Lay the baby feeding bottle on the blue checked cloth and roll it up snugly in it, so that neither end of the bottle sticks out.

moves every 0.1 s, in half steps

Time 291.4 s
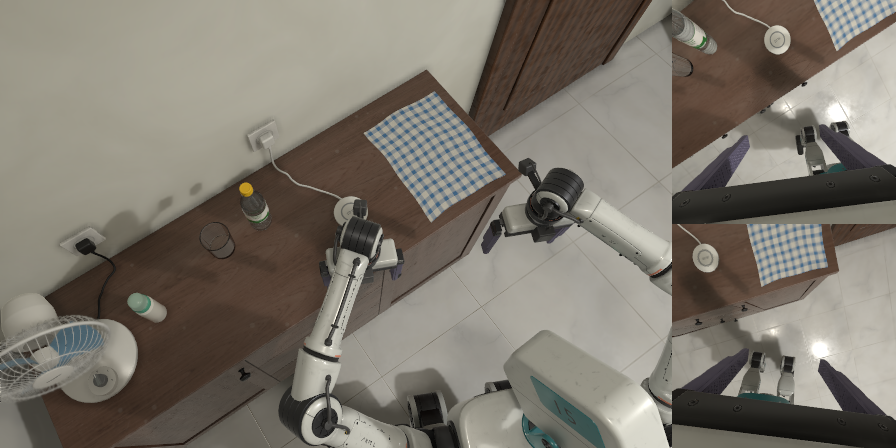C568 R583773346500600500599500516128e640721300 L498776327500600500599500516128e477729258

hold
B501500496
B505500487
B511500473
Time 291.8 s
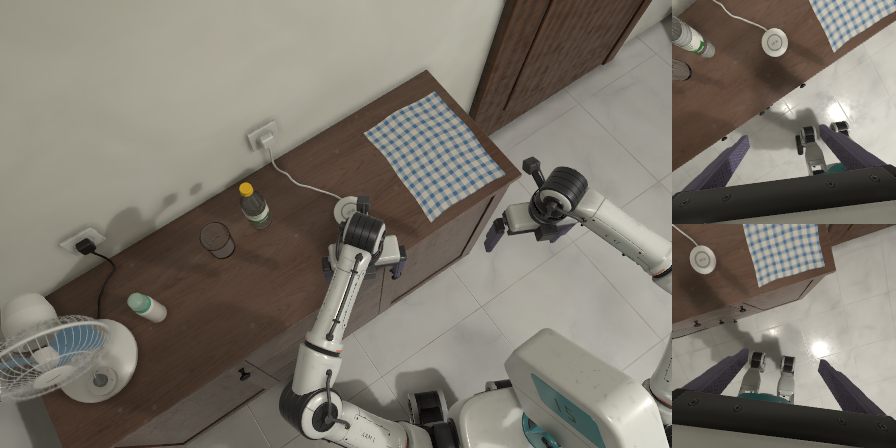C568 R585773347500600500599500513128e641721300 L501776330500600500599500513128e477729260

B516499460
R503502503 L503500503 B520499449
R503500500 L504500502 B524499440
R503500500 B527499433
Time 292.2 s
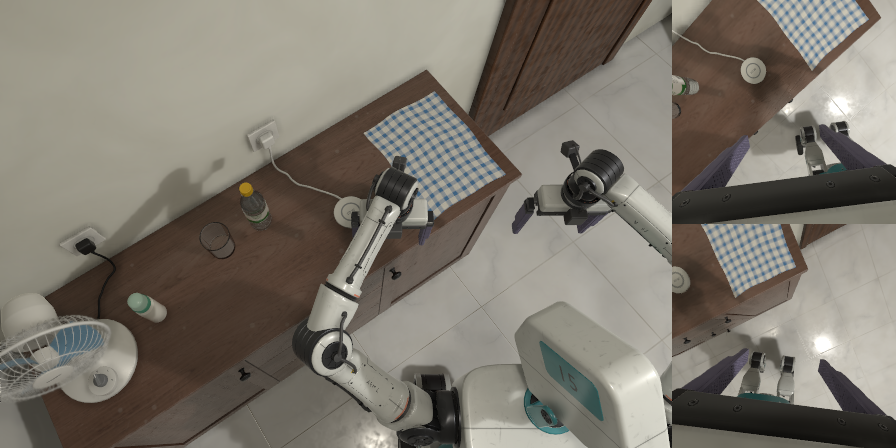C568 R603773355500600500600500497128e650721300 L517776353500600500600500497128e481729285

B528498428
L501500502 B529498426
B529498426
B528498429
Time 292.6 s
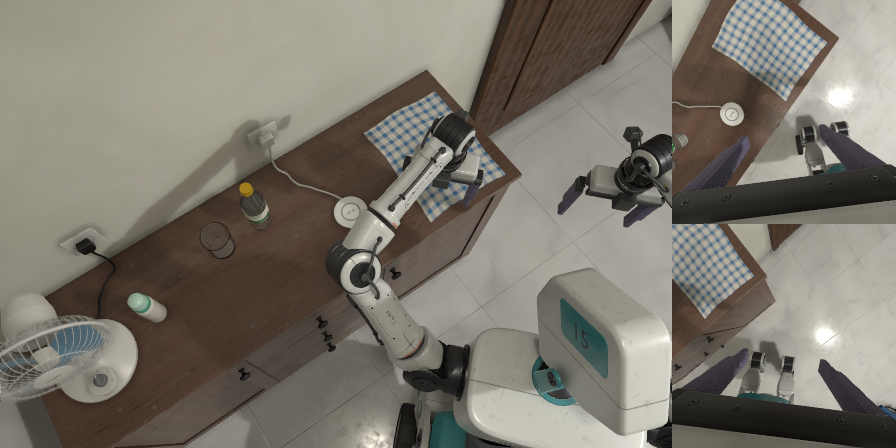C568 R629773362500600500597500474128e662721297 L545776379500600500597500474128e495729321

B525498434
B522498442
B519499452
L497500500 B515500463
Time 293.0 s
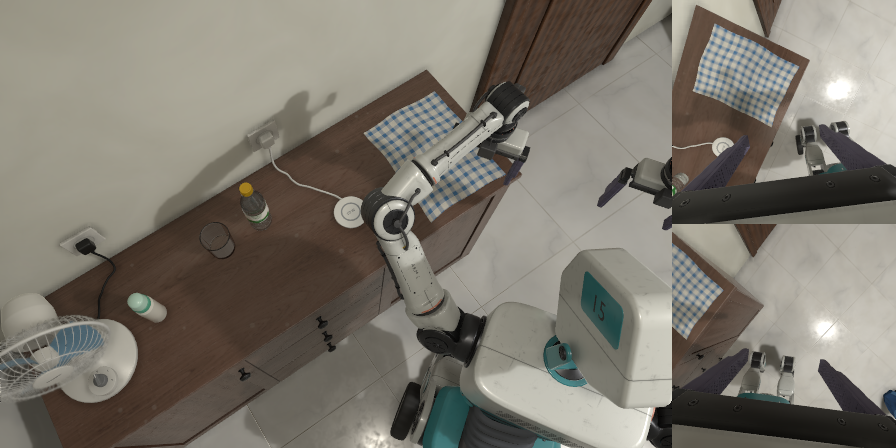C568 R649773362500600500591500459128e672721292 L569776393500600500591500459128e511729346

R497500500 B509500476
B504500489
R497498500 L497498497 B502500503
B505500516
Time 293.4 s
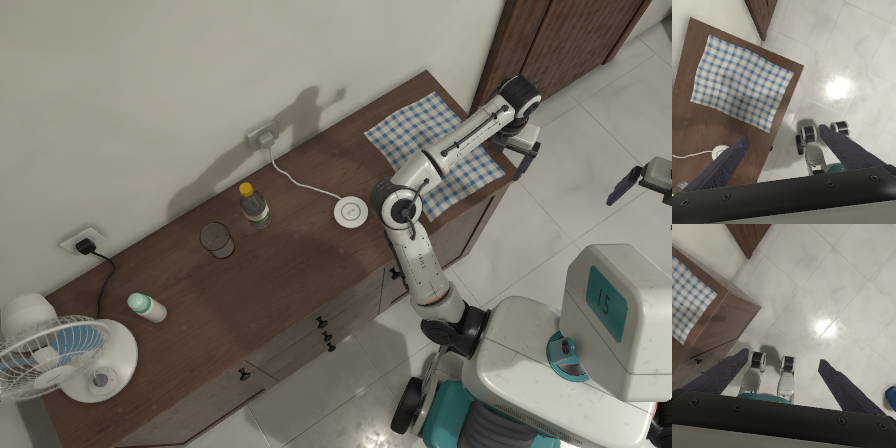C568 R651773363500600500590500457128e673721292 L572776395500600500590500457128e515729352

B510500529
R498502501 L498502501 B515501540
B519501550
R497500503 L496500501 B522501560
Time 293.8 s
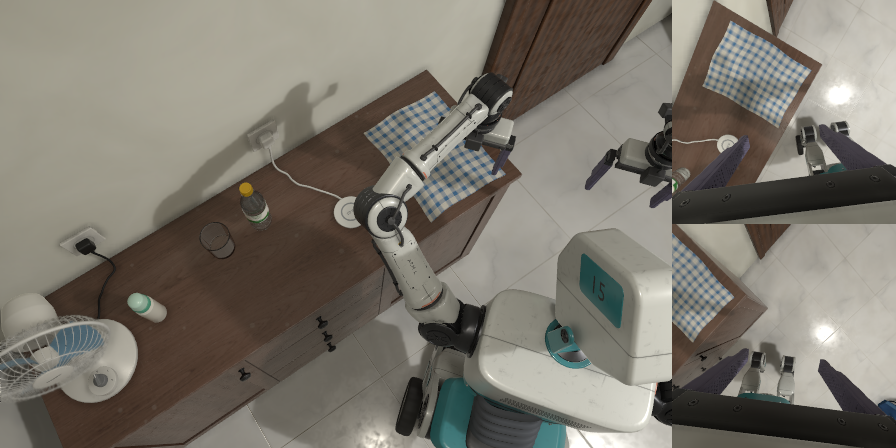C568 R641773376500600500595500469128e672721307 L557776398500600500595500469128e508729347

B525501567
B527502572
B527502575
B527502575
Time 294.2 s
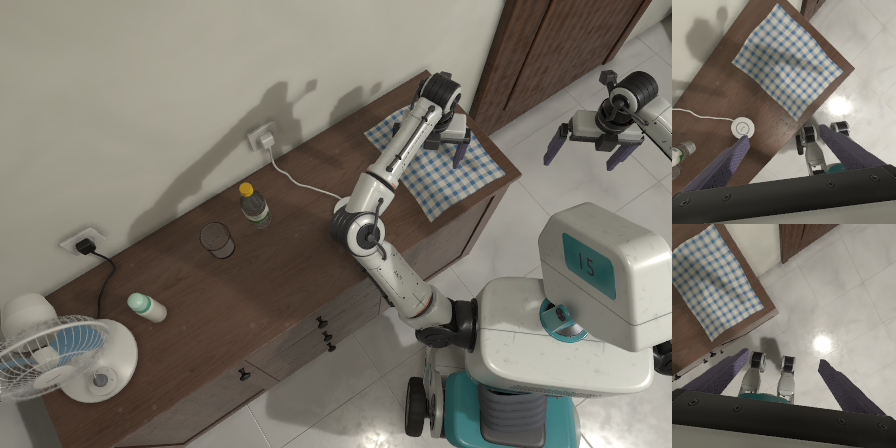C568 R620773396500600500600500491128e666721334 L533776398500600500600500491128e497729338

B527502573
B525502570
B523501564
B520501556
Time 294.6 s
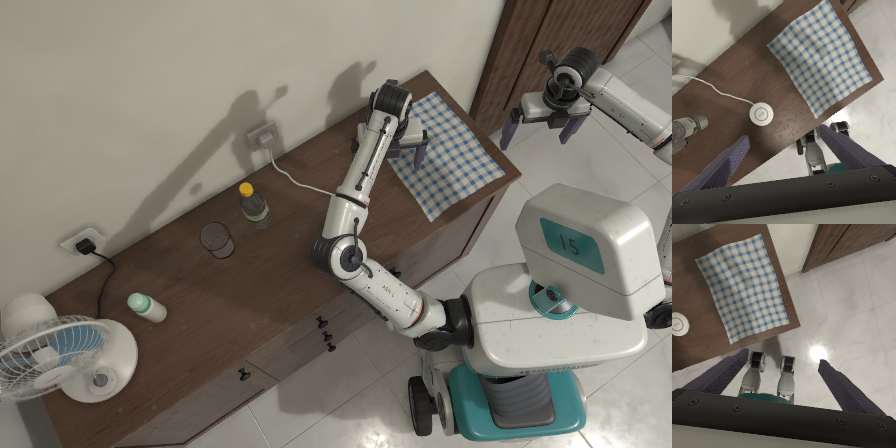C568 R597773409500600500599500512128e654721359 L512776393500600500599500512128e488729326

B517501546
B513501535
L502500499 B508500523
L503500500 B503500511
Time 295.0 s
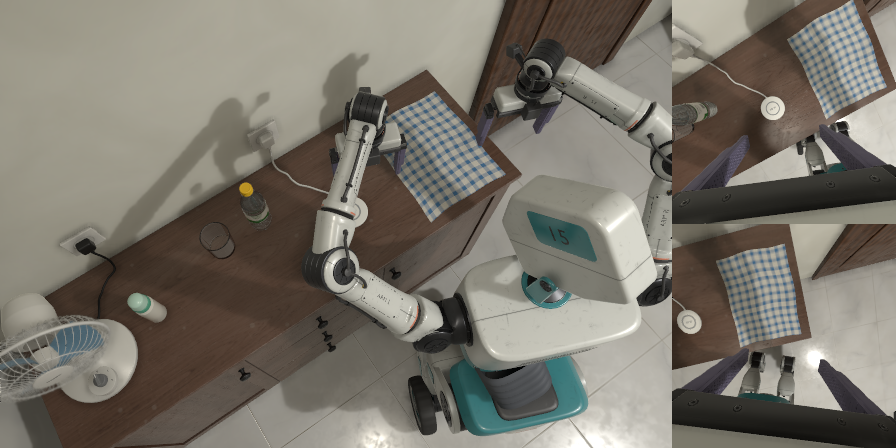C568 R585773413500600500598500521128e646721371 L503776389500600500598500521128e485729320

R504498499 L504498502
hold
L500500500
hold
hold
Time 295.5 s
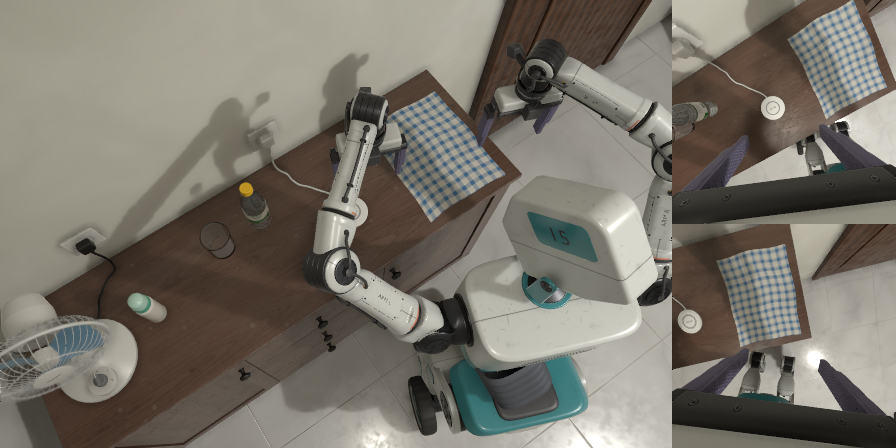C568 R586773413500600500598500521128e646721371 L503776389500600500598500521128e485729320

hold
L487502493503496503460
L468502482505490506500
L443504467509480511500
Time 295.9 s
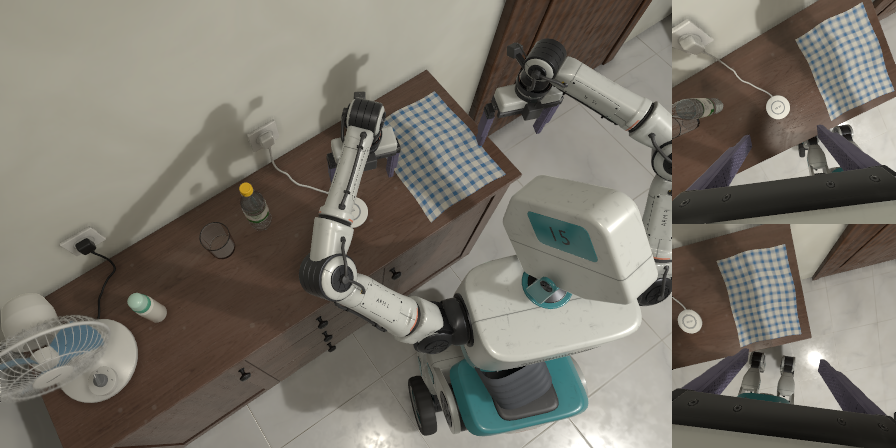C568 R586773413500600500598500521128e646721371 L498776387496600502596503527109e483730317

L418506453513472516500
L402506445514468517500
L396506440515466519500
L394506439515464522500e478532418
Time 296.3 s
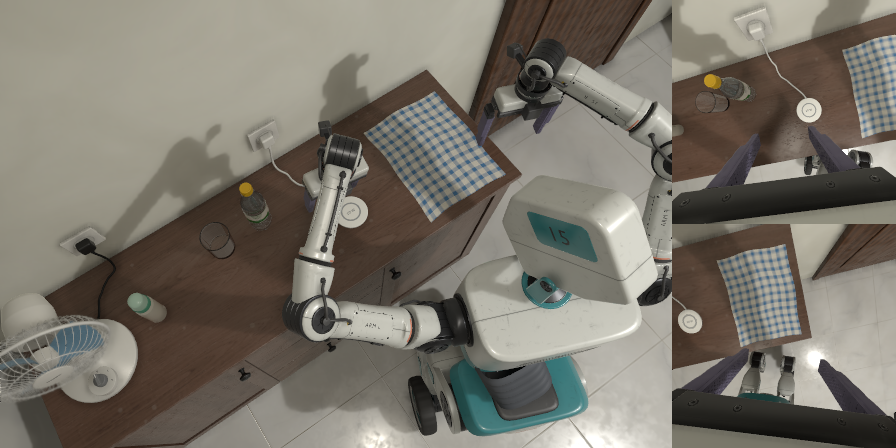C568 R586773413500600500598500521128e646721371 L477778374481598511586510550088e475736300

L394506439515464522500e495520417
L394506439513466520500e500522420
L392506435513464520500e500526426
L392504435515464522500e503528431
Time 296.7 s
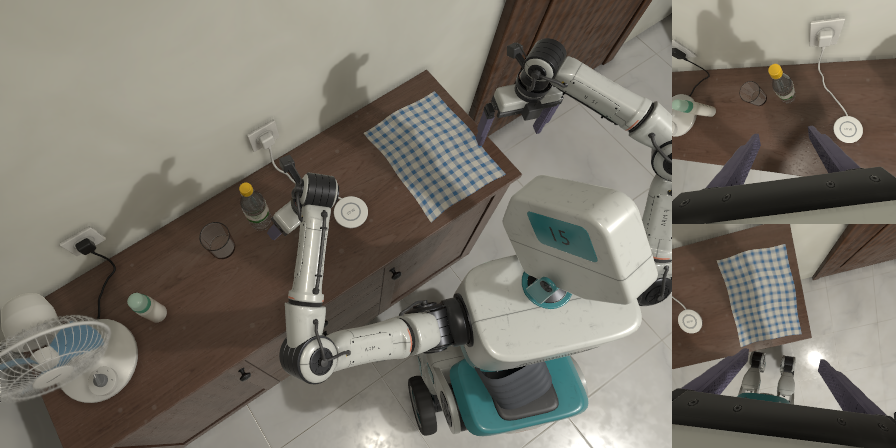C568 R586773413500600500598500521128e646721371 L454779361464592515567515572088e474742282

L393504434513464523500e512522434
L393504434513464523500e511526440
L392504435515464522500e507530448
L390510439512466518500e505530458
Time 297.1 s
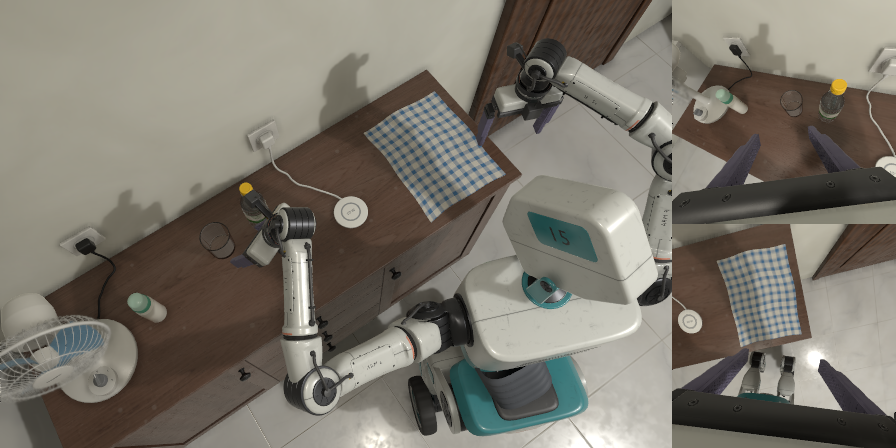C568 R586773413500600500598500521128e646721371 L431781347447584514544514589088e475749269

L388516444511470517500e505524468
L388520449511472517500e498530476
L387522452510474515500e493530485
L388526456508476514500
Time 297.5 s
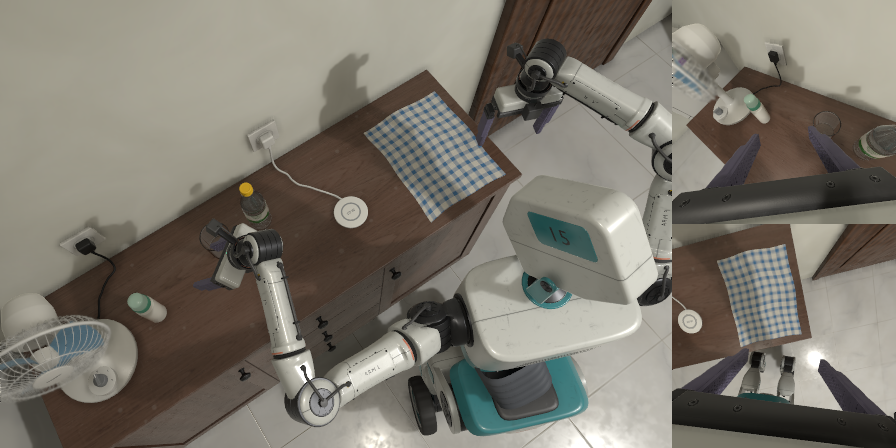C568 R586773413500600500598500521128e646721371 L406786337436576509525510596088e475756264

L387526455510476515500
L387526455510476515500
L387526455510476515500
L393526455508476514500
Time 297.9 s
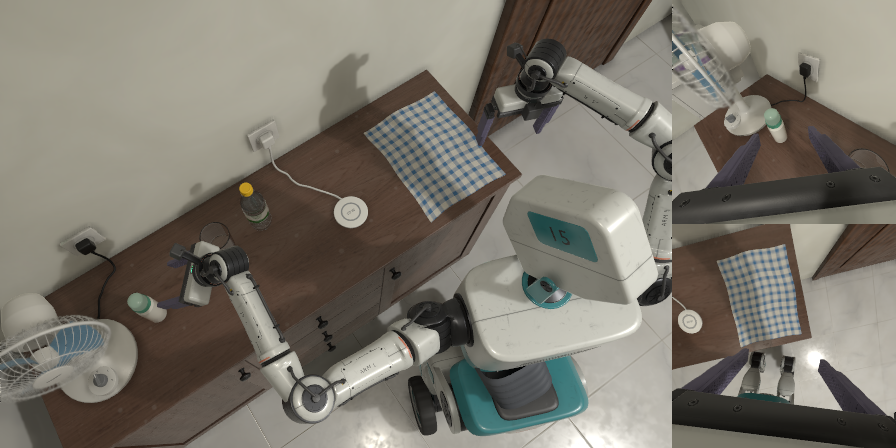C568 R586773413500600500598500521128e646721371 L383792328428569502507504600088e472760264

L402522458508478514500
L428516468506484511500
L454508478503490507500
L477502488
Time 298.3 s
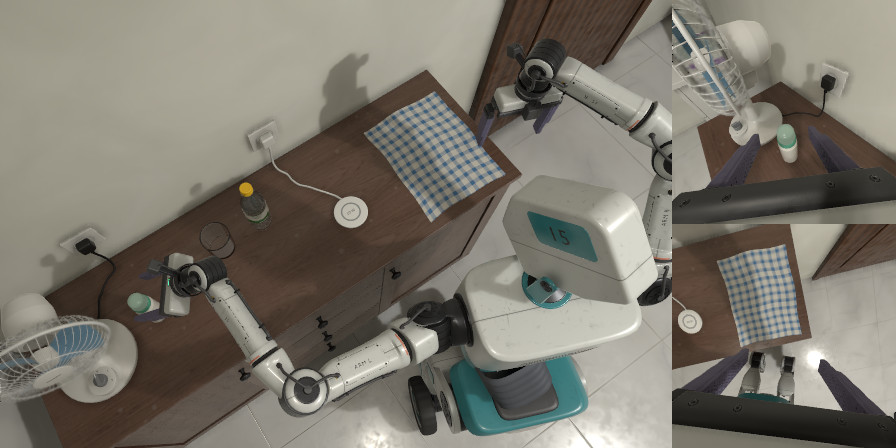C568 R586773413500600500598500521128e646721371 L369795322424565497497500600088e469763268

hold
hold
hold
hold
L497512500500500500490
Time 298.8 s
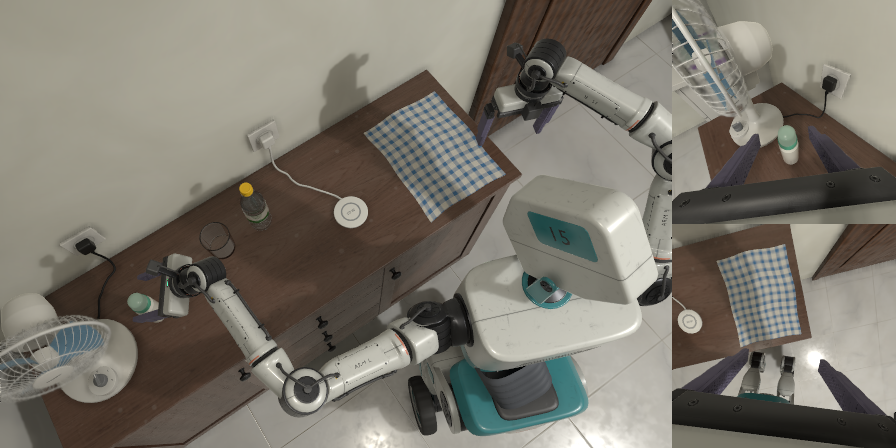C568 R586773413500600500598500521128e646721371 L369795322423564497496500600088e469764268

L493528501
L486552501
L481570502500498500500
L478580502
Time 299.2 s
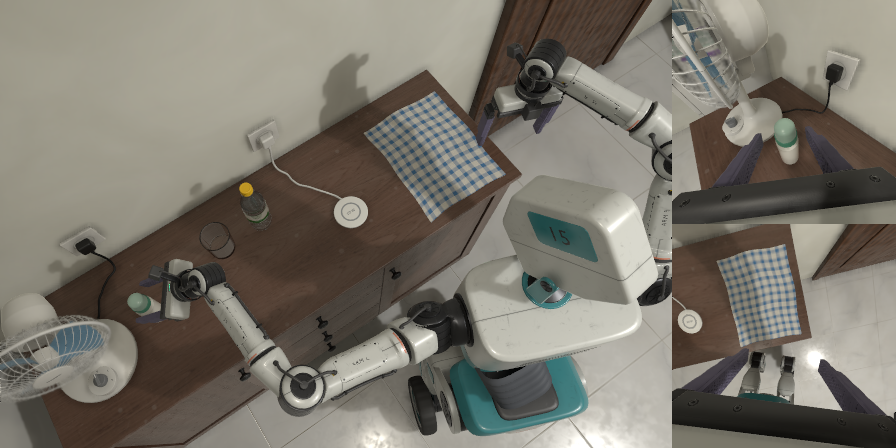C568 R586773413500600500598500521128e646721371 L365808322423564497496500600078e468766269

L478582502
L480570501
L484554500
L489538499
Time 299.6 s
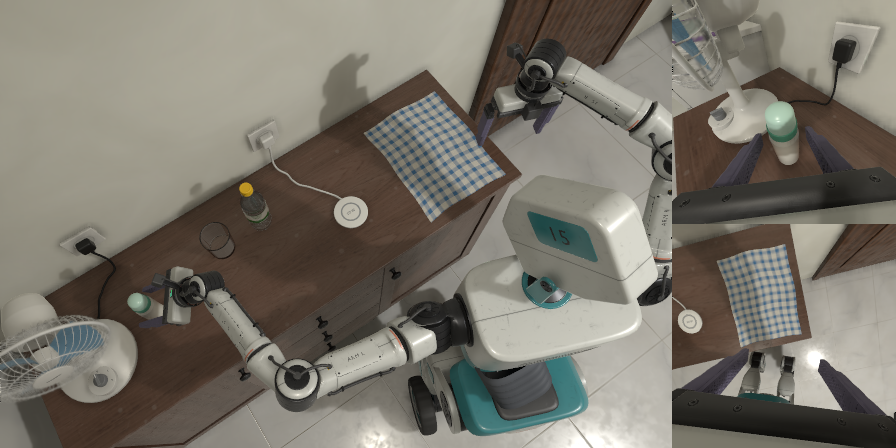C568 R586773413500600500598500521128e646721371 L361822322423564496496500600078e466769272

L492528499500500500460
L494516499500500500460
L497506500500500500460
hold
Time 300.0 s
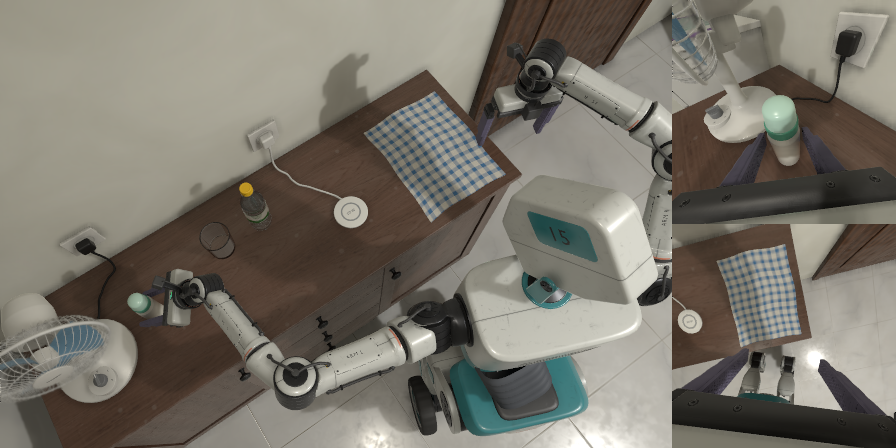C568 R586773413500600500598500521128e646721371 L360825322423564497496500600055e465770273

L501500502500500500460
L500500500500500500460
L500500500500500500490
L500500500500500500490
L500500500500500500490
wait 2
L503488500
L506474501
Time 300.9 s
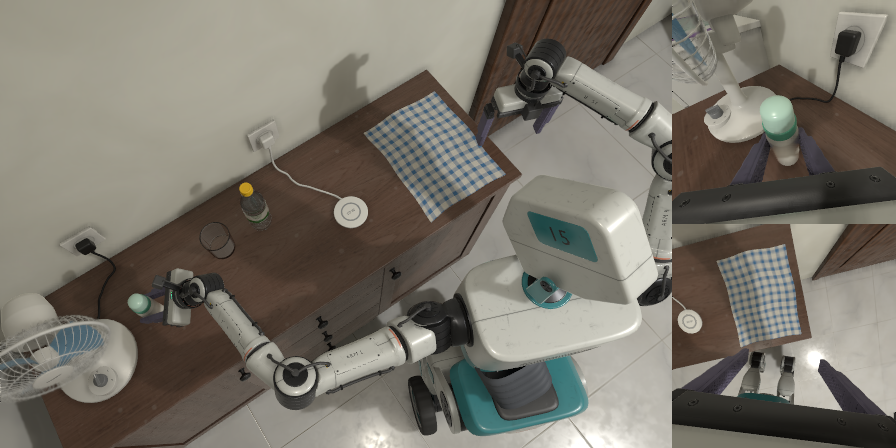C568 R586773413500600500598500521128e646721371 L360825322423564496496500600049e465770273

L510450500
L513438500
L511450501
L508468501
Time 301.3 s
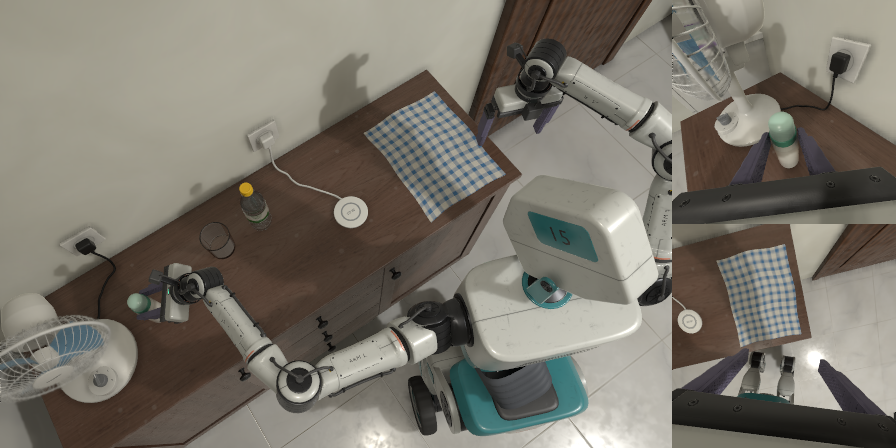C568 R586773413500600500598500521128e646721371 L363814322423564497496500600050e467768271

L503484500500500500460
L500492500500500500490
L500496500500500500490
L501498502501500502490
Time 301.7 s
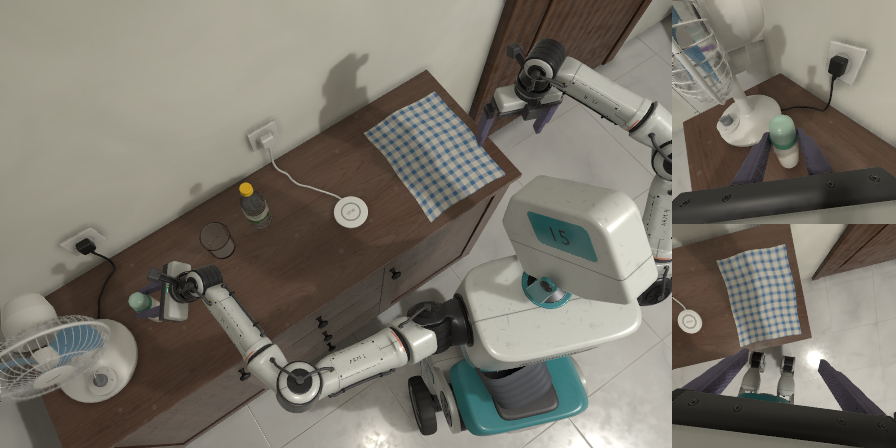C568 R586773413500600500598500521128e646721371 L363812323424565496496500600048e467767271

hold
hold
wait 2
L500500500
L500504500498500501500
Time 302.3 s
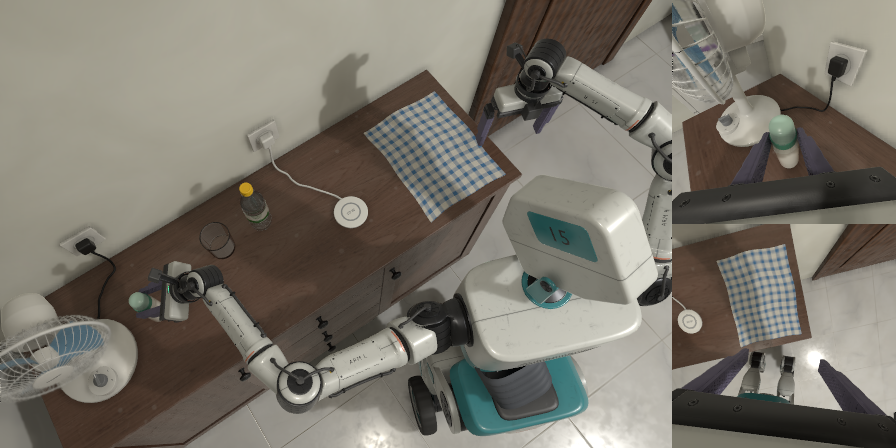C568 R586773413500600500598500521128e646721371 L363812323423564497495500600048e467767270

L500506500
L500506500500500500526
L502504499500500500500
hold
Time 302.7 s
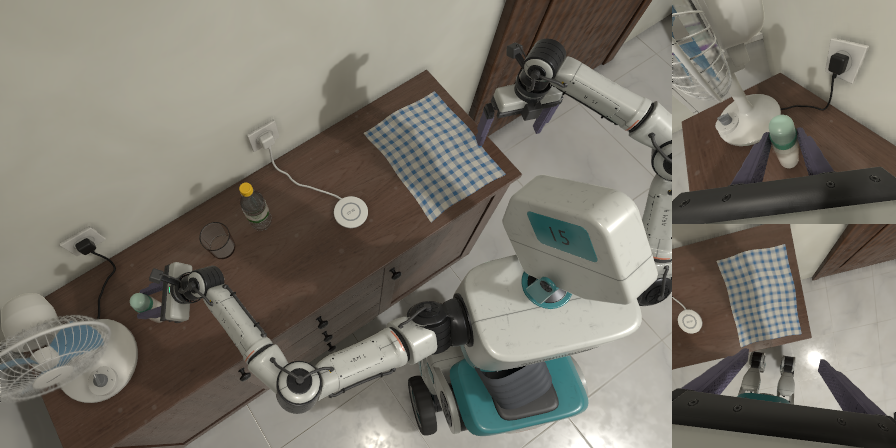C568 R586773413500600500598500521128e646721371 L363813323423564496496500600048e467767270

hold
hold
hold
hold
hold
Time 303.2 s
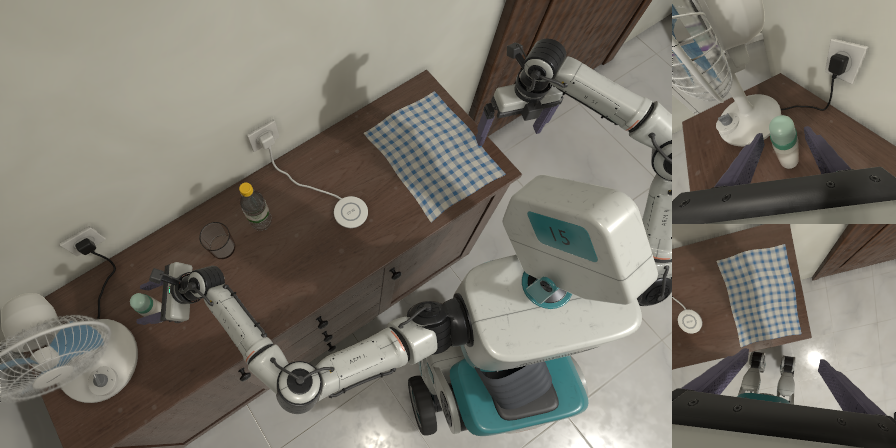C568 R586773413500600500598500521128e646721371 L363813323423564496496500600074e467767270

hold
hold
L497514500
L496528501
L493540501
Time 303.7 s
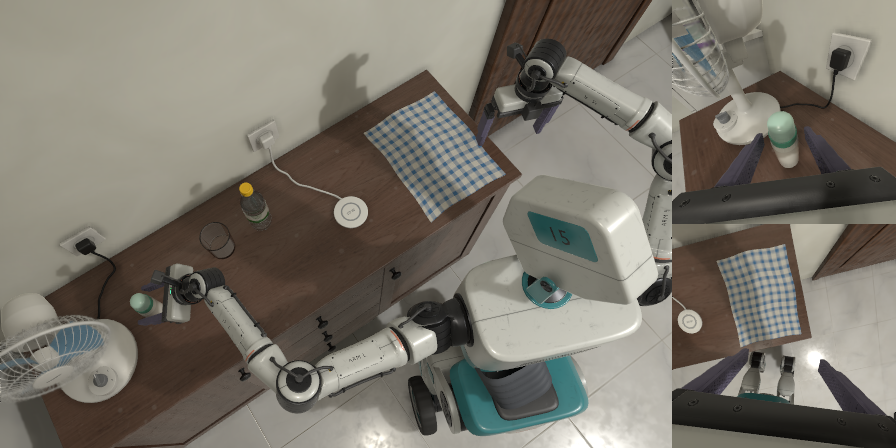C568 R586773413500600500598500521128e646721371 L363817323423564496496500600074e466768271

L494542499
L494540499
L496532501500500500460
L497518500500500500460
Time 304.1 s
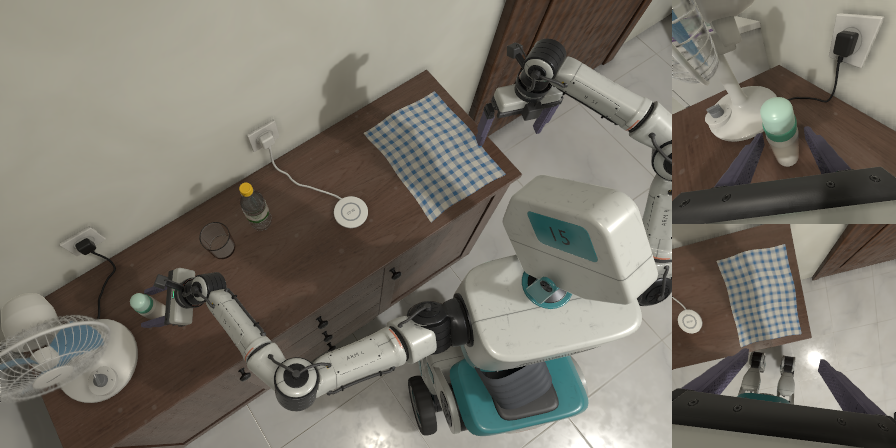C568 R586773413500600500598500521128e646721371 L361825323423564496496500600074e465769272

L500508500502502499460
hold
L500500500500500500460
L500500500500500500490
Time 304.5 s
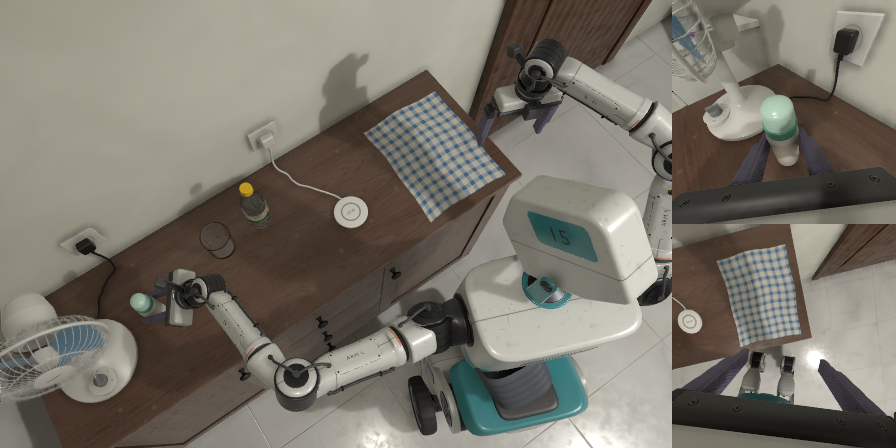C568 R586773413500600500598500521128e646721371 L361825323423564497496500600049e466769272

L500500500500500500490
L500500500500500500490
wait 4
L503488500
L506474501
L510450500
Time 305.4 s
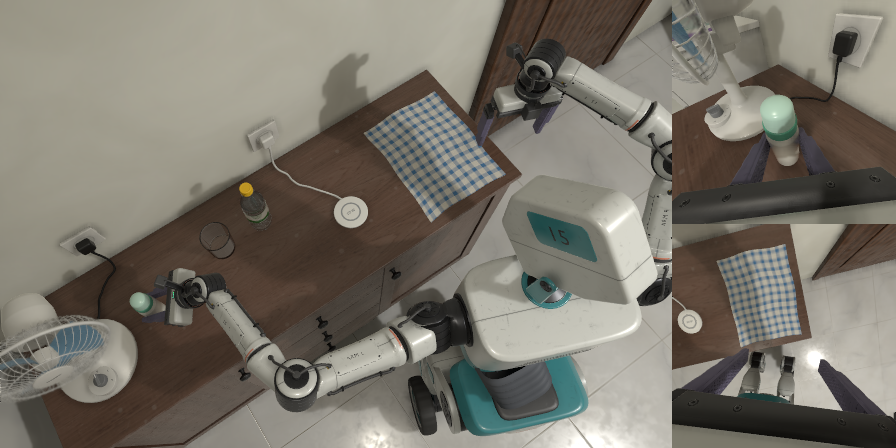C568 R586773413500600500598500521128e646721371 L362823323424564497496500600049e466769271

L513434500
L510442500
L508464501500500500500
L503482500
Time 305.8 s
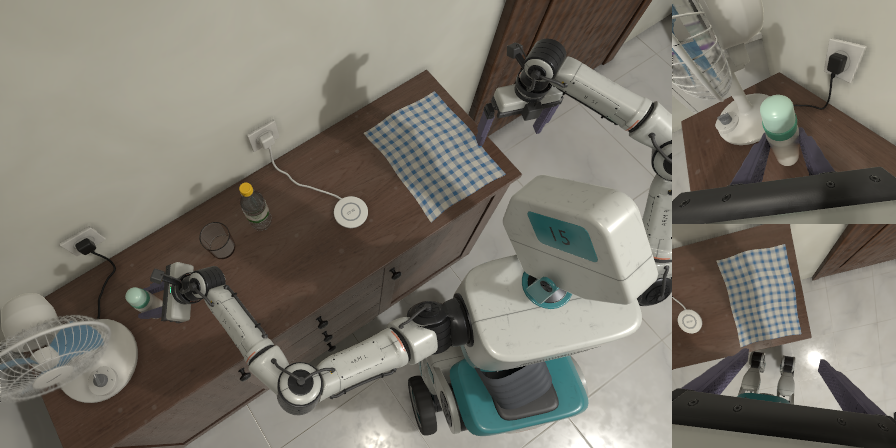C568 R586773413500600500598500521128e646721371 L364812323424565497496500600049e467767270

hold
L500498500
hold
R500500500500500500460 L503498500
R504506502500506500460 L514500502502498496500
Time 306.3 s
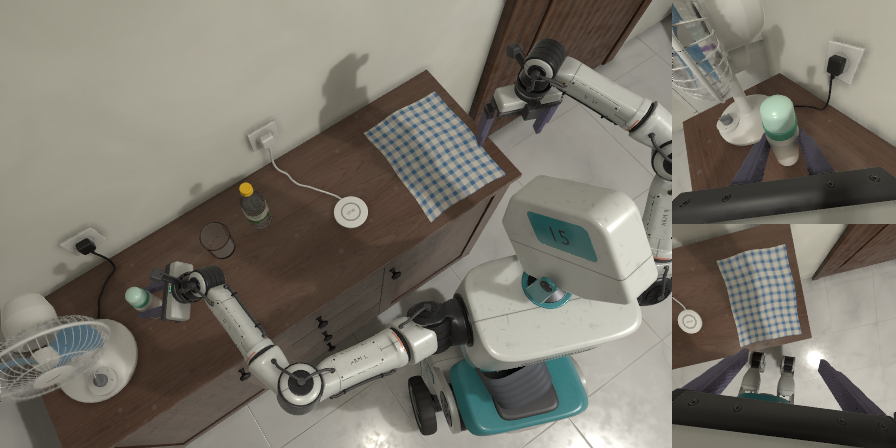C568 R586773413500600500598500521128e646721371 L365812323424564497496500600049e467767270

R507514505500512500460 L529504505503496488500
R511526507500522500500e517508512 L554508510507494477500
R513538510500534500500e524512517 L578514514511492466500
R518546513500540500460e529514520 L602516518513488456500
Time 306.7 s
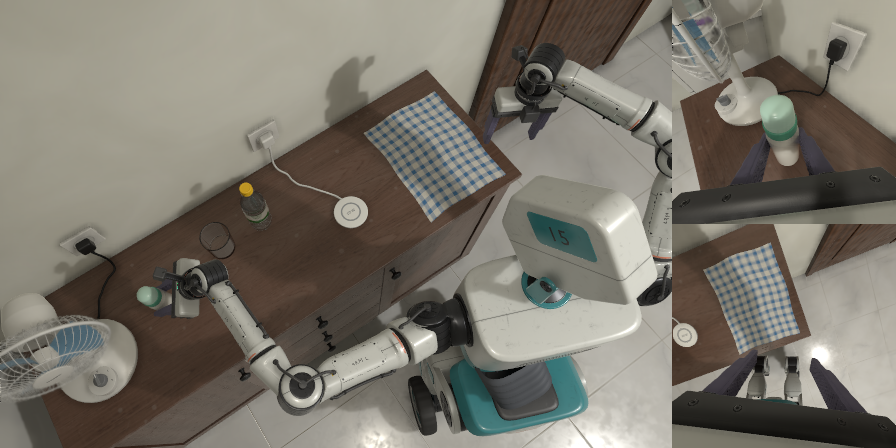C568 R587777414500600500600500508096e649722373 L373813324433574497492497600049e468766269

R520548515500542500460e527512517 L620518522516486449500
R518550516500544500470e524510514 L627520524517484445500
R518550513500544500500e524514517 L630518524517484445500
R518548513500542500500e525516518 L629516527516486446500
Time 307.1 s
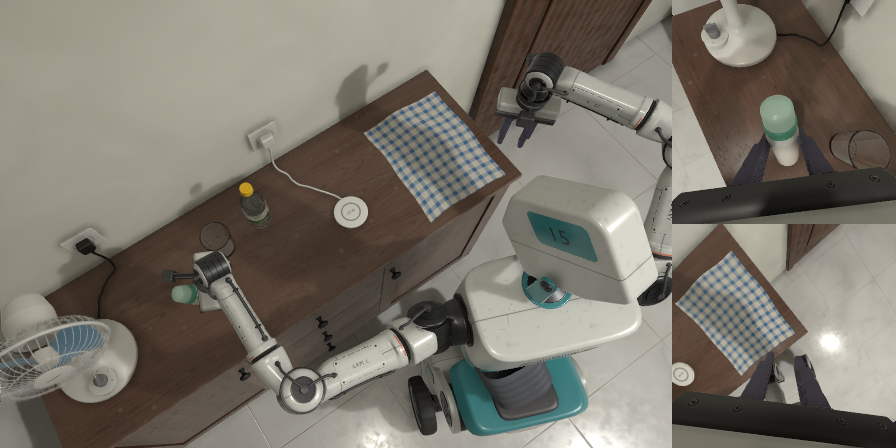C568 R592789418500600500596500472038e655725377 L402818330470595503477489597049e468767269

R518550513500542500500e525520521 L629512530514488448500
R517558515500544500500e521518517 L618506539512490460500
R518566513500544500500e521520519 L607502550507494474500
R520570515500544500500e523524522 L602496560503496485500
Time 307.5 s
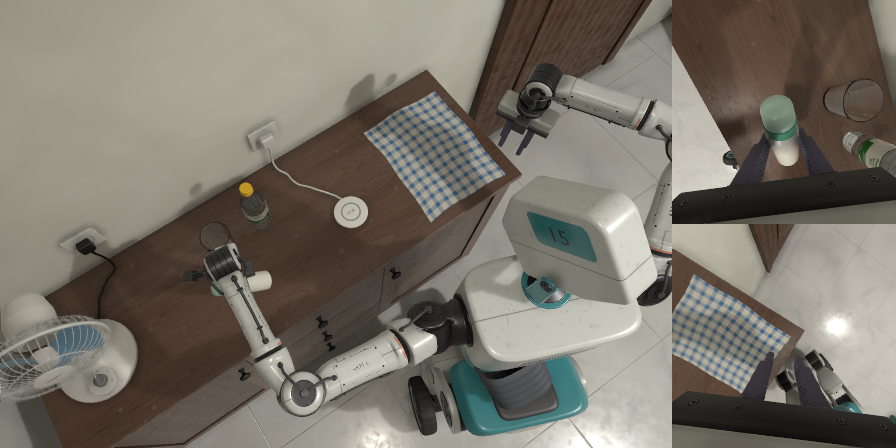C568 R596802421500600500581500442038e659729381 L428820338497599511467489594049e467769268

R520572515500544500500e523530525 L598492568
R517570515500540500500e520530525 L595492570502500496500
R514564512501536502500e519530523 L595492570
R512546508501528502500e514524517 L595492570
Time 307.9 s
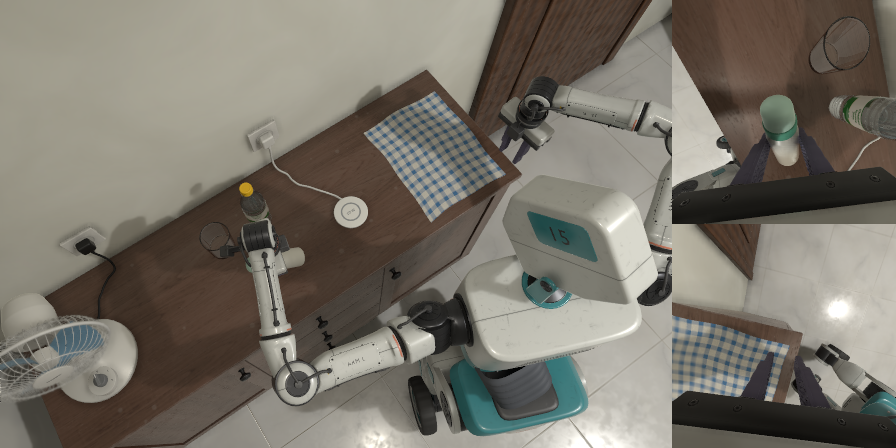C568 R599817424500600500560500420038e664736387 L449818353500599511466489593049e464773275

R507528505500516500500e509518511 L594490573500500497500
R503512503500508500500e503508507 L593490571
Re501502502 L592492570
Re500500500 L587492566502500499500e492546609
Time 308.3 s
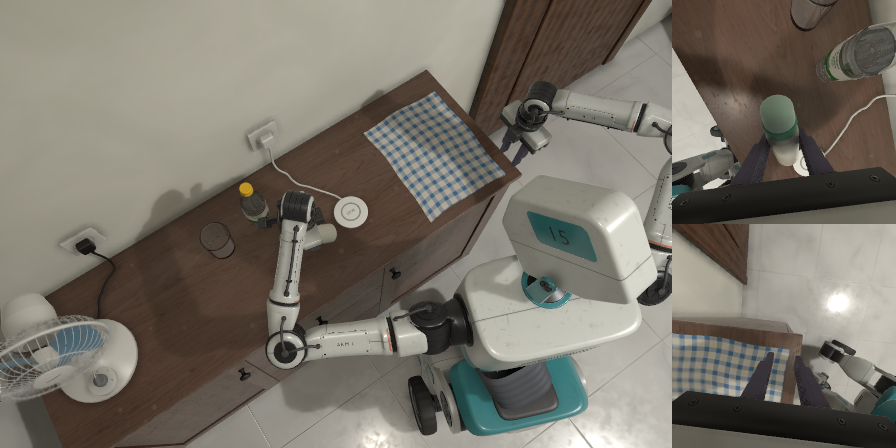C568 R600821425500600500553500415038e665738389 L469816369501599511466490593049e457788298

L580492561e500508590
L583488562e505492583
L589492567502498496500e513490592
L593494571502498493500e517482589
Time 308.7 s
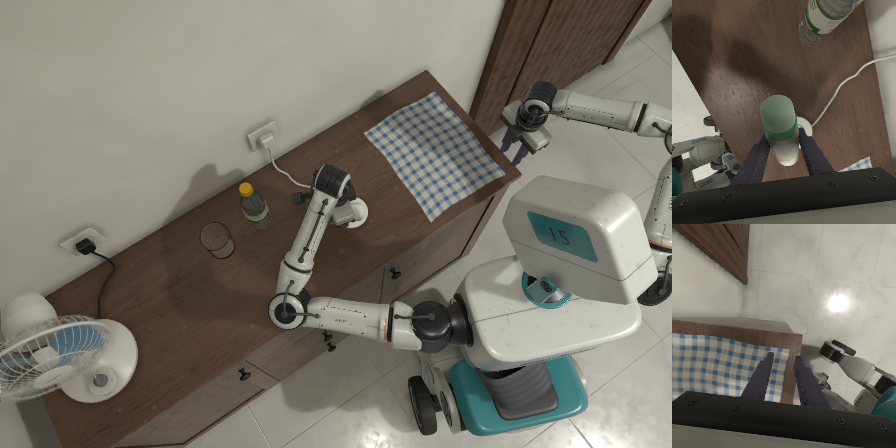C568 R600821425500600500553500415038e665738389 L488815383502599512465490593049e459788318

Re498500501 L594498573504498492500e520472573
L594504573506498485500e521468558
L594514573508496478500e519490549
L594518573510492474500e520508548
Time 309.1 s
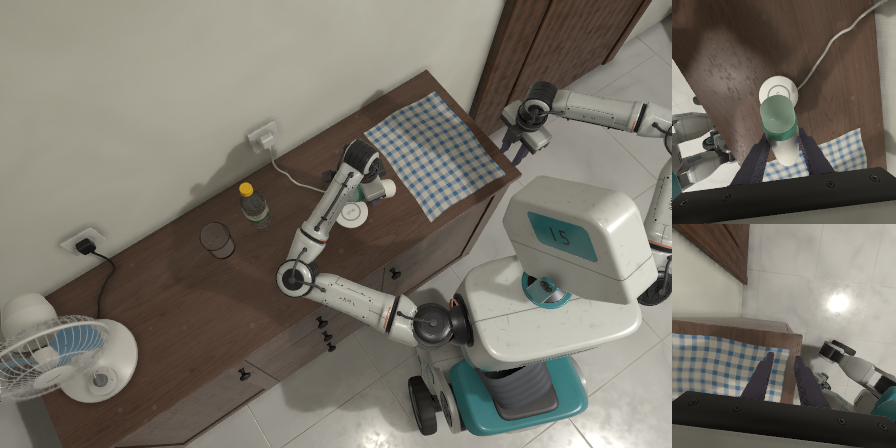C568 R600821425500600500553500415038e665738389 L508816399512598515462490592049e463783333

L596522575510492471500
L597522576509492470500
L597522576509492470500
L594522576512492470500
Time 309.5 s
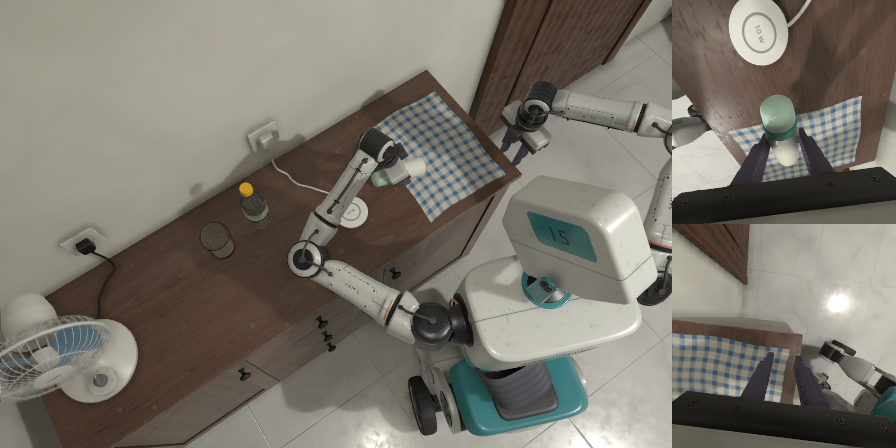C568 R600821425500600500553500415038e665738389 L530821416530593522455494589049e469788344

L594522576512492470500
L591522576510492471500
L589524572510492471500
L570528559508494475500
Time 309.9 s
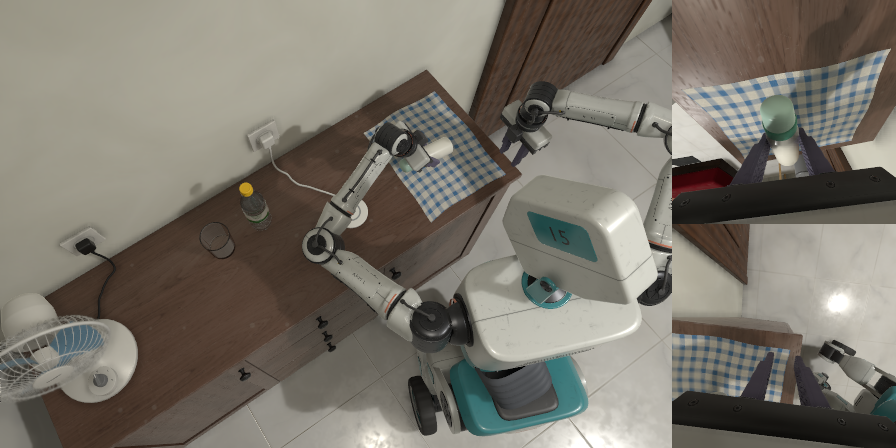C568 R600821425500600500553500415038e665738389 L550826432547583530449498586049e477796354

L547534542506496482500
L528534526504496489500
L514530514503498495500
L505518506
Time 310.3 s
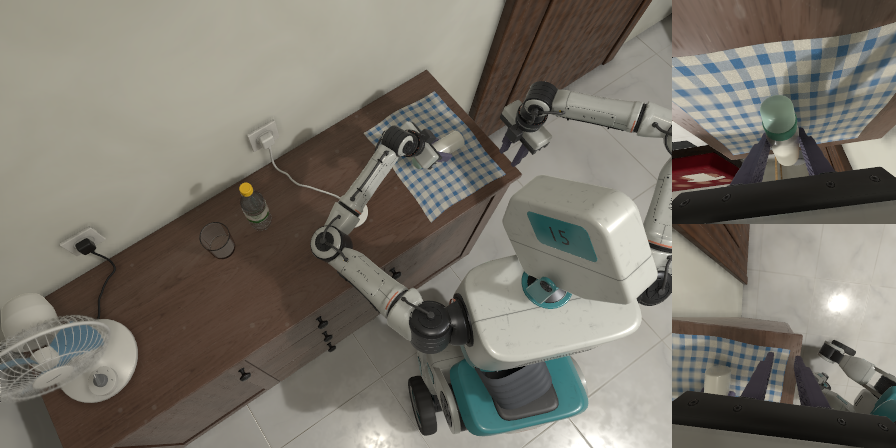C568 R600821425500600500553500415038e665738389 L558834438554577534447500585049e481802356

hold
hold
hold
hold
L500504503500500497500
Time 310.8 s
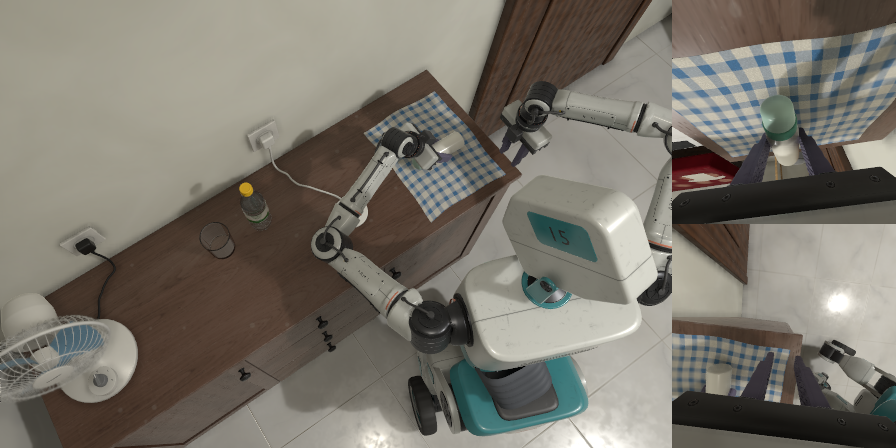C568 R600821425500600500553500415038e665738389 L558835439554577534447500585049e481803356

L499508508
L499510508
L501506504
L501504502
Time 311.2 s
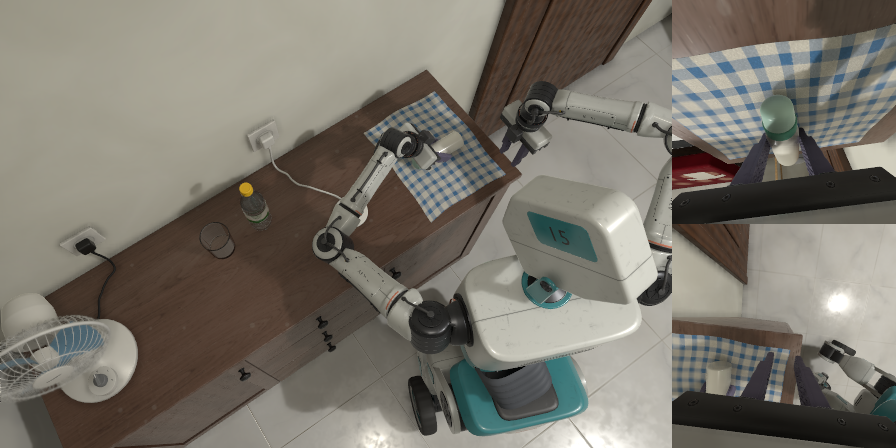C568 R600821425500600500553500415038e665738389 L558837440555576534447500585049e481804356

L500504500500500500523
hold
hold
hold
hold
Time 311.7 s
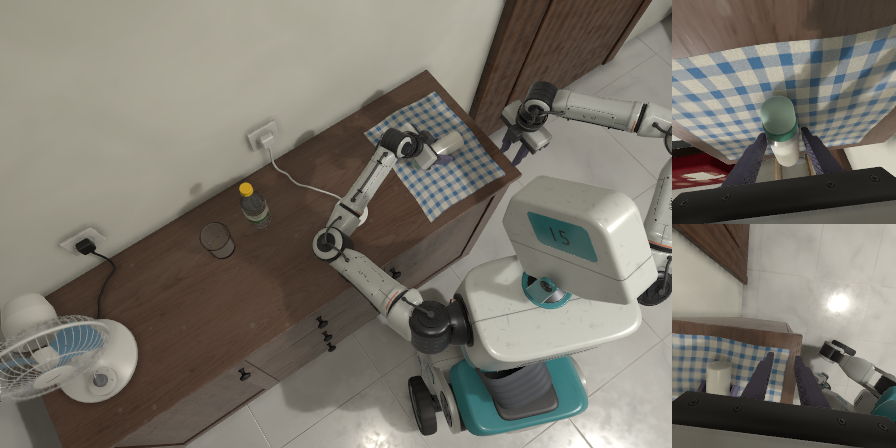C568 R600821425500600500553500415038e665738389 L558837440555576534447500585072e481804356

hold
hold
hold
R496506498 L496488498500500503500
R492514499 L491472495498502504500
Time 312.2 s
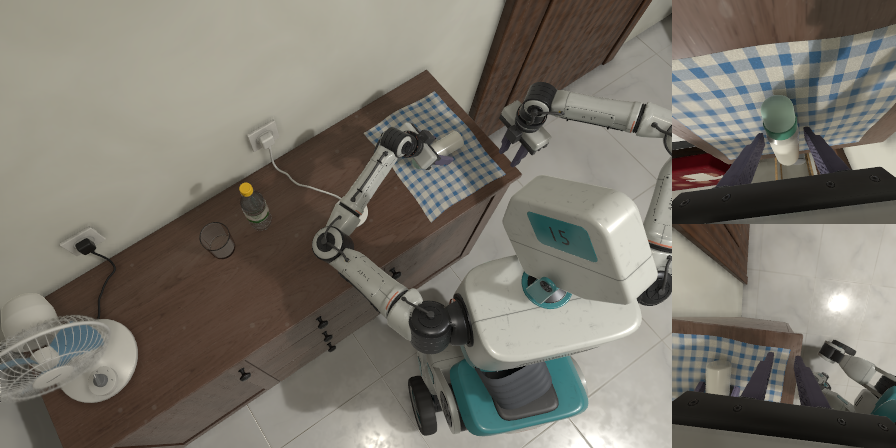C568 R600822425500600500553500415038e665739389 L557835440554577534447500585072e481804356

R490518500 L484446490496504508500
R488520502 L478432479493506516500
R487520500 L471442451489510524500
R487520500 L463466425487512531500
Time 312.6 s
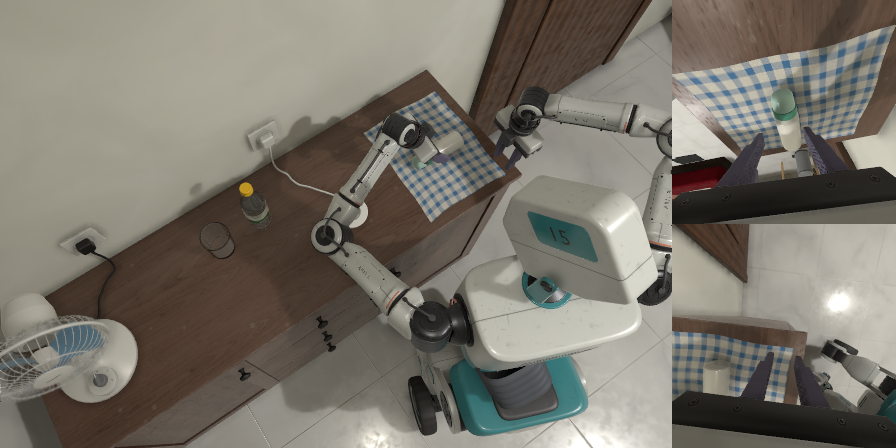C568 R597826425500600500553500415038e662740390 L552823432544586526452498588072e481795358

R487520500 L457484404485514535500
R487522500 L456496394482516538466
R490520500 L468510393480516539500
R492520499e497504503 L483524398482514538500e500460500
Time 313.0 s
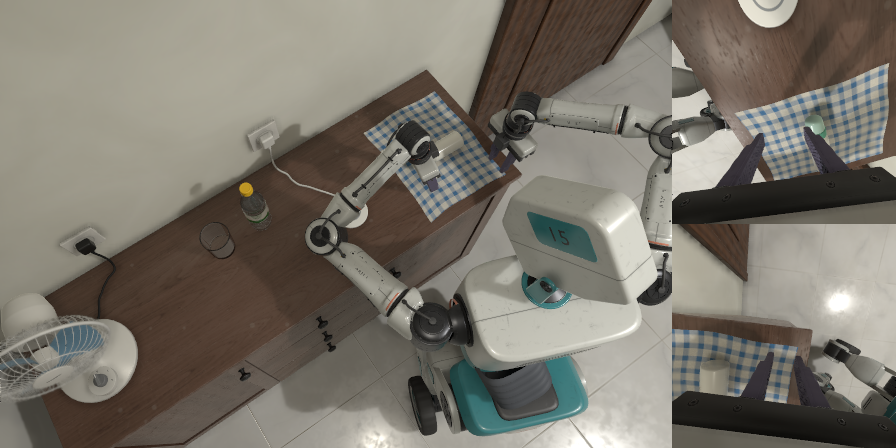C568 R595831425500600500553500415038e659742392 L544823410520597511463497593072e479787356

R493522501e488504504 L505540414483514537500e509448508
R494524499e487506506 L521550430485512530500e523458520
R496524501e492508506 L519552454489508519500e521488519
R497522500e495510507 L511546476493504511500
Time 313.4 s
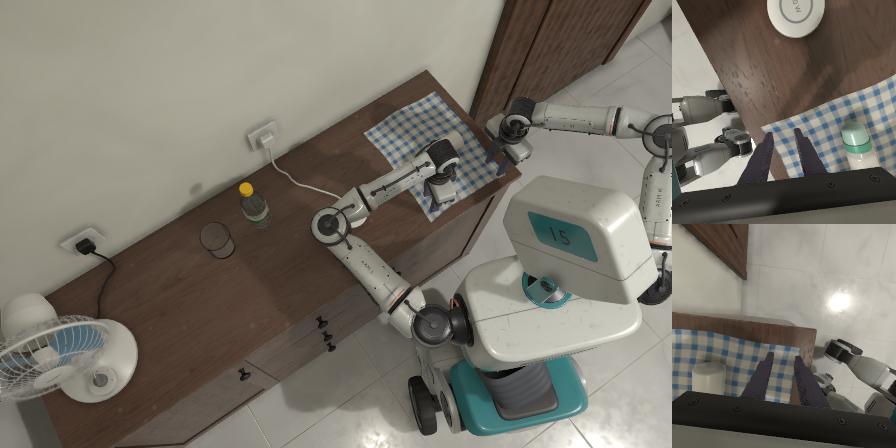C568 R594835425500600500553500415038e657743393 L547832397502600502470499595038e481780359

R497520500 L504540489
R500518500 L502532496
R501510502 L500516500
L500504500500502500500
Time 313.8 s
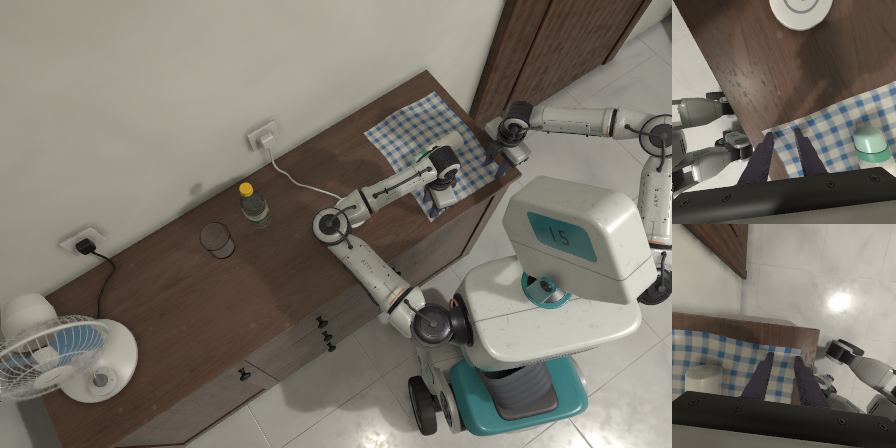C568 R593839425500600500553500415038e657745394 L547839396500600500470500595038e482783360

R500500500
hold
hold
R500502500 L500504503500504500500
R498504501 L500508503500506500500
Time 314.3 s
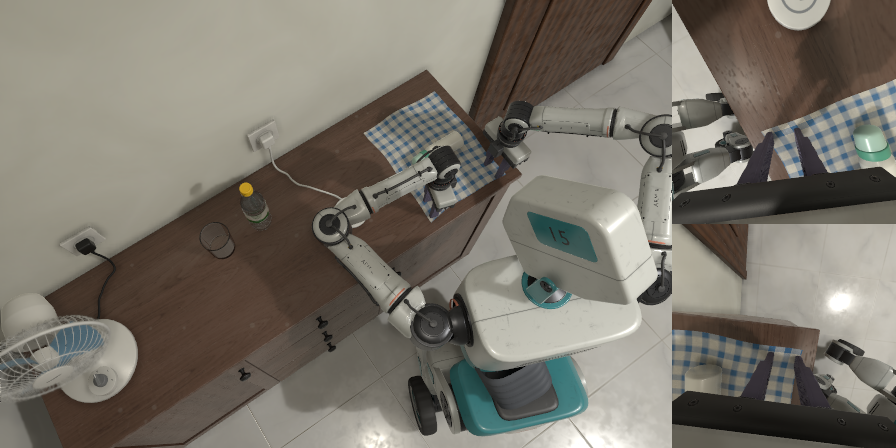C568 R593839425500600500553500415038e657745394 L547839396500600500472500596038e482783360

L500510503500504500500
R500502500 L500508500
R500504500
R500504500499500498462 L500506500500500500490
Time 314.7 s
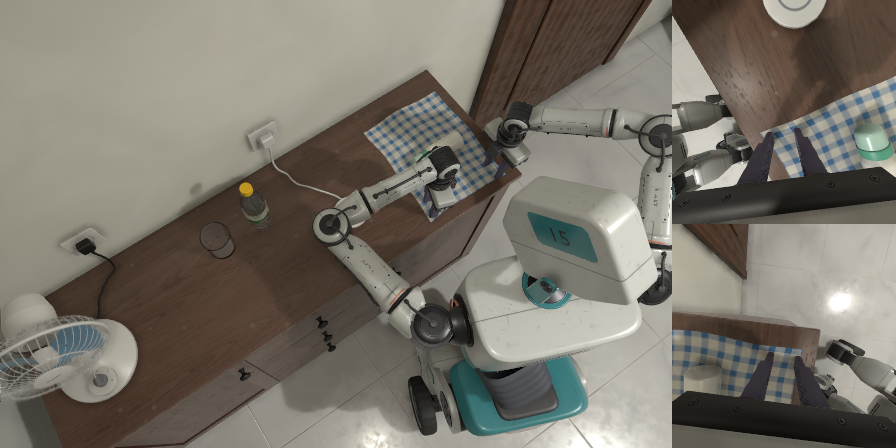C568 R593840425500600500553500415038e657745394 L547840396500600500474500597038e482783360

R502502499 L500506500500500500490
R503502497 L500506497500500500490
R502504496 L502506496
R502504496 L502504496500500500490
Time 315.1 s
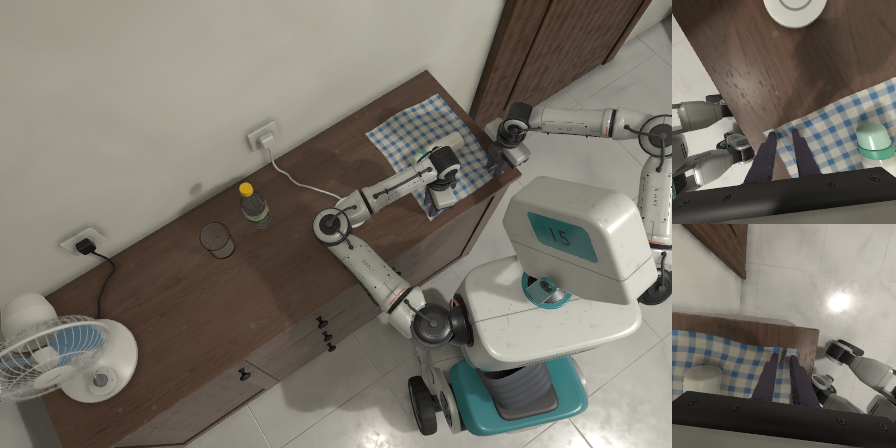C568 R593840424500600500553500415021e657745394 L547840396500600500474500597028e482783360

R505504496 L503506495500500500490
R505506496 L503506495500500500490
R505506496 L502506496500500500491
R505506493 L503506495500500500491
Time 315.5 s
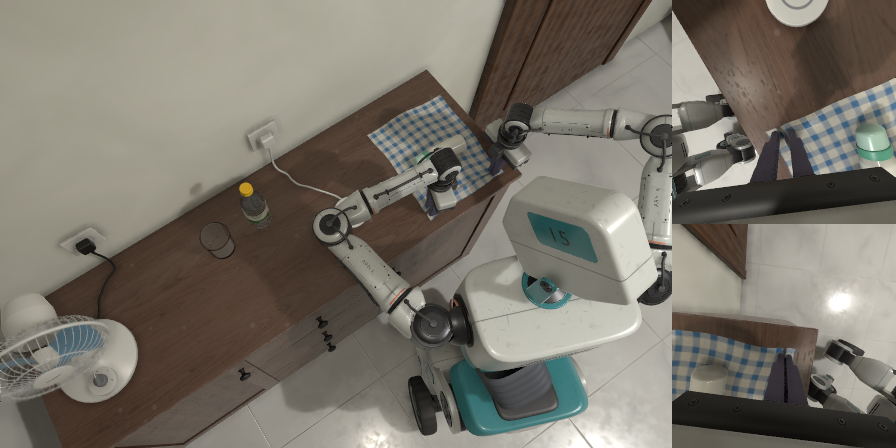C568 R594840424500600500553500415002e657745394 L548840395500600501474499597017e482783360

R505506493 L503506495500500500491
R505506493 L503506495500500500493
hold
L500506497499500498495
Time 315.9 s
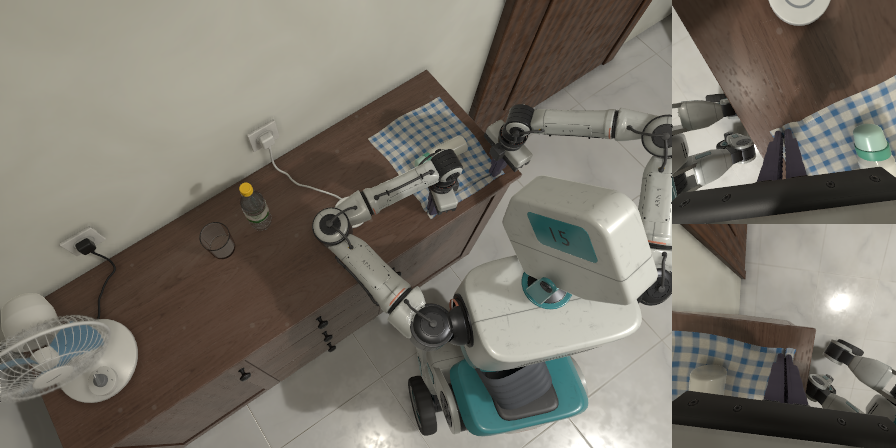C568 R594840423500600500553500415002e658745394 L548840394500600501474499597006e482783360

hold
hold
hold
hold
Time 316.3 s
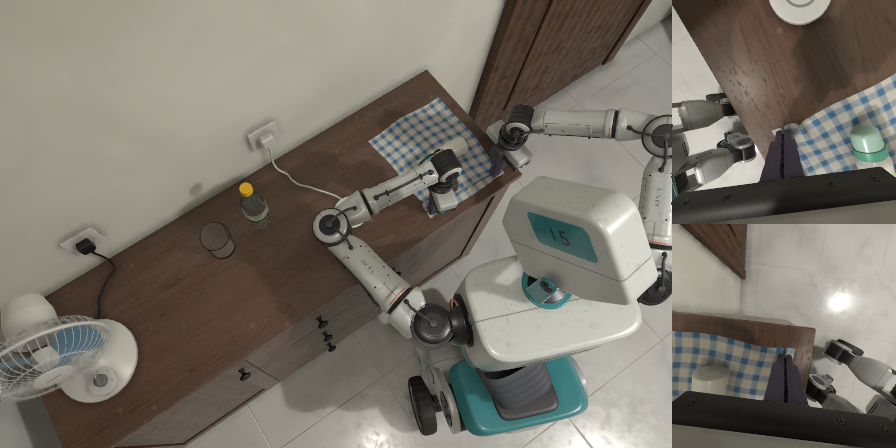C568 R594840423500600500553500415002e658745394 L548840394501600501474499597002e482783360

hold
R508502491e513502500 L507500489e502470499
R513496482e524504501 L512496480498502501500e504410492
R518490475e529500497 L516490475e511374481
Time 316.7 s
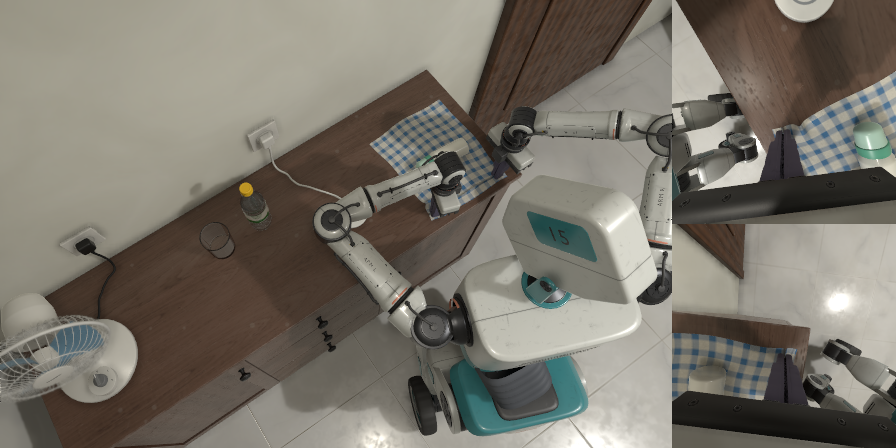C568 R596839420500600500553500415002e660745394 L550839392500600500475500597002e482775359

R517480473e527490489 L514480473e518378475
R508464488 L506464488e517406473
R493448511 L492446509500498500500e510442477
R481436531 L481436531e503470485
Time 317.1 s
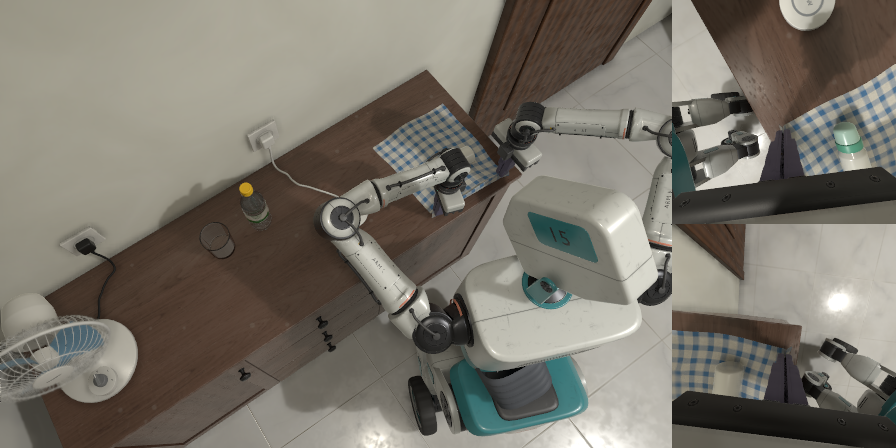C568 R596830420500600499553500415002e664743392 L550830391500600501474499597002e486754354

R474434541 L474434541e504482492
R467440552 L469440551e503490497
R463454560 L462452561e505496503
R458474569503500500500 L458474569e509502511
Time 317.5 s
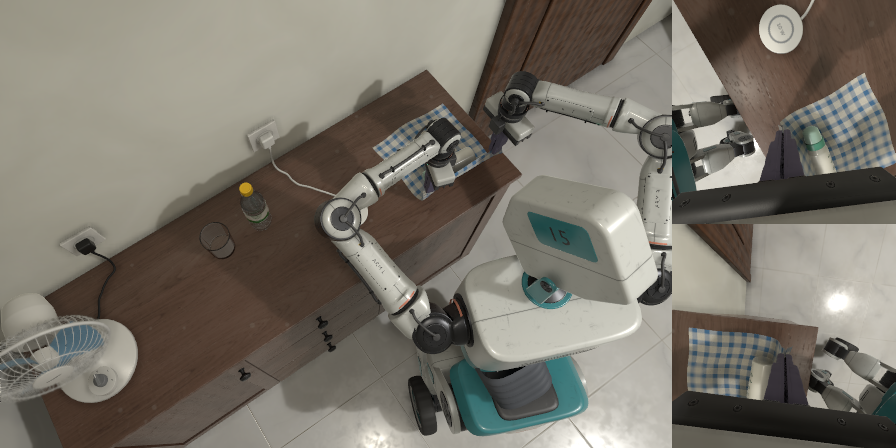C568 R589818431500600499553499415002e654742393 L543818403500600500474500597002e486751353

R456492573 L456494573e510510515
R460514568 L458516567e509518518
R465532559 L464532557e507522518
R474538544 L475538543
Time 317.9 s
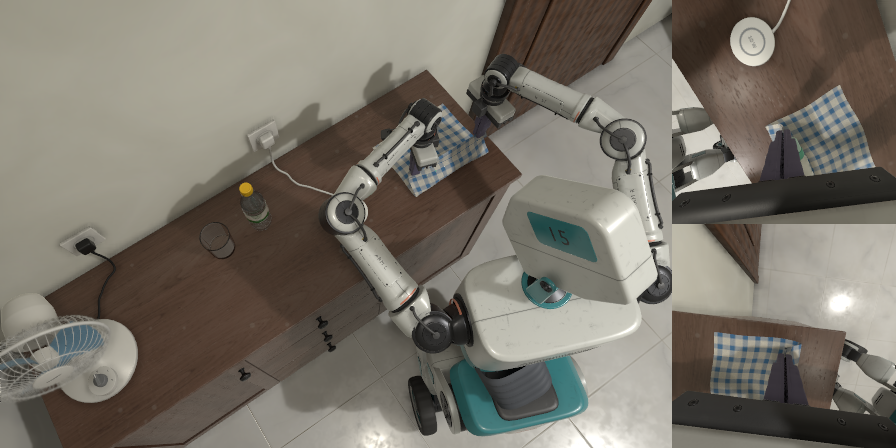C568 R581822445500600499553499415002e639751396 L535822417500600500474500597002e488755357

R483538529 L484538528
R491534520 L488534517
R494528512500500500524 L492530512500500500524
R496518508 L495520507
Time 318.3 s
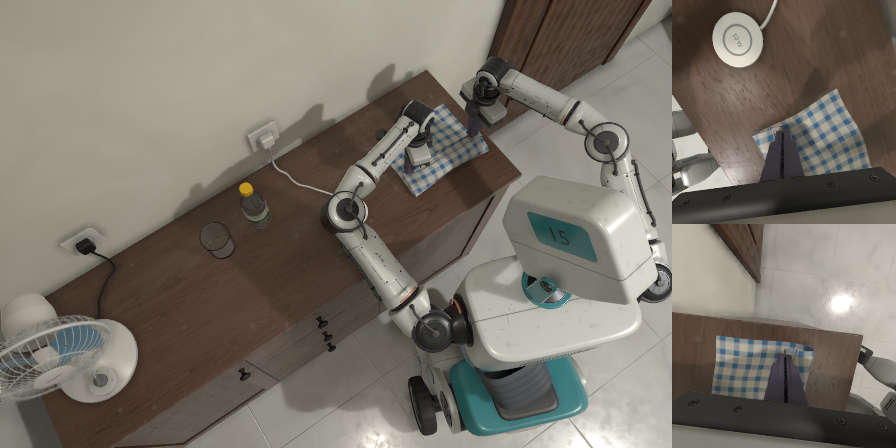C568 R578829449500600499553499415002e634758398 L532829420500600500474500597002e489759359

R498510507 L498508504
R497504505 L498502504
R495502504 L497502505
R495502504 L497502505
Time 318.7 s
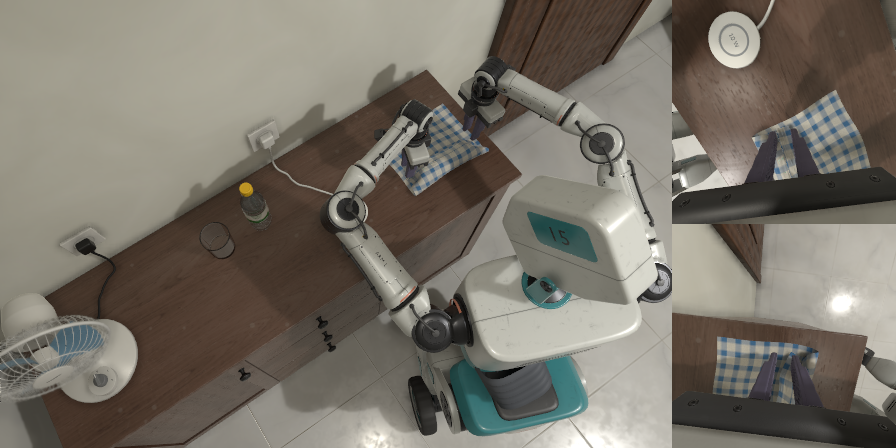C568 R578830450500600500553499415026e632759398 L532830421500600500474500597026e489760360

R497502505 L497502505
R497502505 L498502504
R498502504 L498502504
L500502503
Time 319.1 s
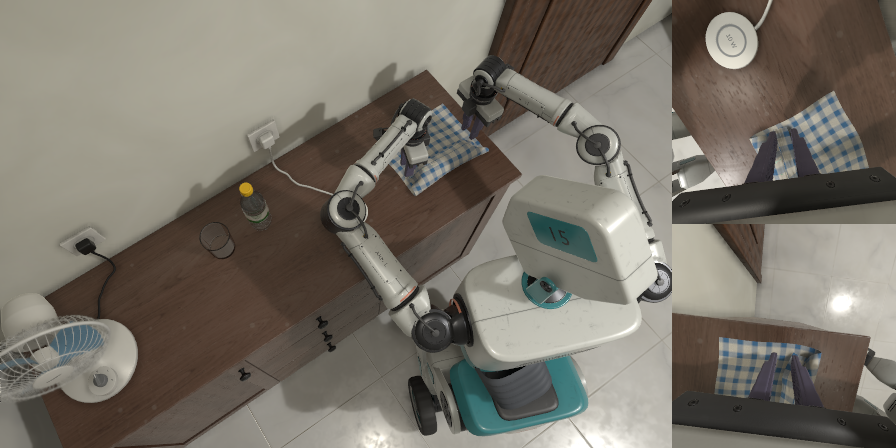C568 R577830451500600500553499415026e631761398 L531830422500600500474500597026e489760360

hold
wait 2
R498500501
hold
R500494500 L498492501501502502500
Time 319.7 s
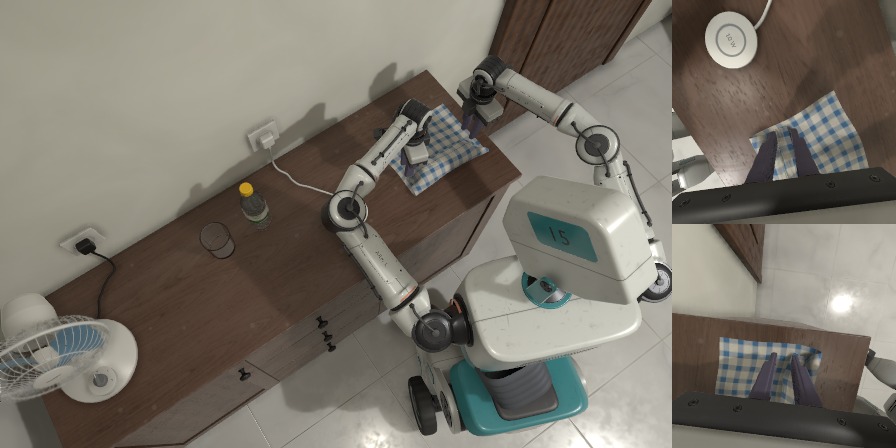C568 R577830451500600500553500415026e630761398 L531830422500600500474500597026e489760360

R500482500500500500534 L495478504504506505538
R501460502 L497460505506512513500
R505440503500500503500 L498448510509518521500
R526434497495500509500 L507456512513526528500e535460505
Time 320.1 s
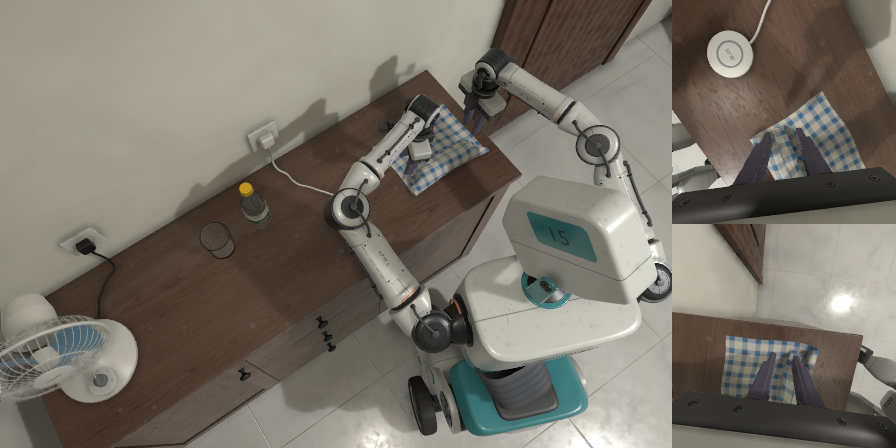C568 R578822451500600500553500415040e630758397 L530823424491599505483494598055e492756360

R555440489489500519500 L521478514513532536500e547462511
R577448482484500525500 L531494516516534539500
R583450479481500528500 L535500518517536540500
R578452479483500527500 L534498517517536540500
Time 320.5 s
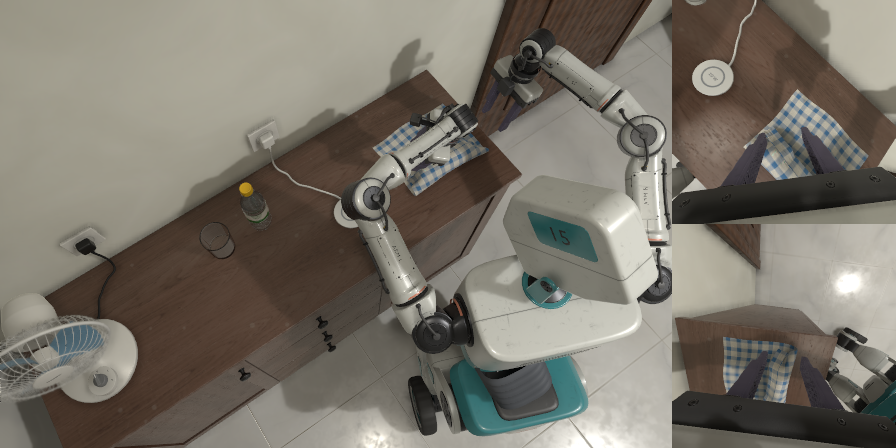C568 R592810448483598490553501415060e653752398 L536820427467592522512481598064e503749363

R571456479485500522500 L534496517517536540500
R554466485488500517500 L535496518516536539500
R535480490492500512500e536498494 L538496518516536539500
R519490495 L538496518516536539500
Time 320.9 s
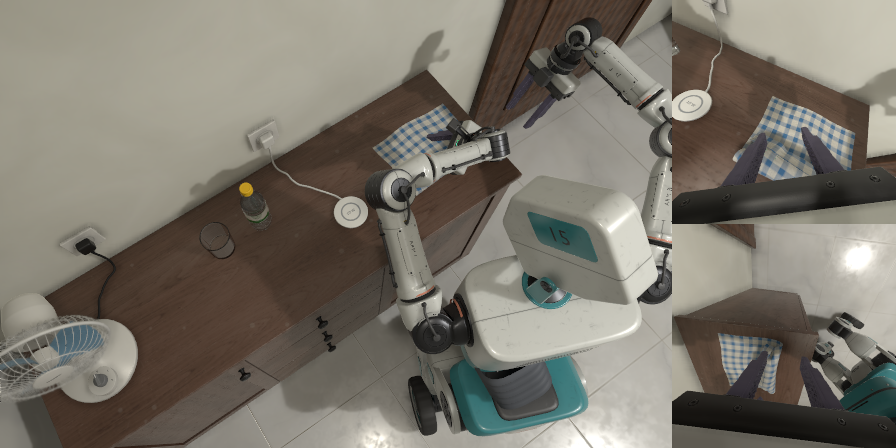C568 R604802445469593481553501415060e668752396 L544819431450575544544479587064e516746366

R507496499498500501500 L539496517517536540500e566486506
R500500500 L539494517517536540500e568488505
L542494517516534539500e562494504
R500500500 L537498514513530533500e555500505
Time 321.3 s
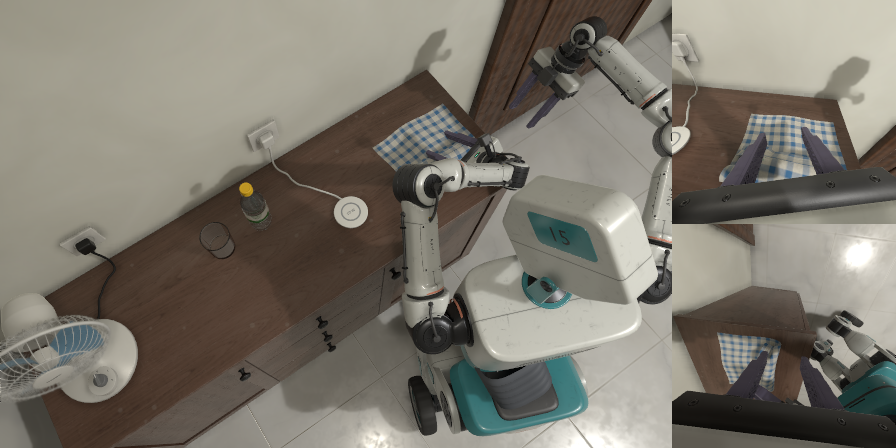C568 R605802444468593481553501415060e668752396 L553818435445552566571487569064e530744368

L532502511513526528500
L524510504510522522500e530514509
L516524497507516518500e514530517
L509532492504512512500e509534518
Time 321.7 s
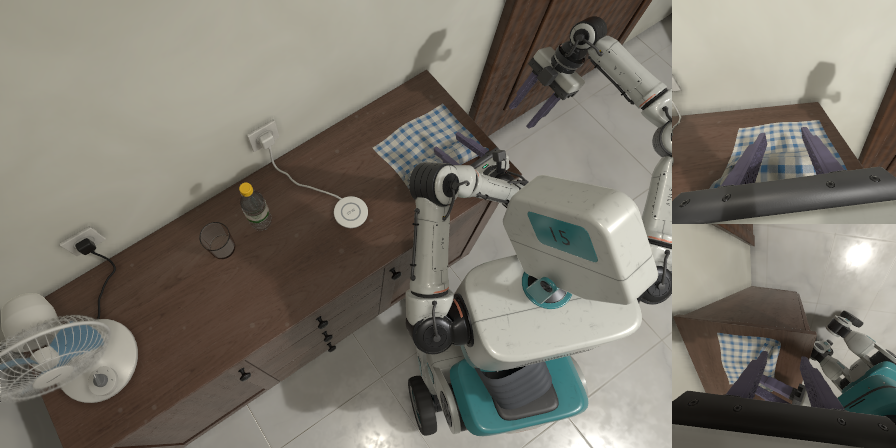C568 R605802444468593481553501415060e668752396 L559820436449537578583496555064e537747370

L507530492505510509500e508532517
L505520493502506506500e503524513
L503510497500502503500e501514507
L500502500
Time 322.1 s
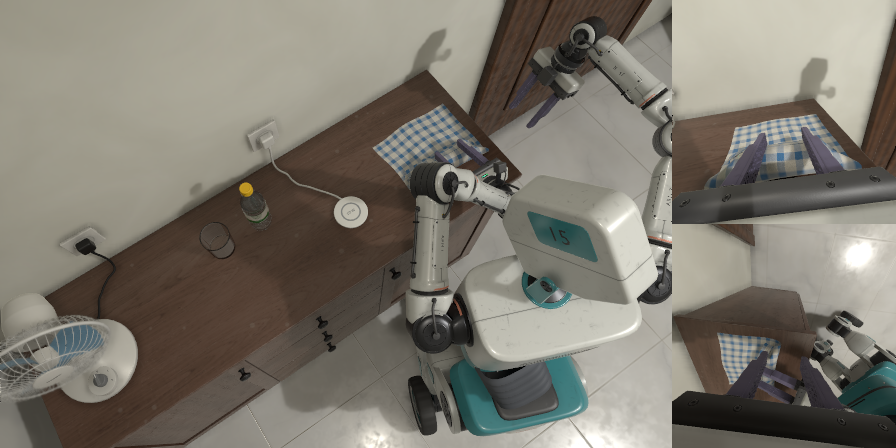C568 R605802444468593481553501415060e668751396 L560825435452532581586500551064e538752373

hold
hold
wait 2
L500502500
L498506501
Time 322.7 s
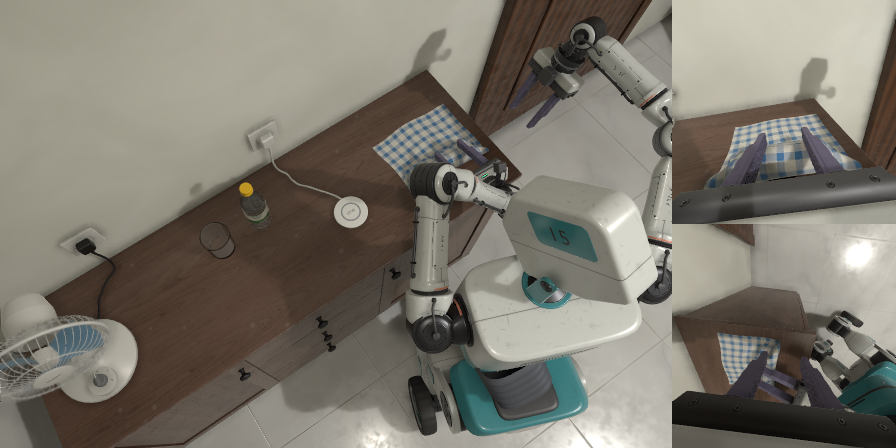C568 R605802444468593481553500415060e668752396 L560825435452533581586500551064e538752373

hold
hold
L498504504
L495506509
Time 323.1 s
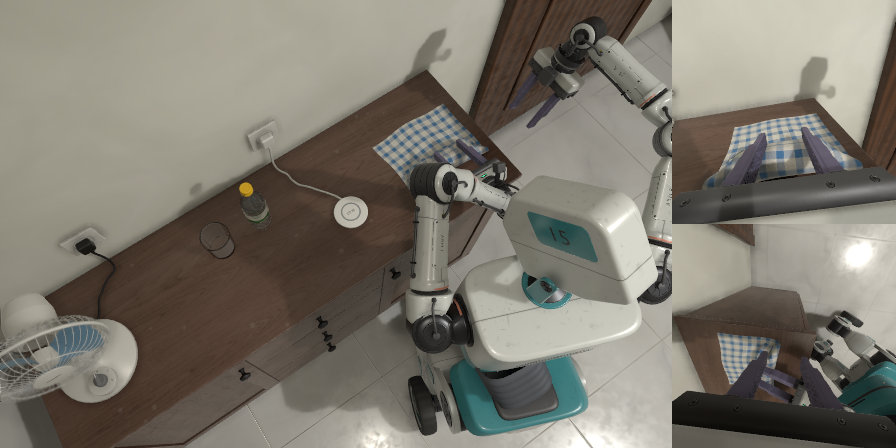C568 R605802444468593481553501415060e668752396 L559826436451532581586500551064e538752373

L488508520
L482510532
L475516543
L470518549
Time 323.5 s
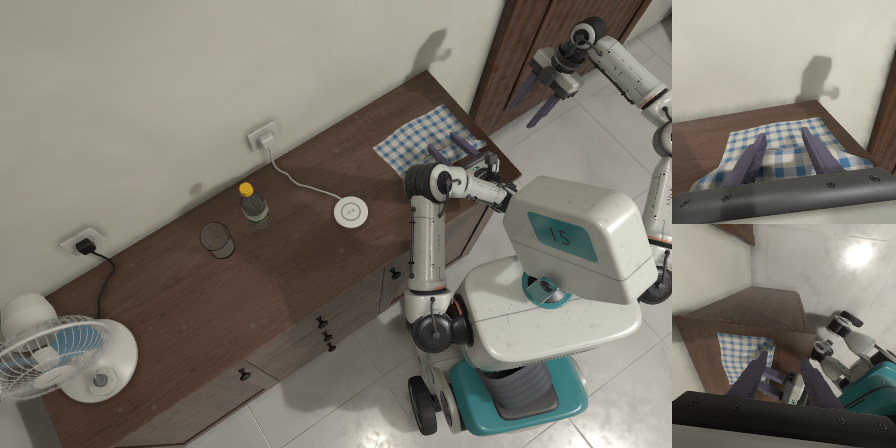C568 R605802444468593481553501415060e668752396 L555827444451532581586500552064e535754374

L468522553
L467524555
L468524553
L468526553
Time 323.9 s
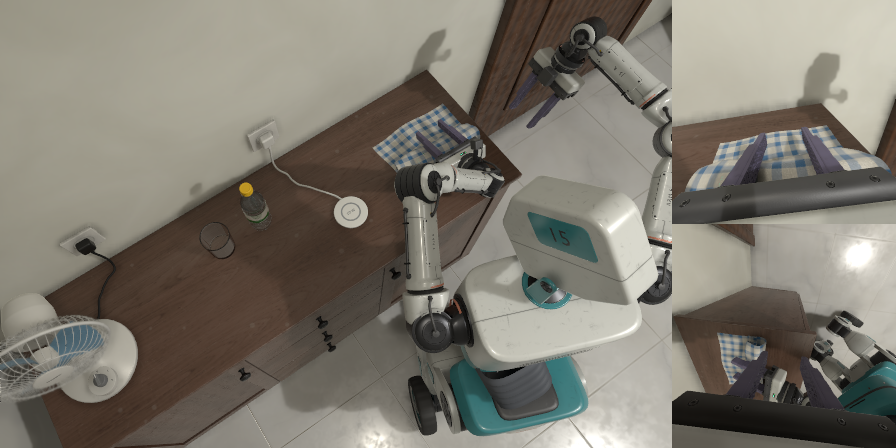C568 R605802444468593481553501415060e669752396 L547830456451532581586499552064e530758375

L468526553
L468526553
L470526549
L474524544
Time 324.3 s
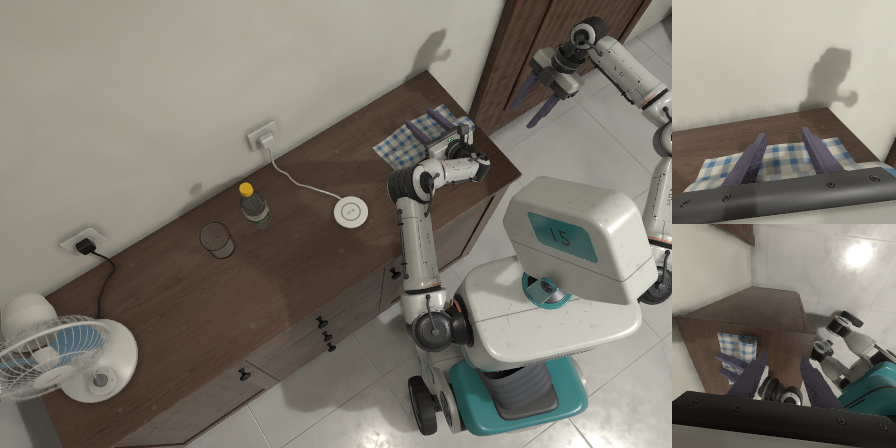C568 R605802444468593481553501415060e669752396 L540832467451533581586499552064e526763377

L479520535
L486516521
L493512511
hold
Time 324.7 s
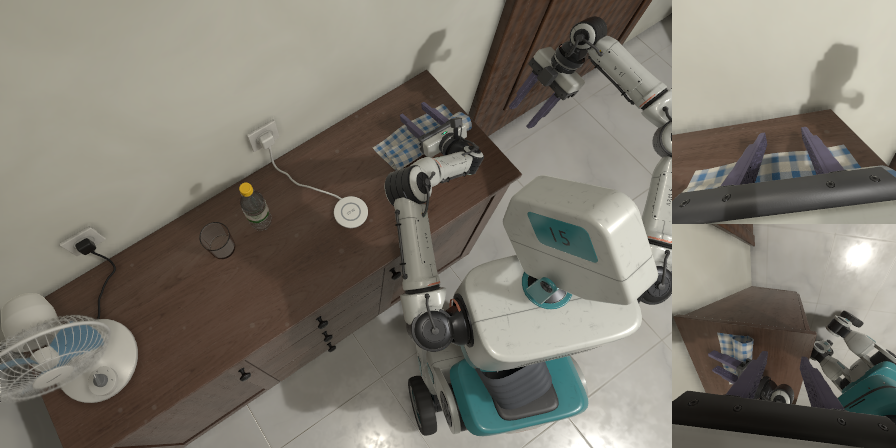C568 R605802444468593481553501415060e668752396 L538833472452534581586499552064e525766377

hold
L500500500500500500500
L498494501501500502500
L500488500e492502499
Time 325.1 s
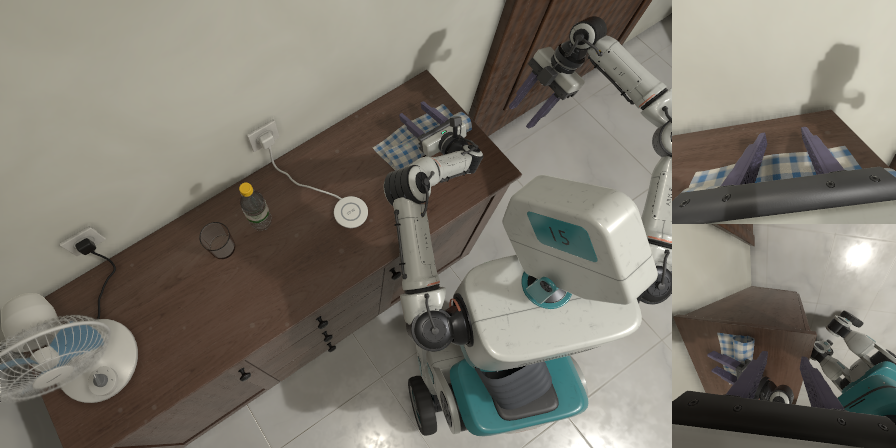C568 R605802444468593481553500415060e668752396 L537833472452534581586500552064e525766377

L509480485e483502498
L518474468e476500496
L532468447e481494495
L542468428501500502500e495480494
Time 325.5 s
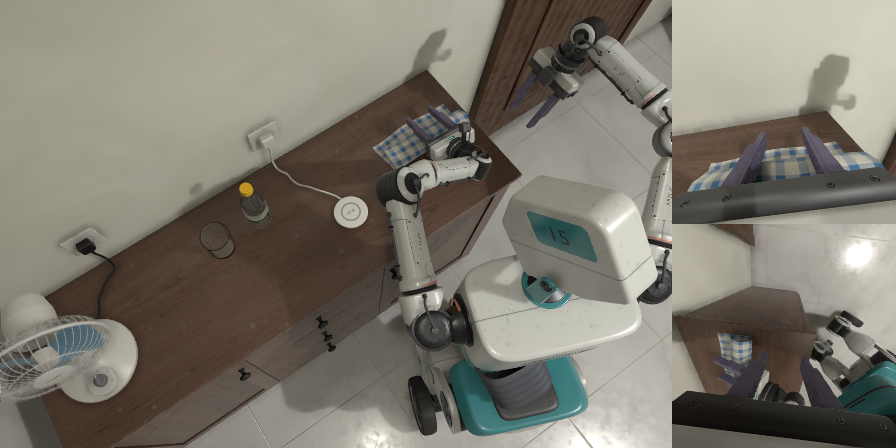C568 R605802444468593481553500415060e668752396 L543827463452533581586500551064e520765376

L542472428e508474494
L535482438e512480496
L525494457e512490498
L514504473e511498501
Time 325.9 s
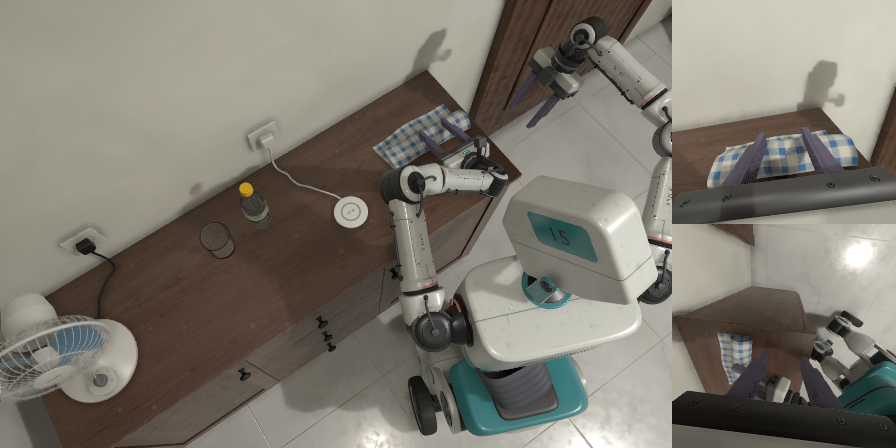C568 R605802444468593481553500415060e668752396 L550824451452533581586500551064e522761375

L507504487
L502502496500500500500
hold
hold
L495504509
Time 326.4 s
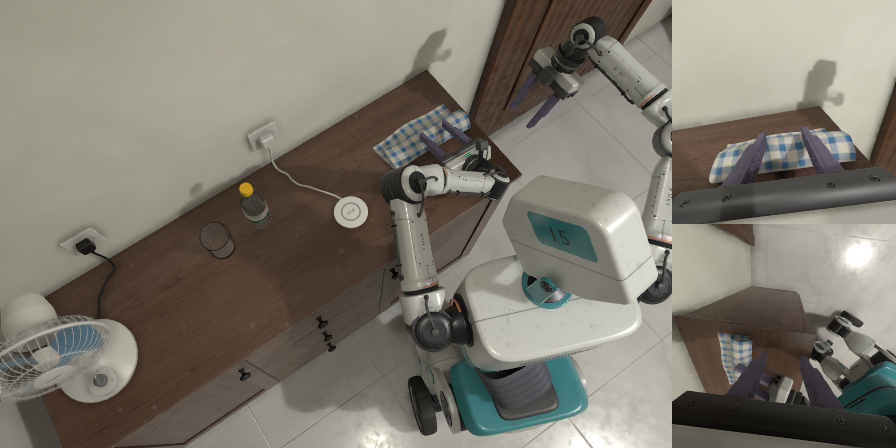C568 R605802444468593481553500415060e668752396 L550824450452533581586500551064e523761375

L486512527
L484514528
L493514513
L498514504
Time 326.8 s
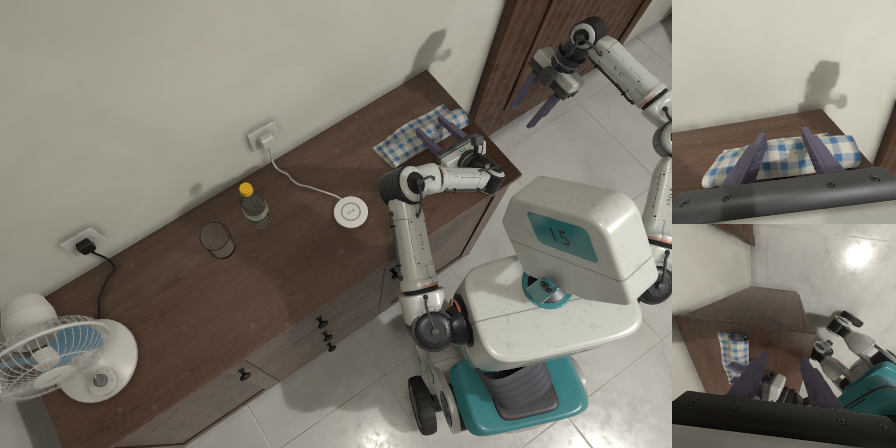C568 R605802444468593481553501415060e668752396 L547825455451531581586499552064e522763376

L496514508
L491516517
L484518528
L477520539
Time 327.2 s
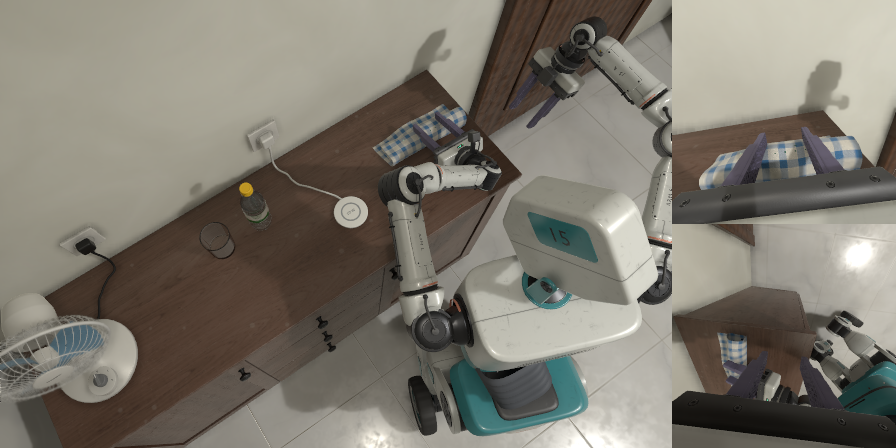C568 R605802444468593481553501415060e668752396 L545825459451531582586500552064e521764376

L471522547
L470524549
L470524552
L470526552
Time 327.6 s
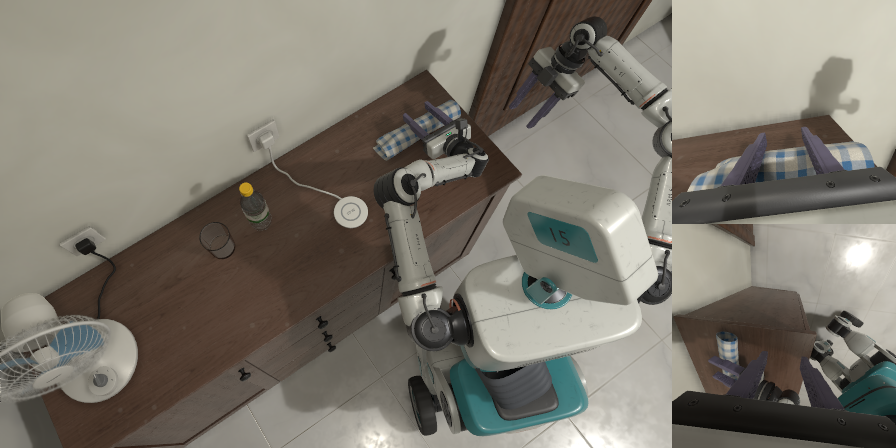C568 R605802444468593481553501415060e668752396 L539828470451531581586499552064e519769377

L470526552
L472528548
L474526544
L481524533
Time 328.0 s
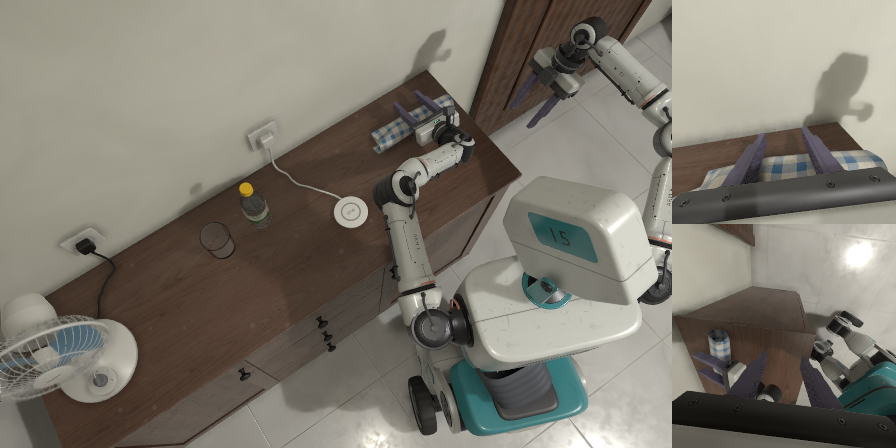C568 R605802444468593481553501415060e668752396 L532830481451532581586499552064e519774378

L488520520
L495518509
hold
L502514499
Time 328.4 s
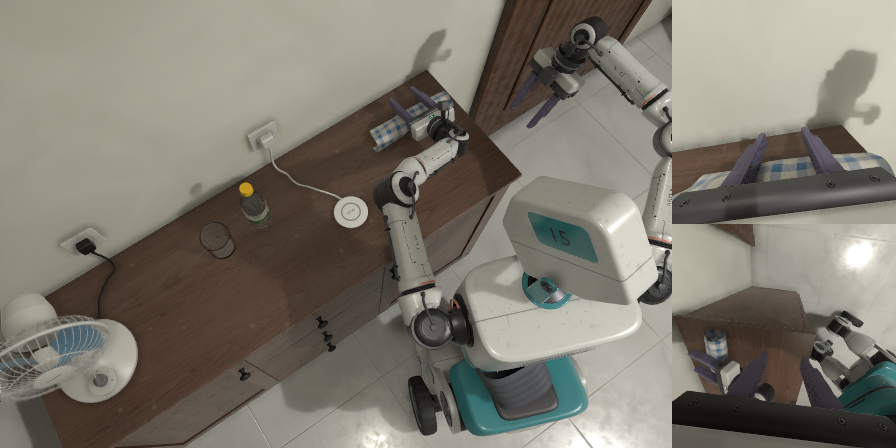C568 R605802444468593481553501415060e668752396 L530830484451533581586499552064e519776378

hold
L502514499
L500502500500500500500
L500504500
L500500503501502502500
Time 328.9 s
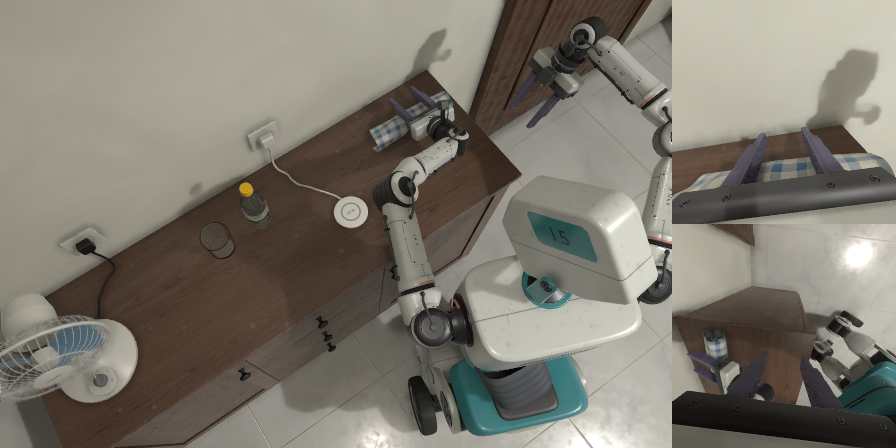C568 R605802444468593481553500415060e668752396 L530831484451533581586499552064e519776378

L500492503
L498476501
L502458499498500501500
L515446478496500498500
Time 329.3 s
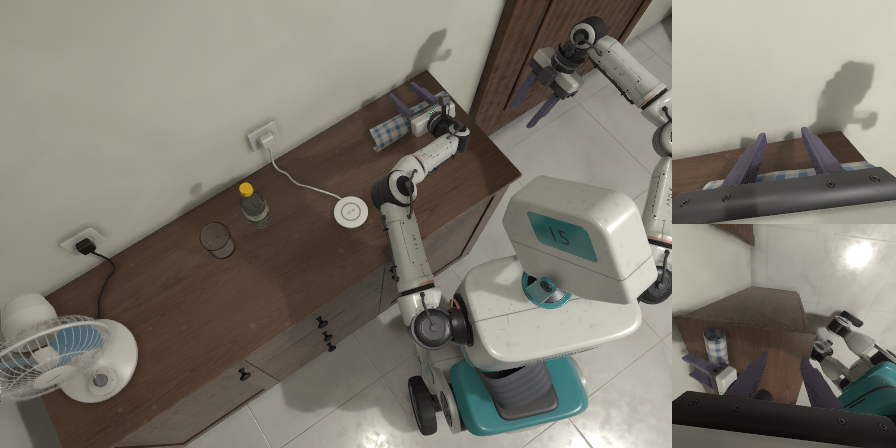C568 R605802444468593481553500415060e668752396 L530824484452534581586500551064e517773377

L533444445492500496500e486440483
L542440425489500493500e488432479
L547440418488498492500e488436476
L547442418488498494500e494444477
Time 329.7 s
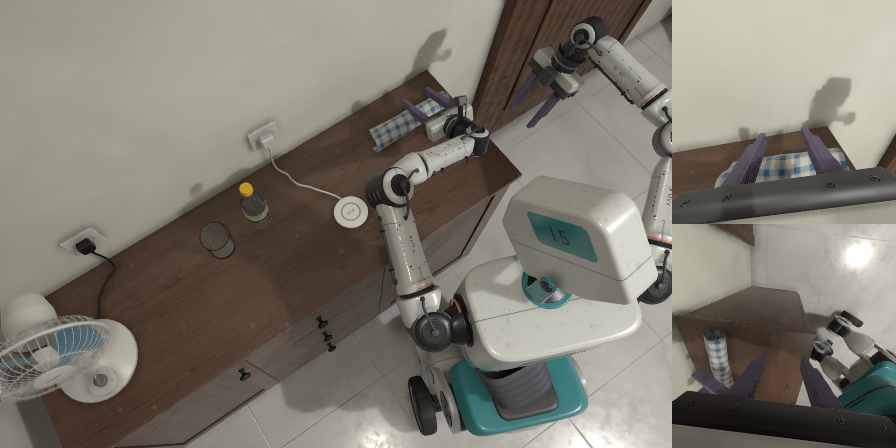C568 R605802444468593481553500415060e668752396 L540811468454542578586499551064e514760373

L546444423488500494500e498450478
L537456437491500495500e501460482
L523470458493498498500
L512486477496498498500
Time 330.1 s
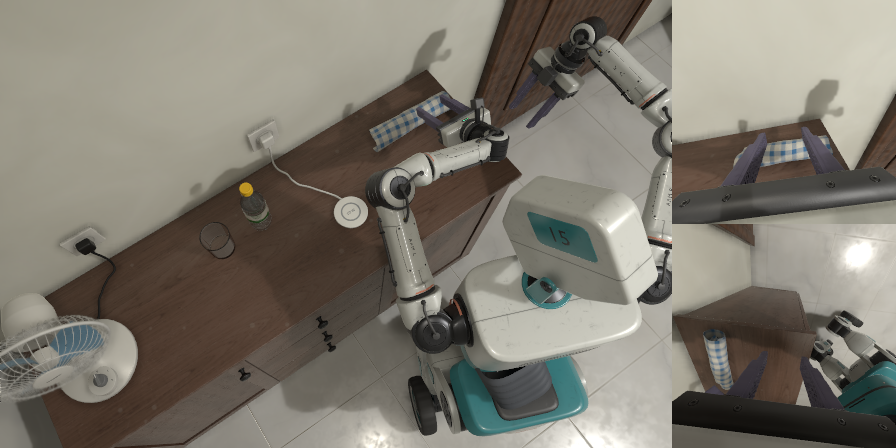C568 R605802444468593481553500415060e668752396 L547803456455548575586500551064e514751369

hold
L500498497
L500500500
hold
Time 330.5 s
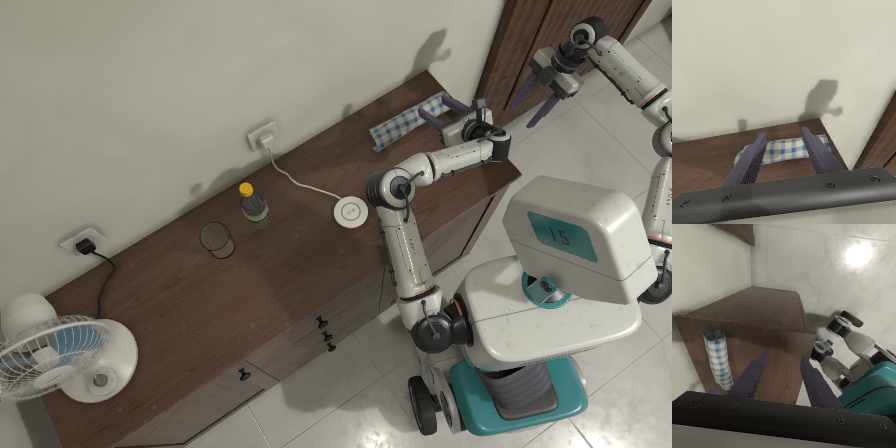C568 R605802444468593481553500415060e668752396 L547802455455548575586500551064e514750369

hold
hold
hold
hold
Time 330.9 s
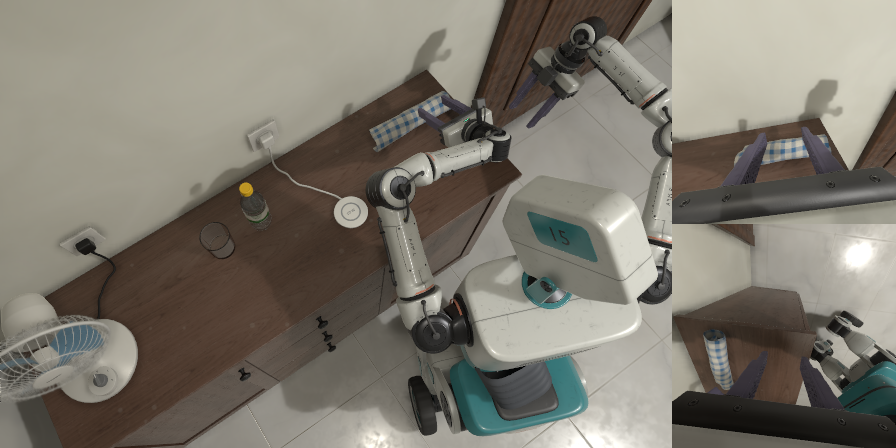C568 R605802444468593481553501415060e668752396 L547802455455548575586500551064e514750369

done
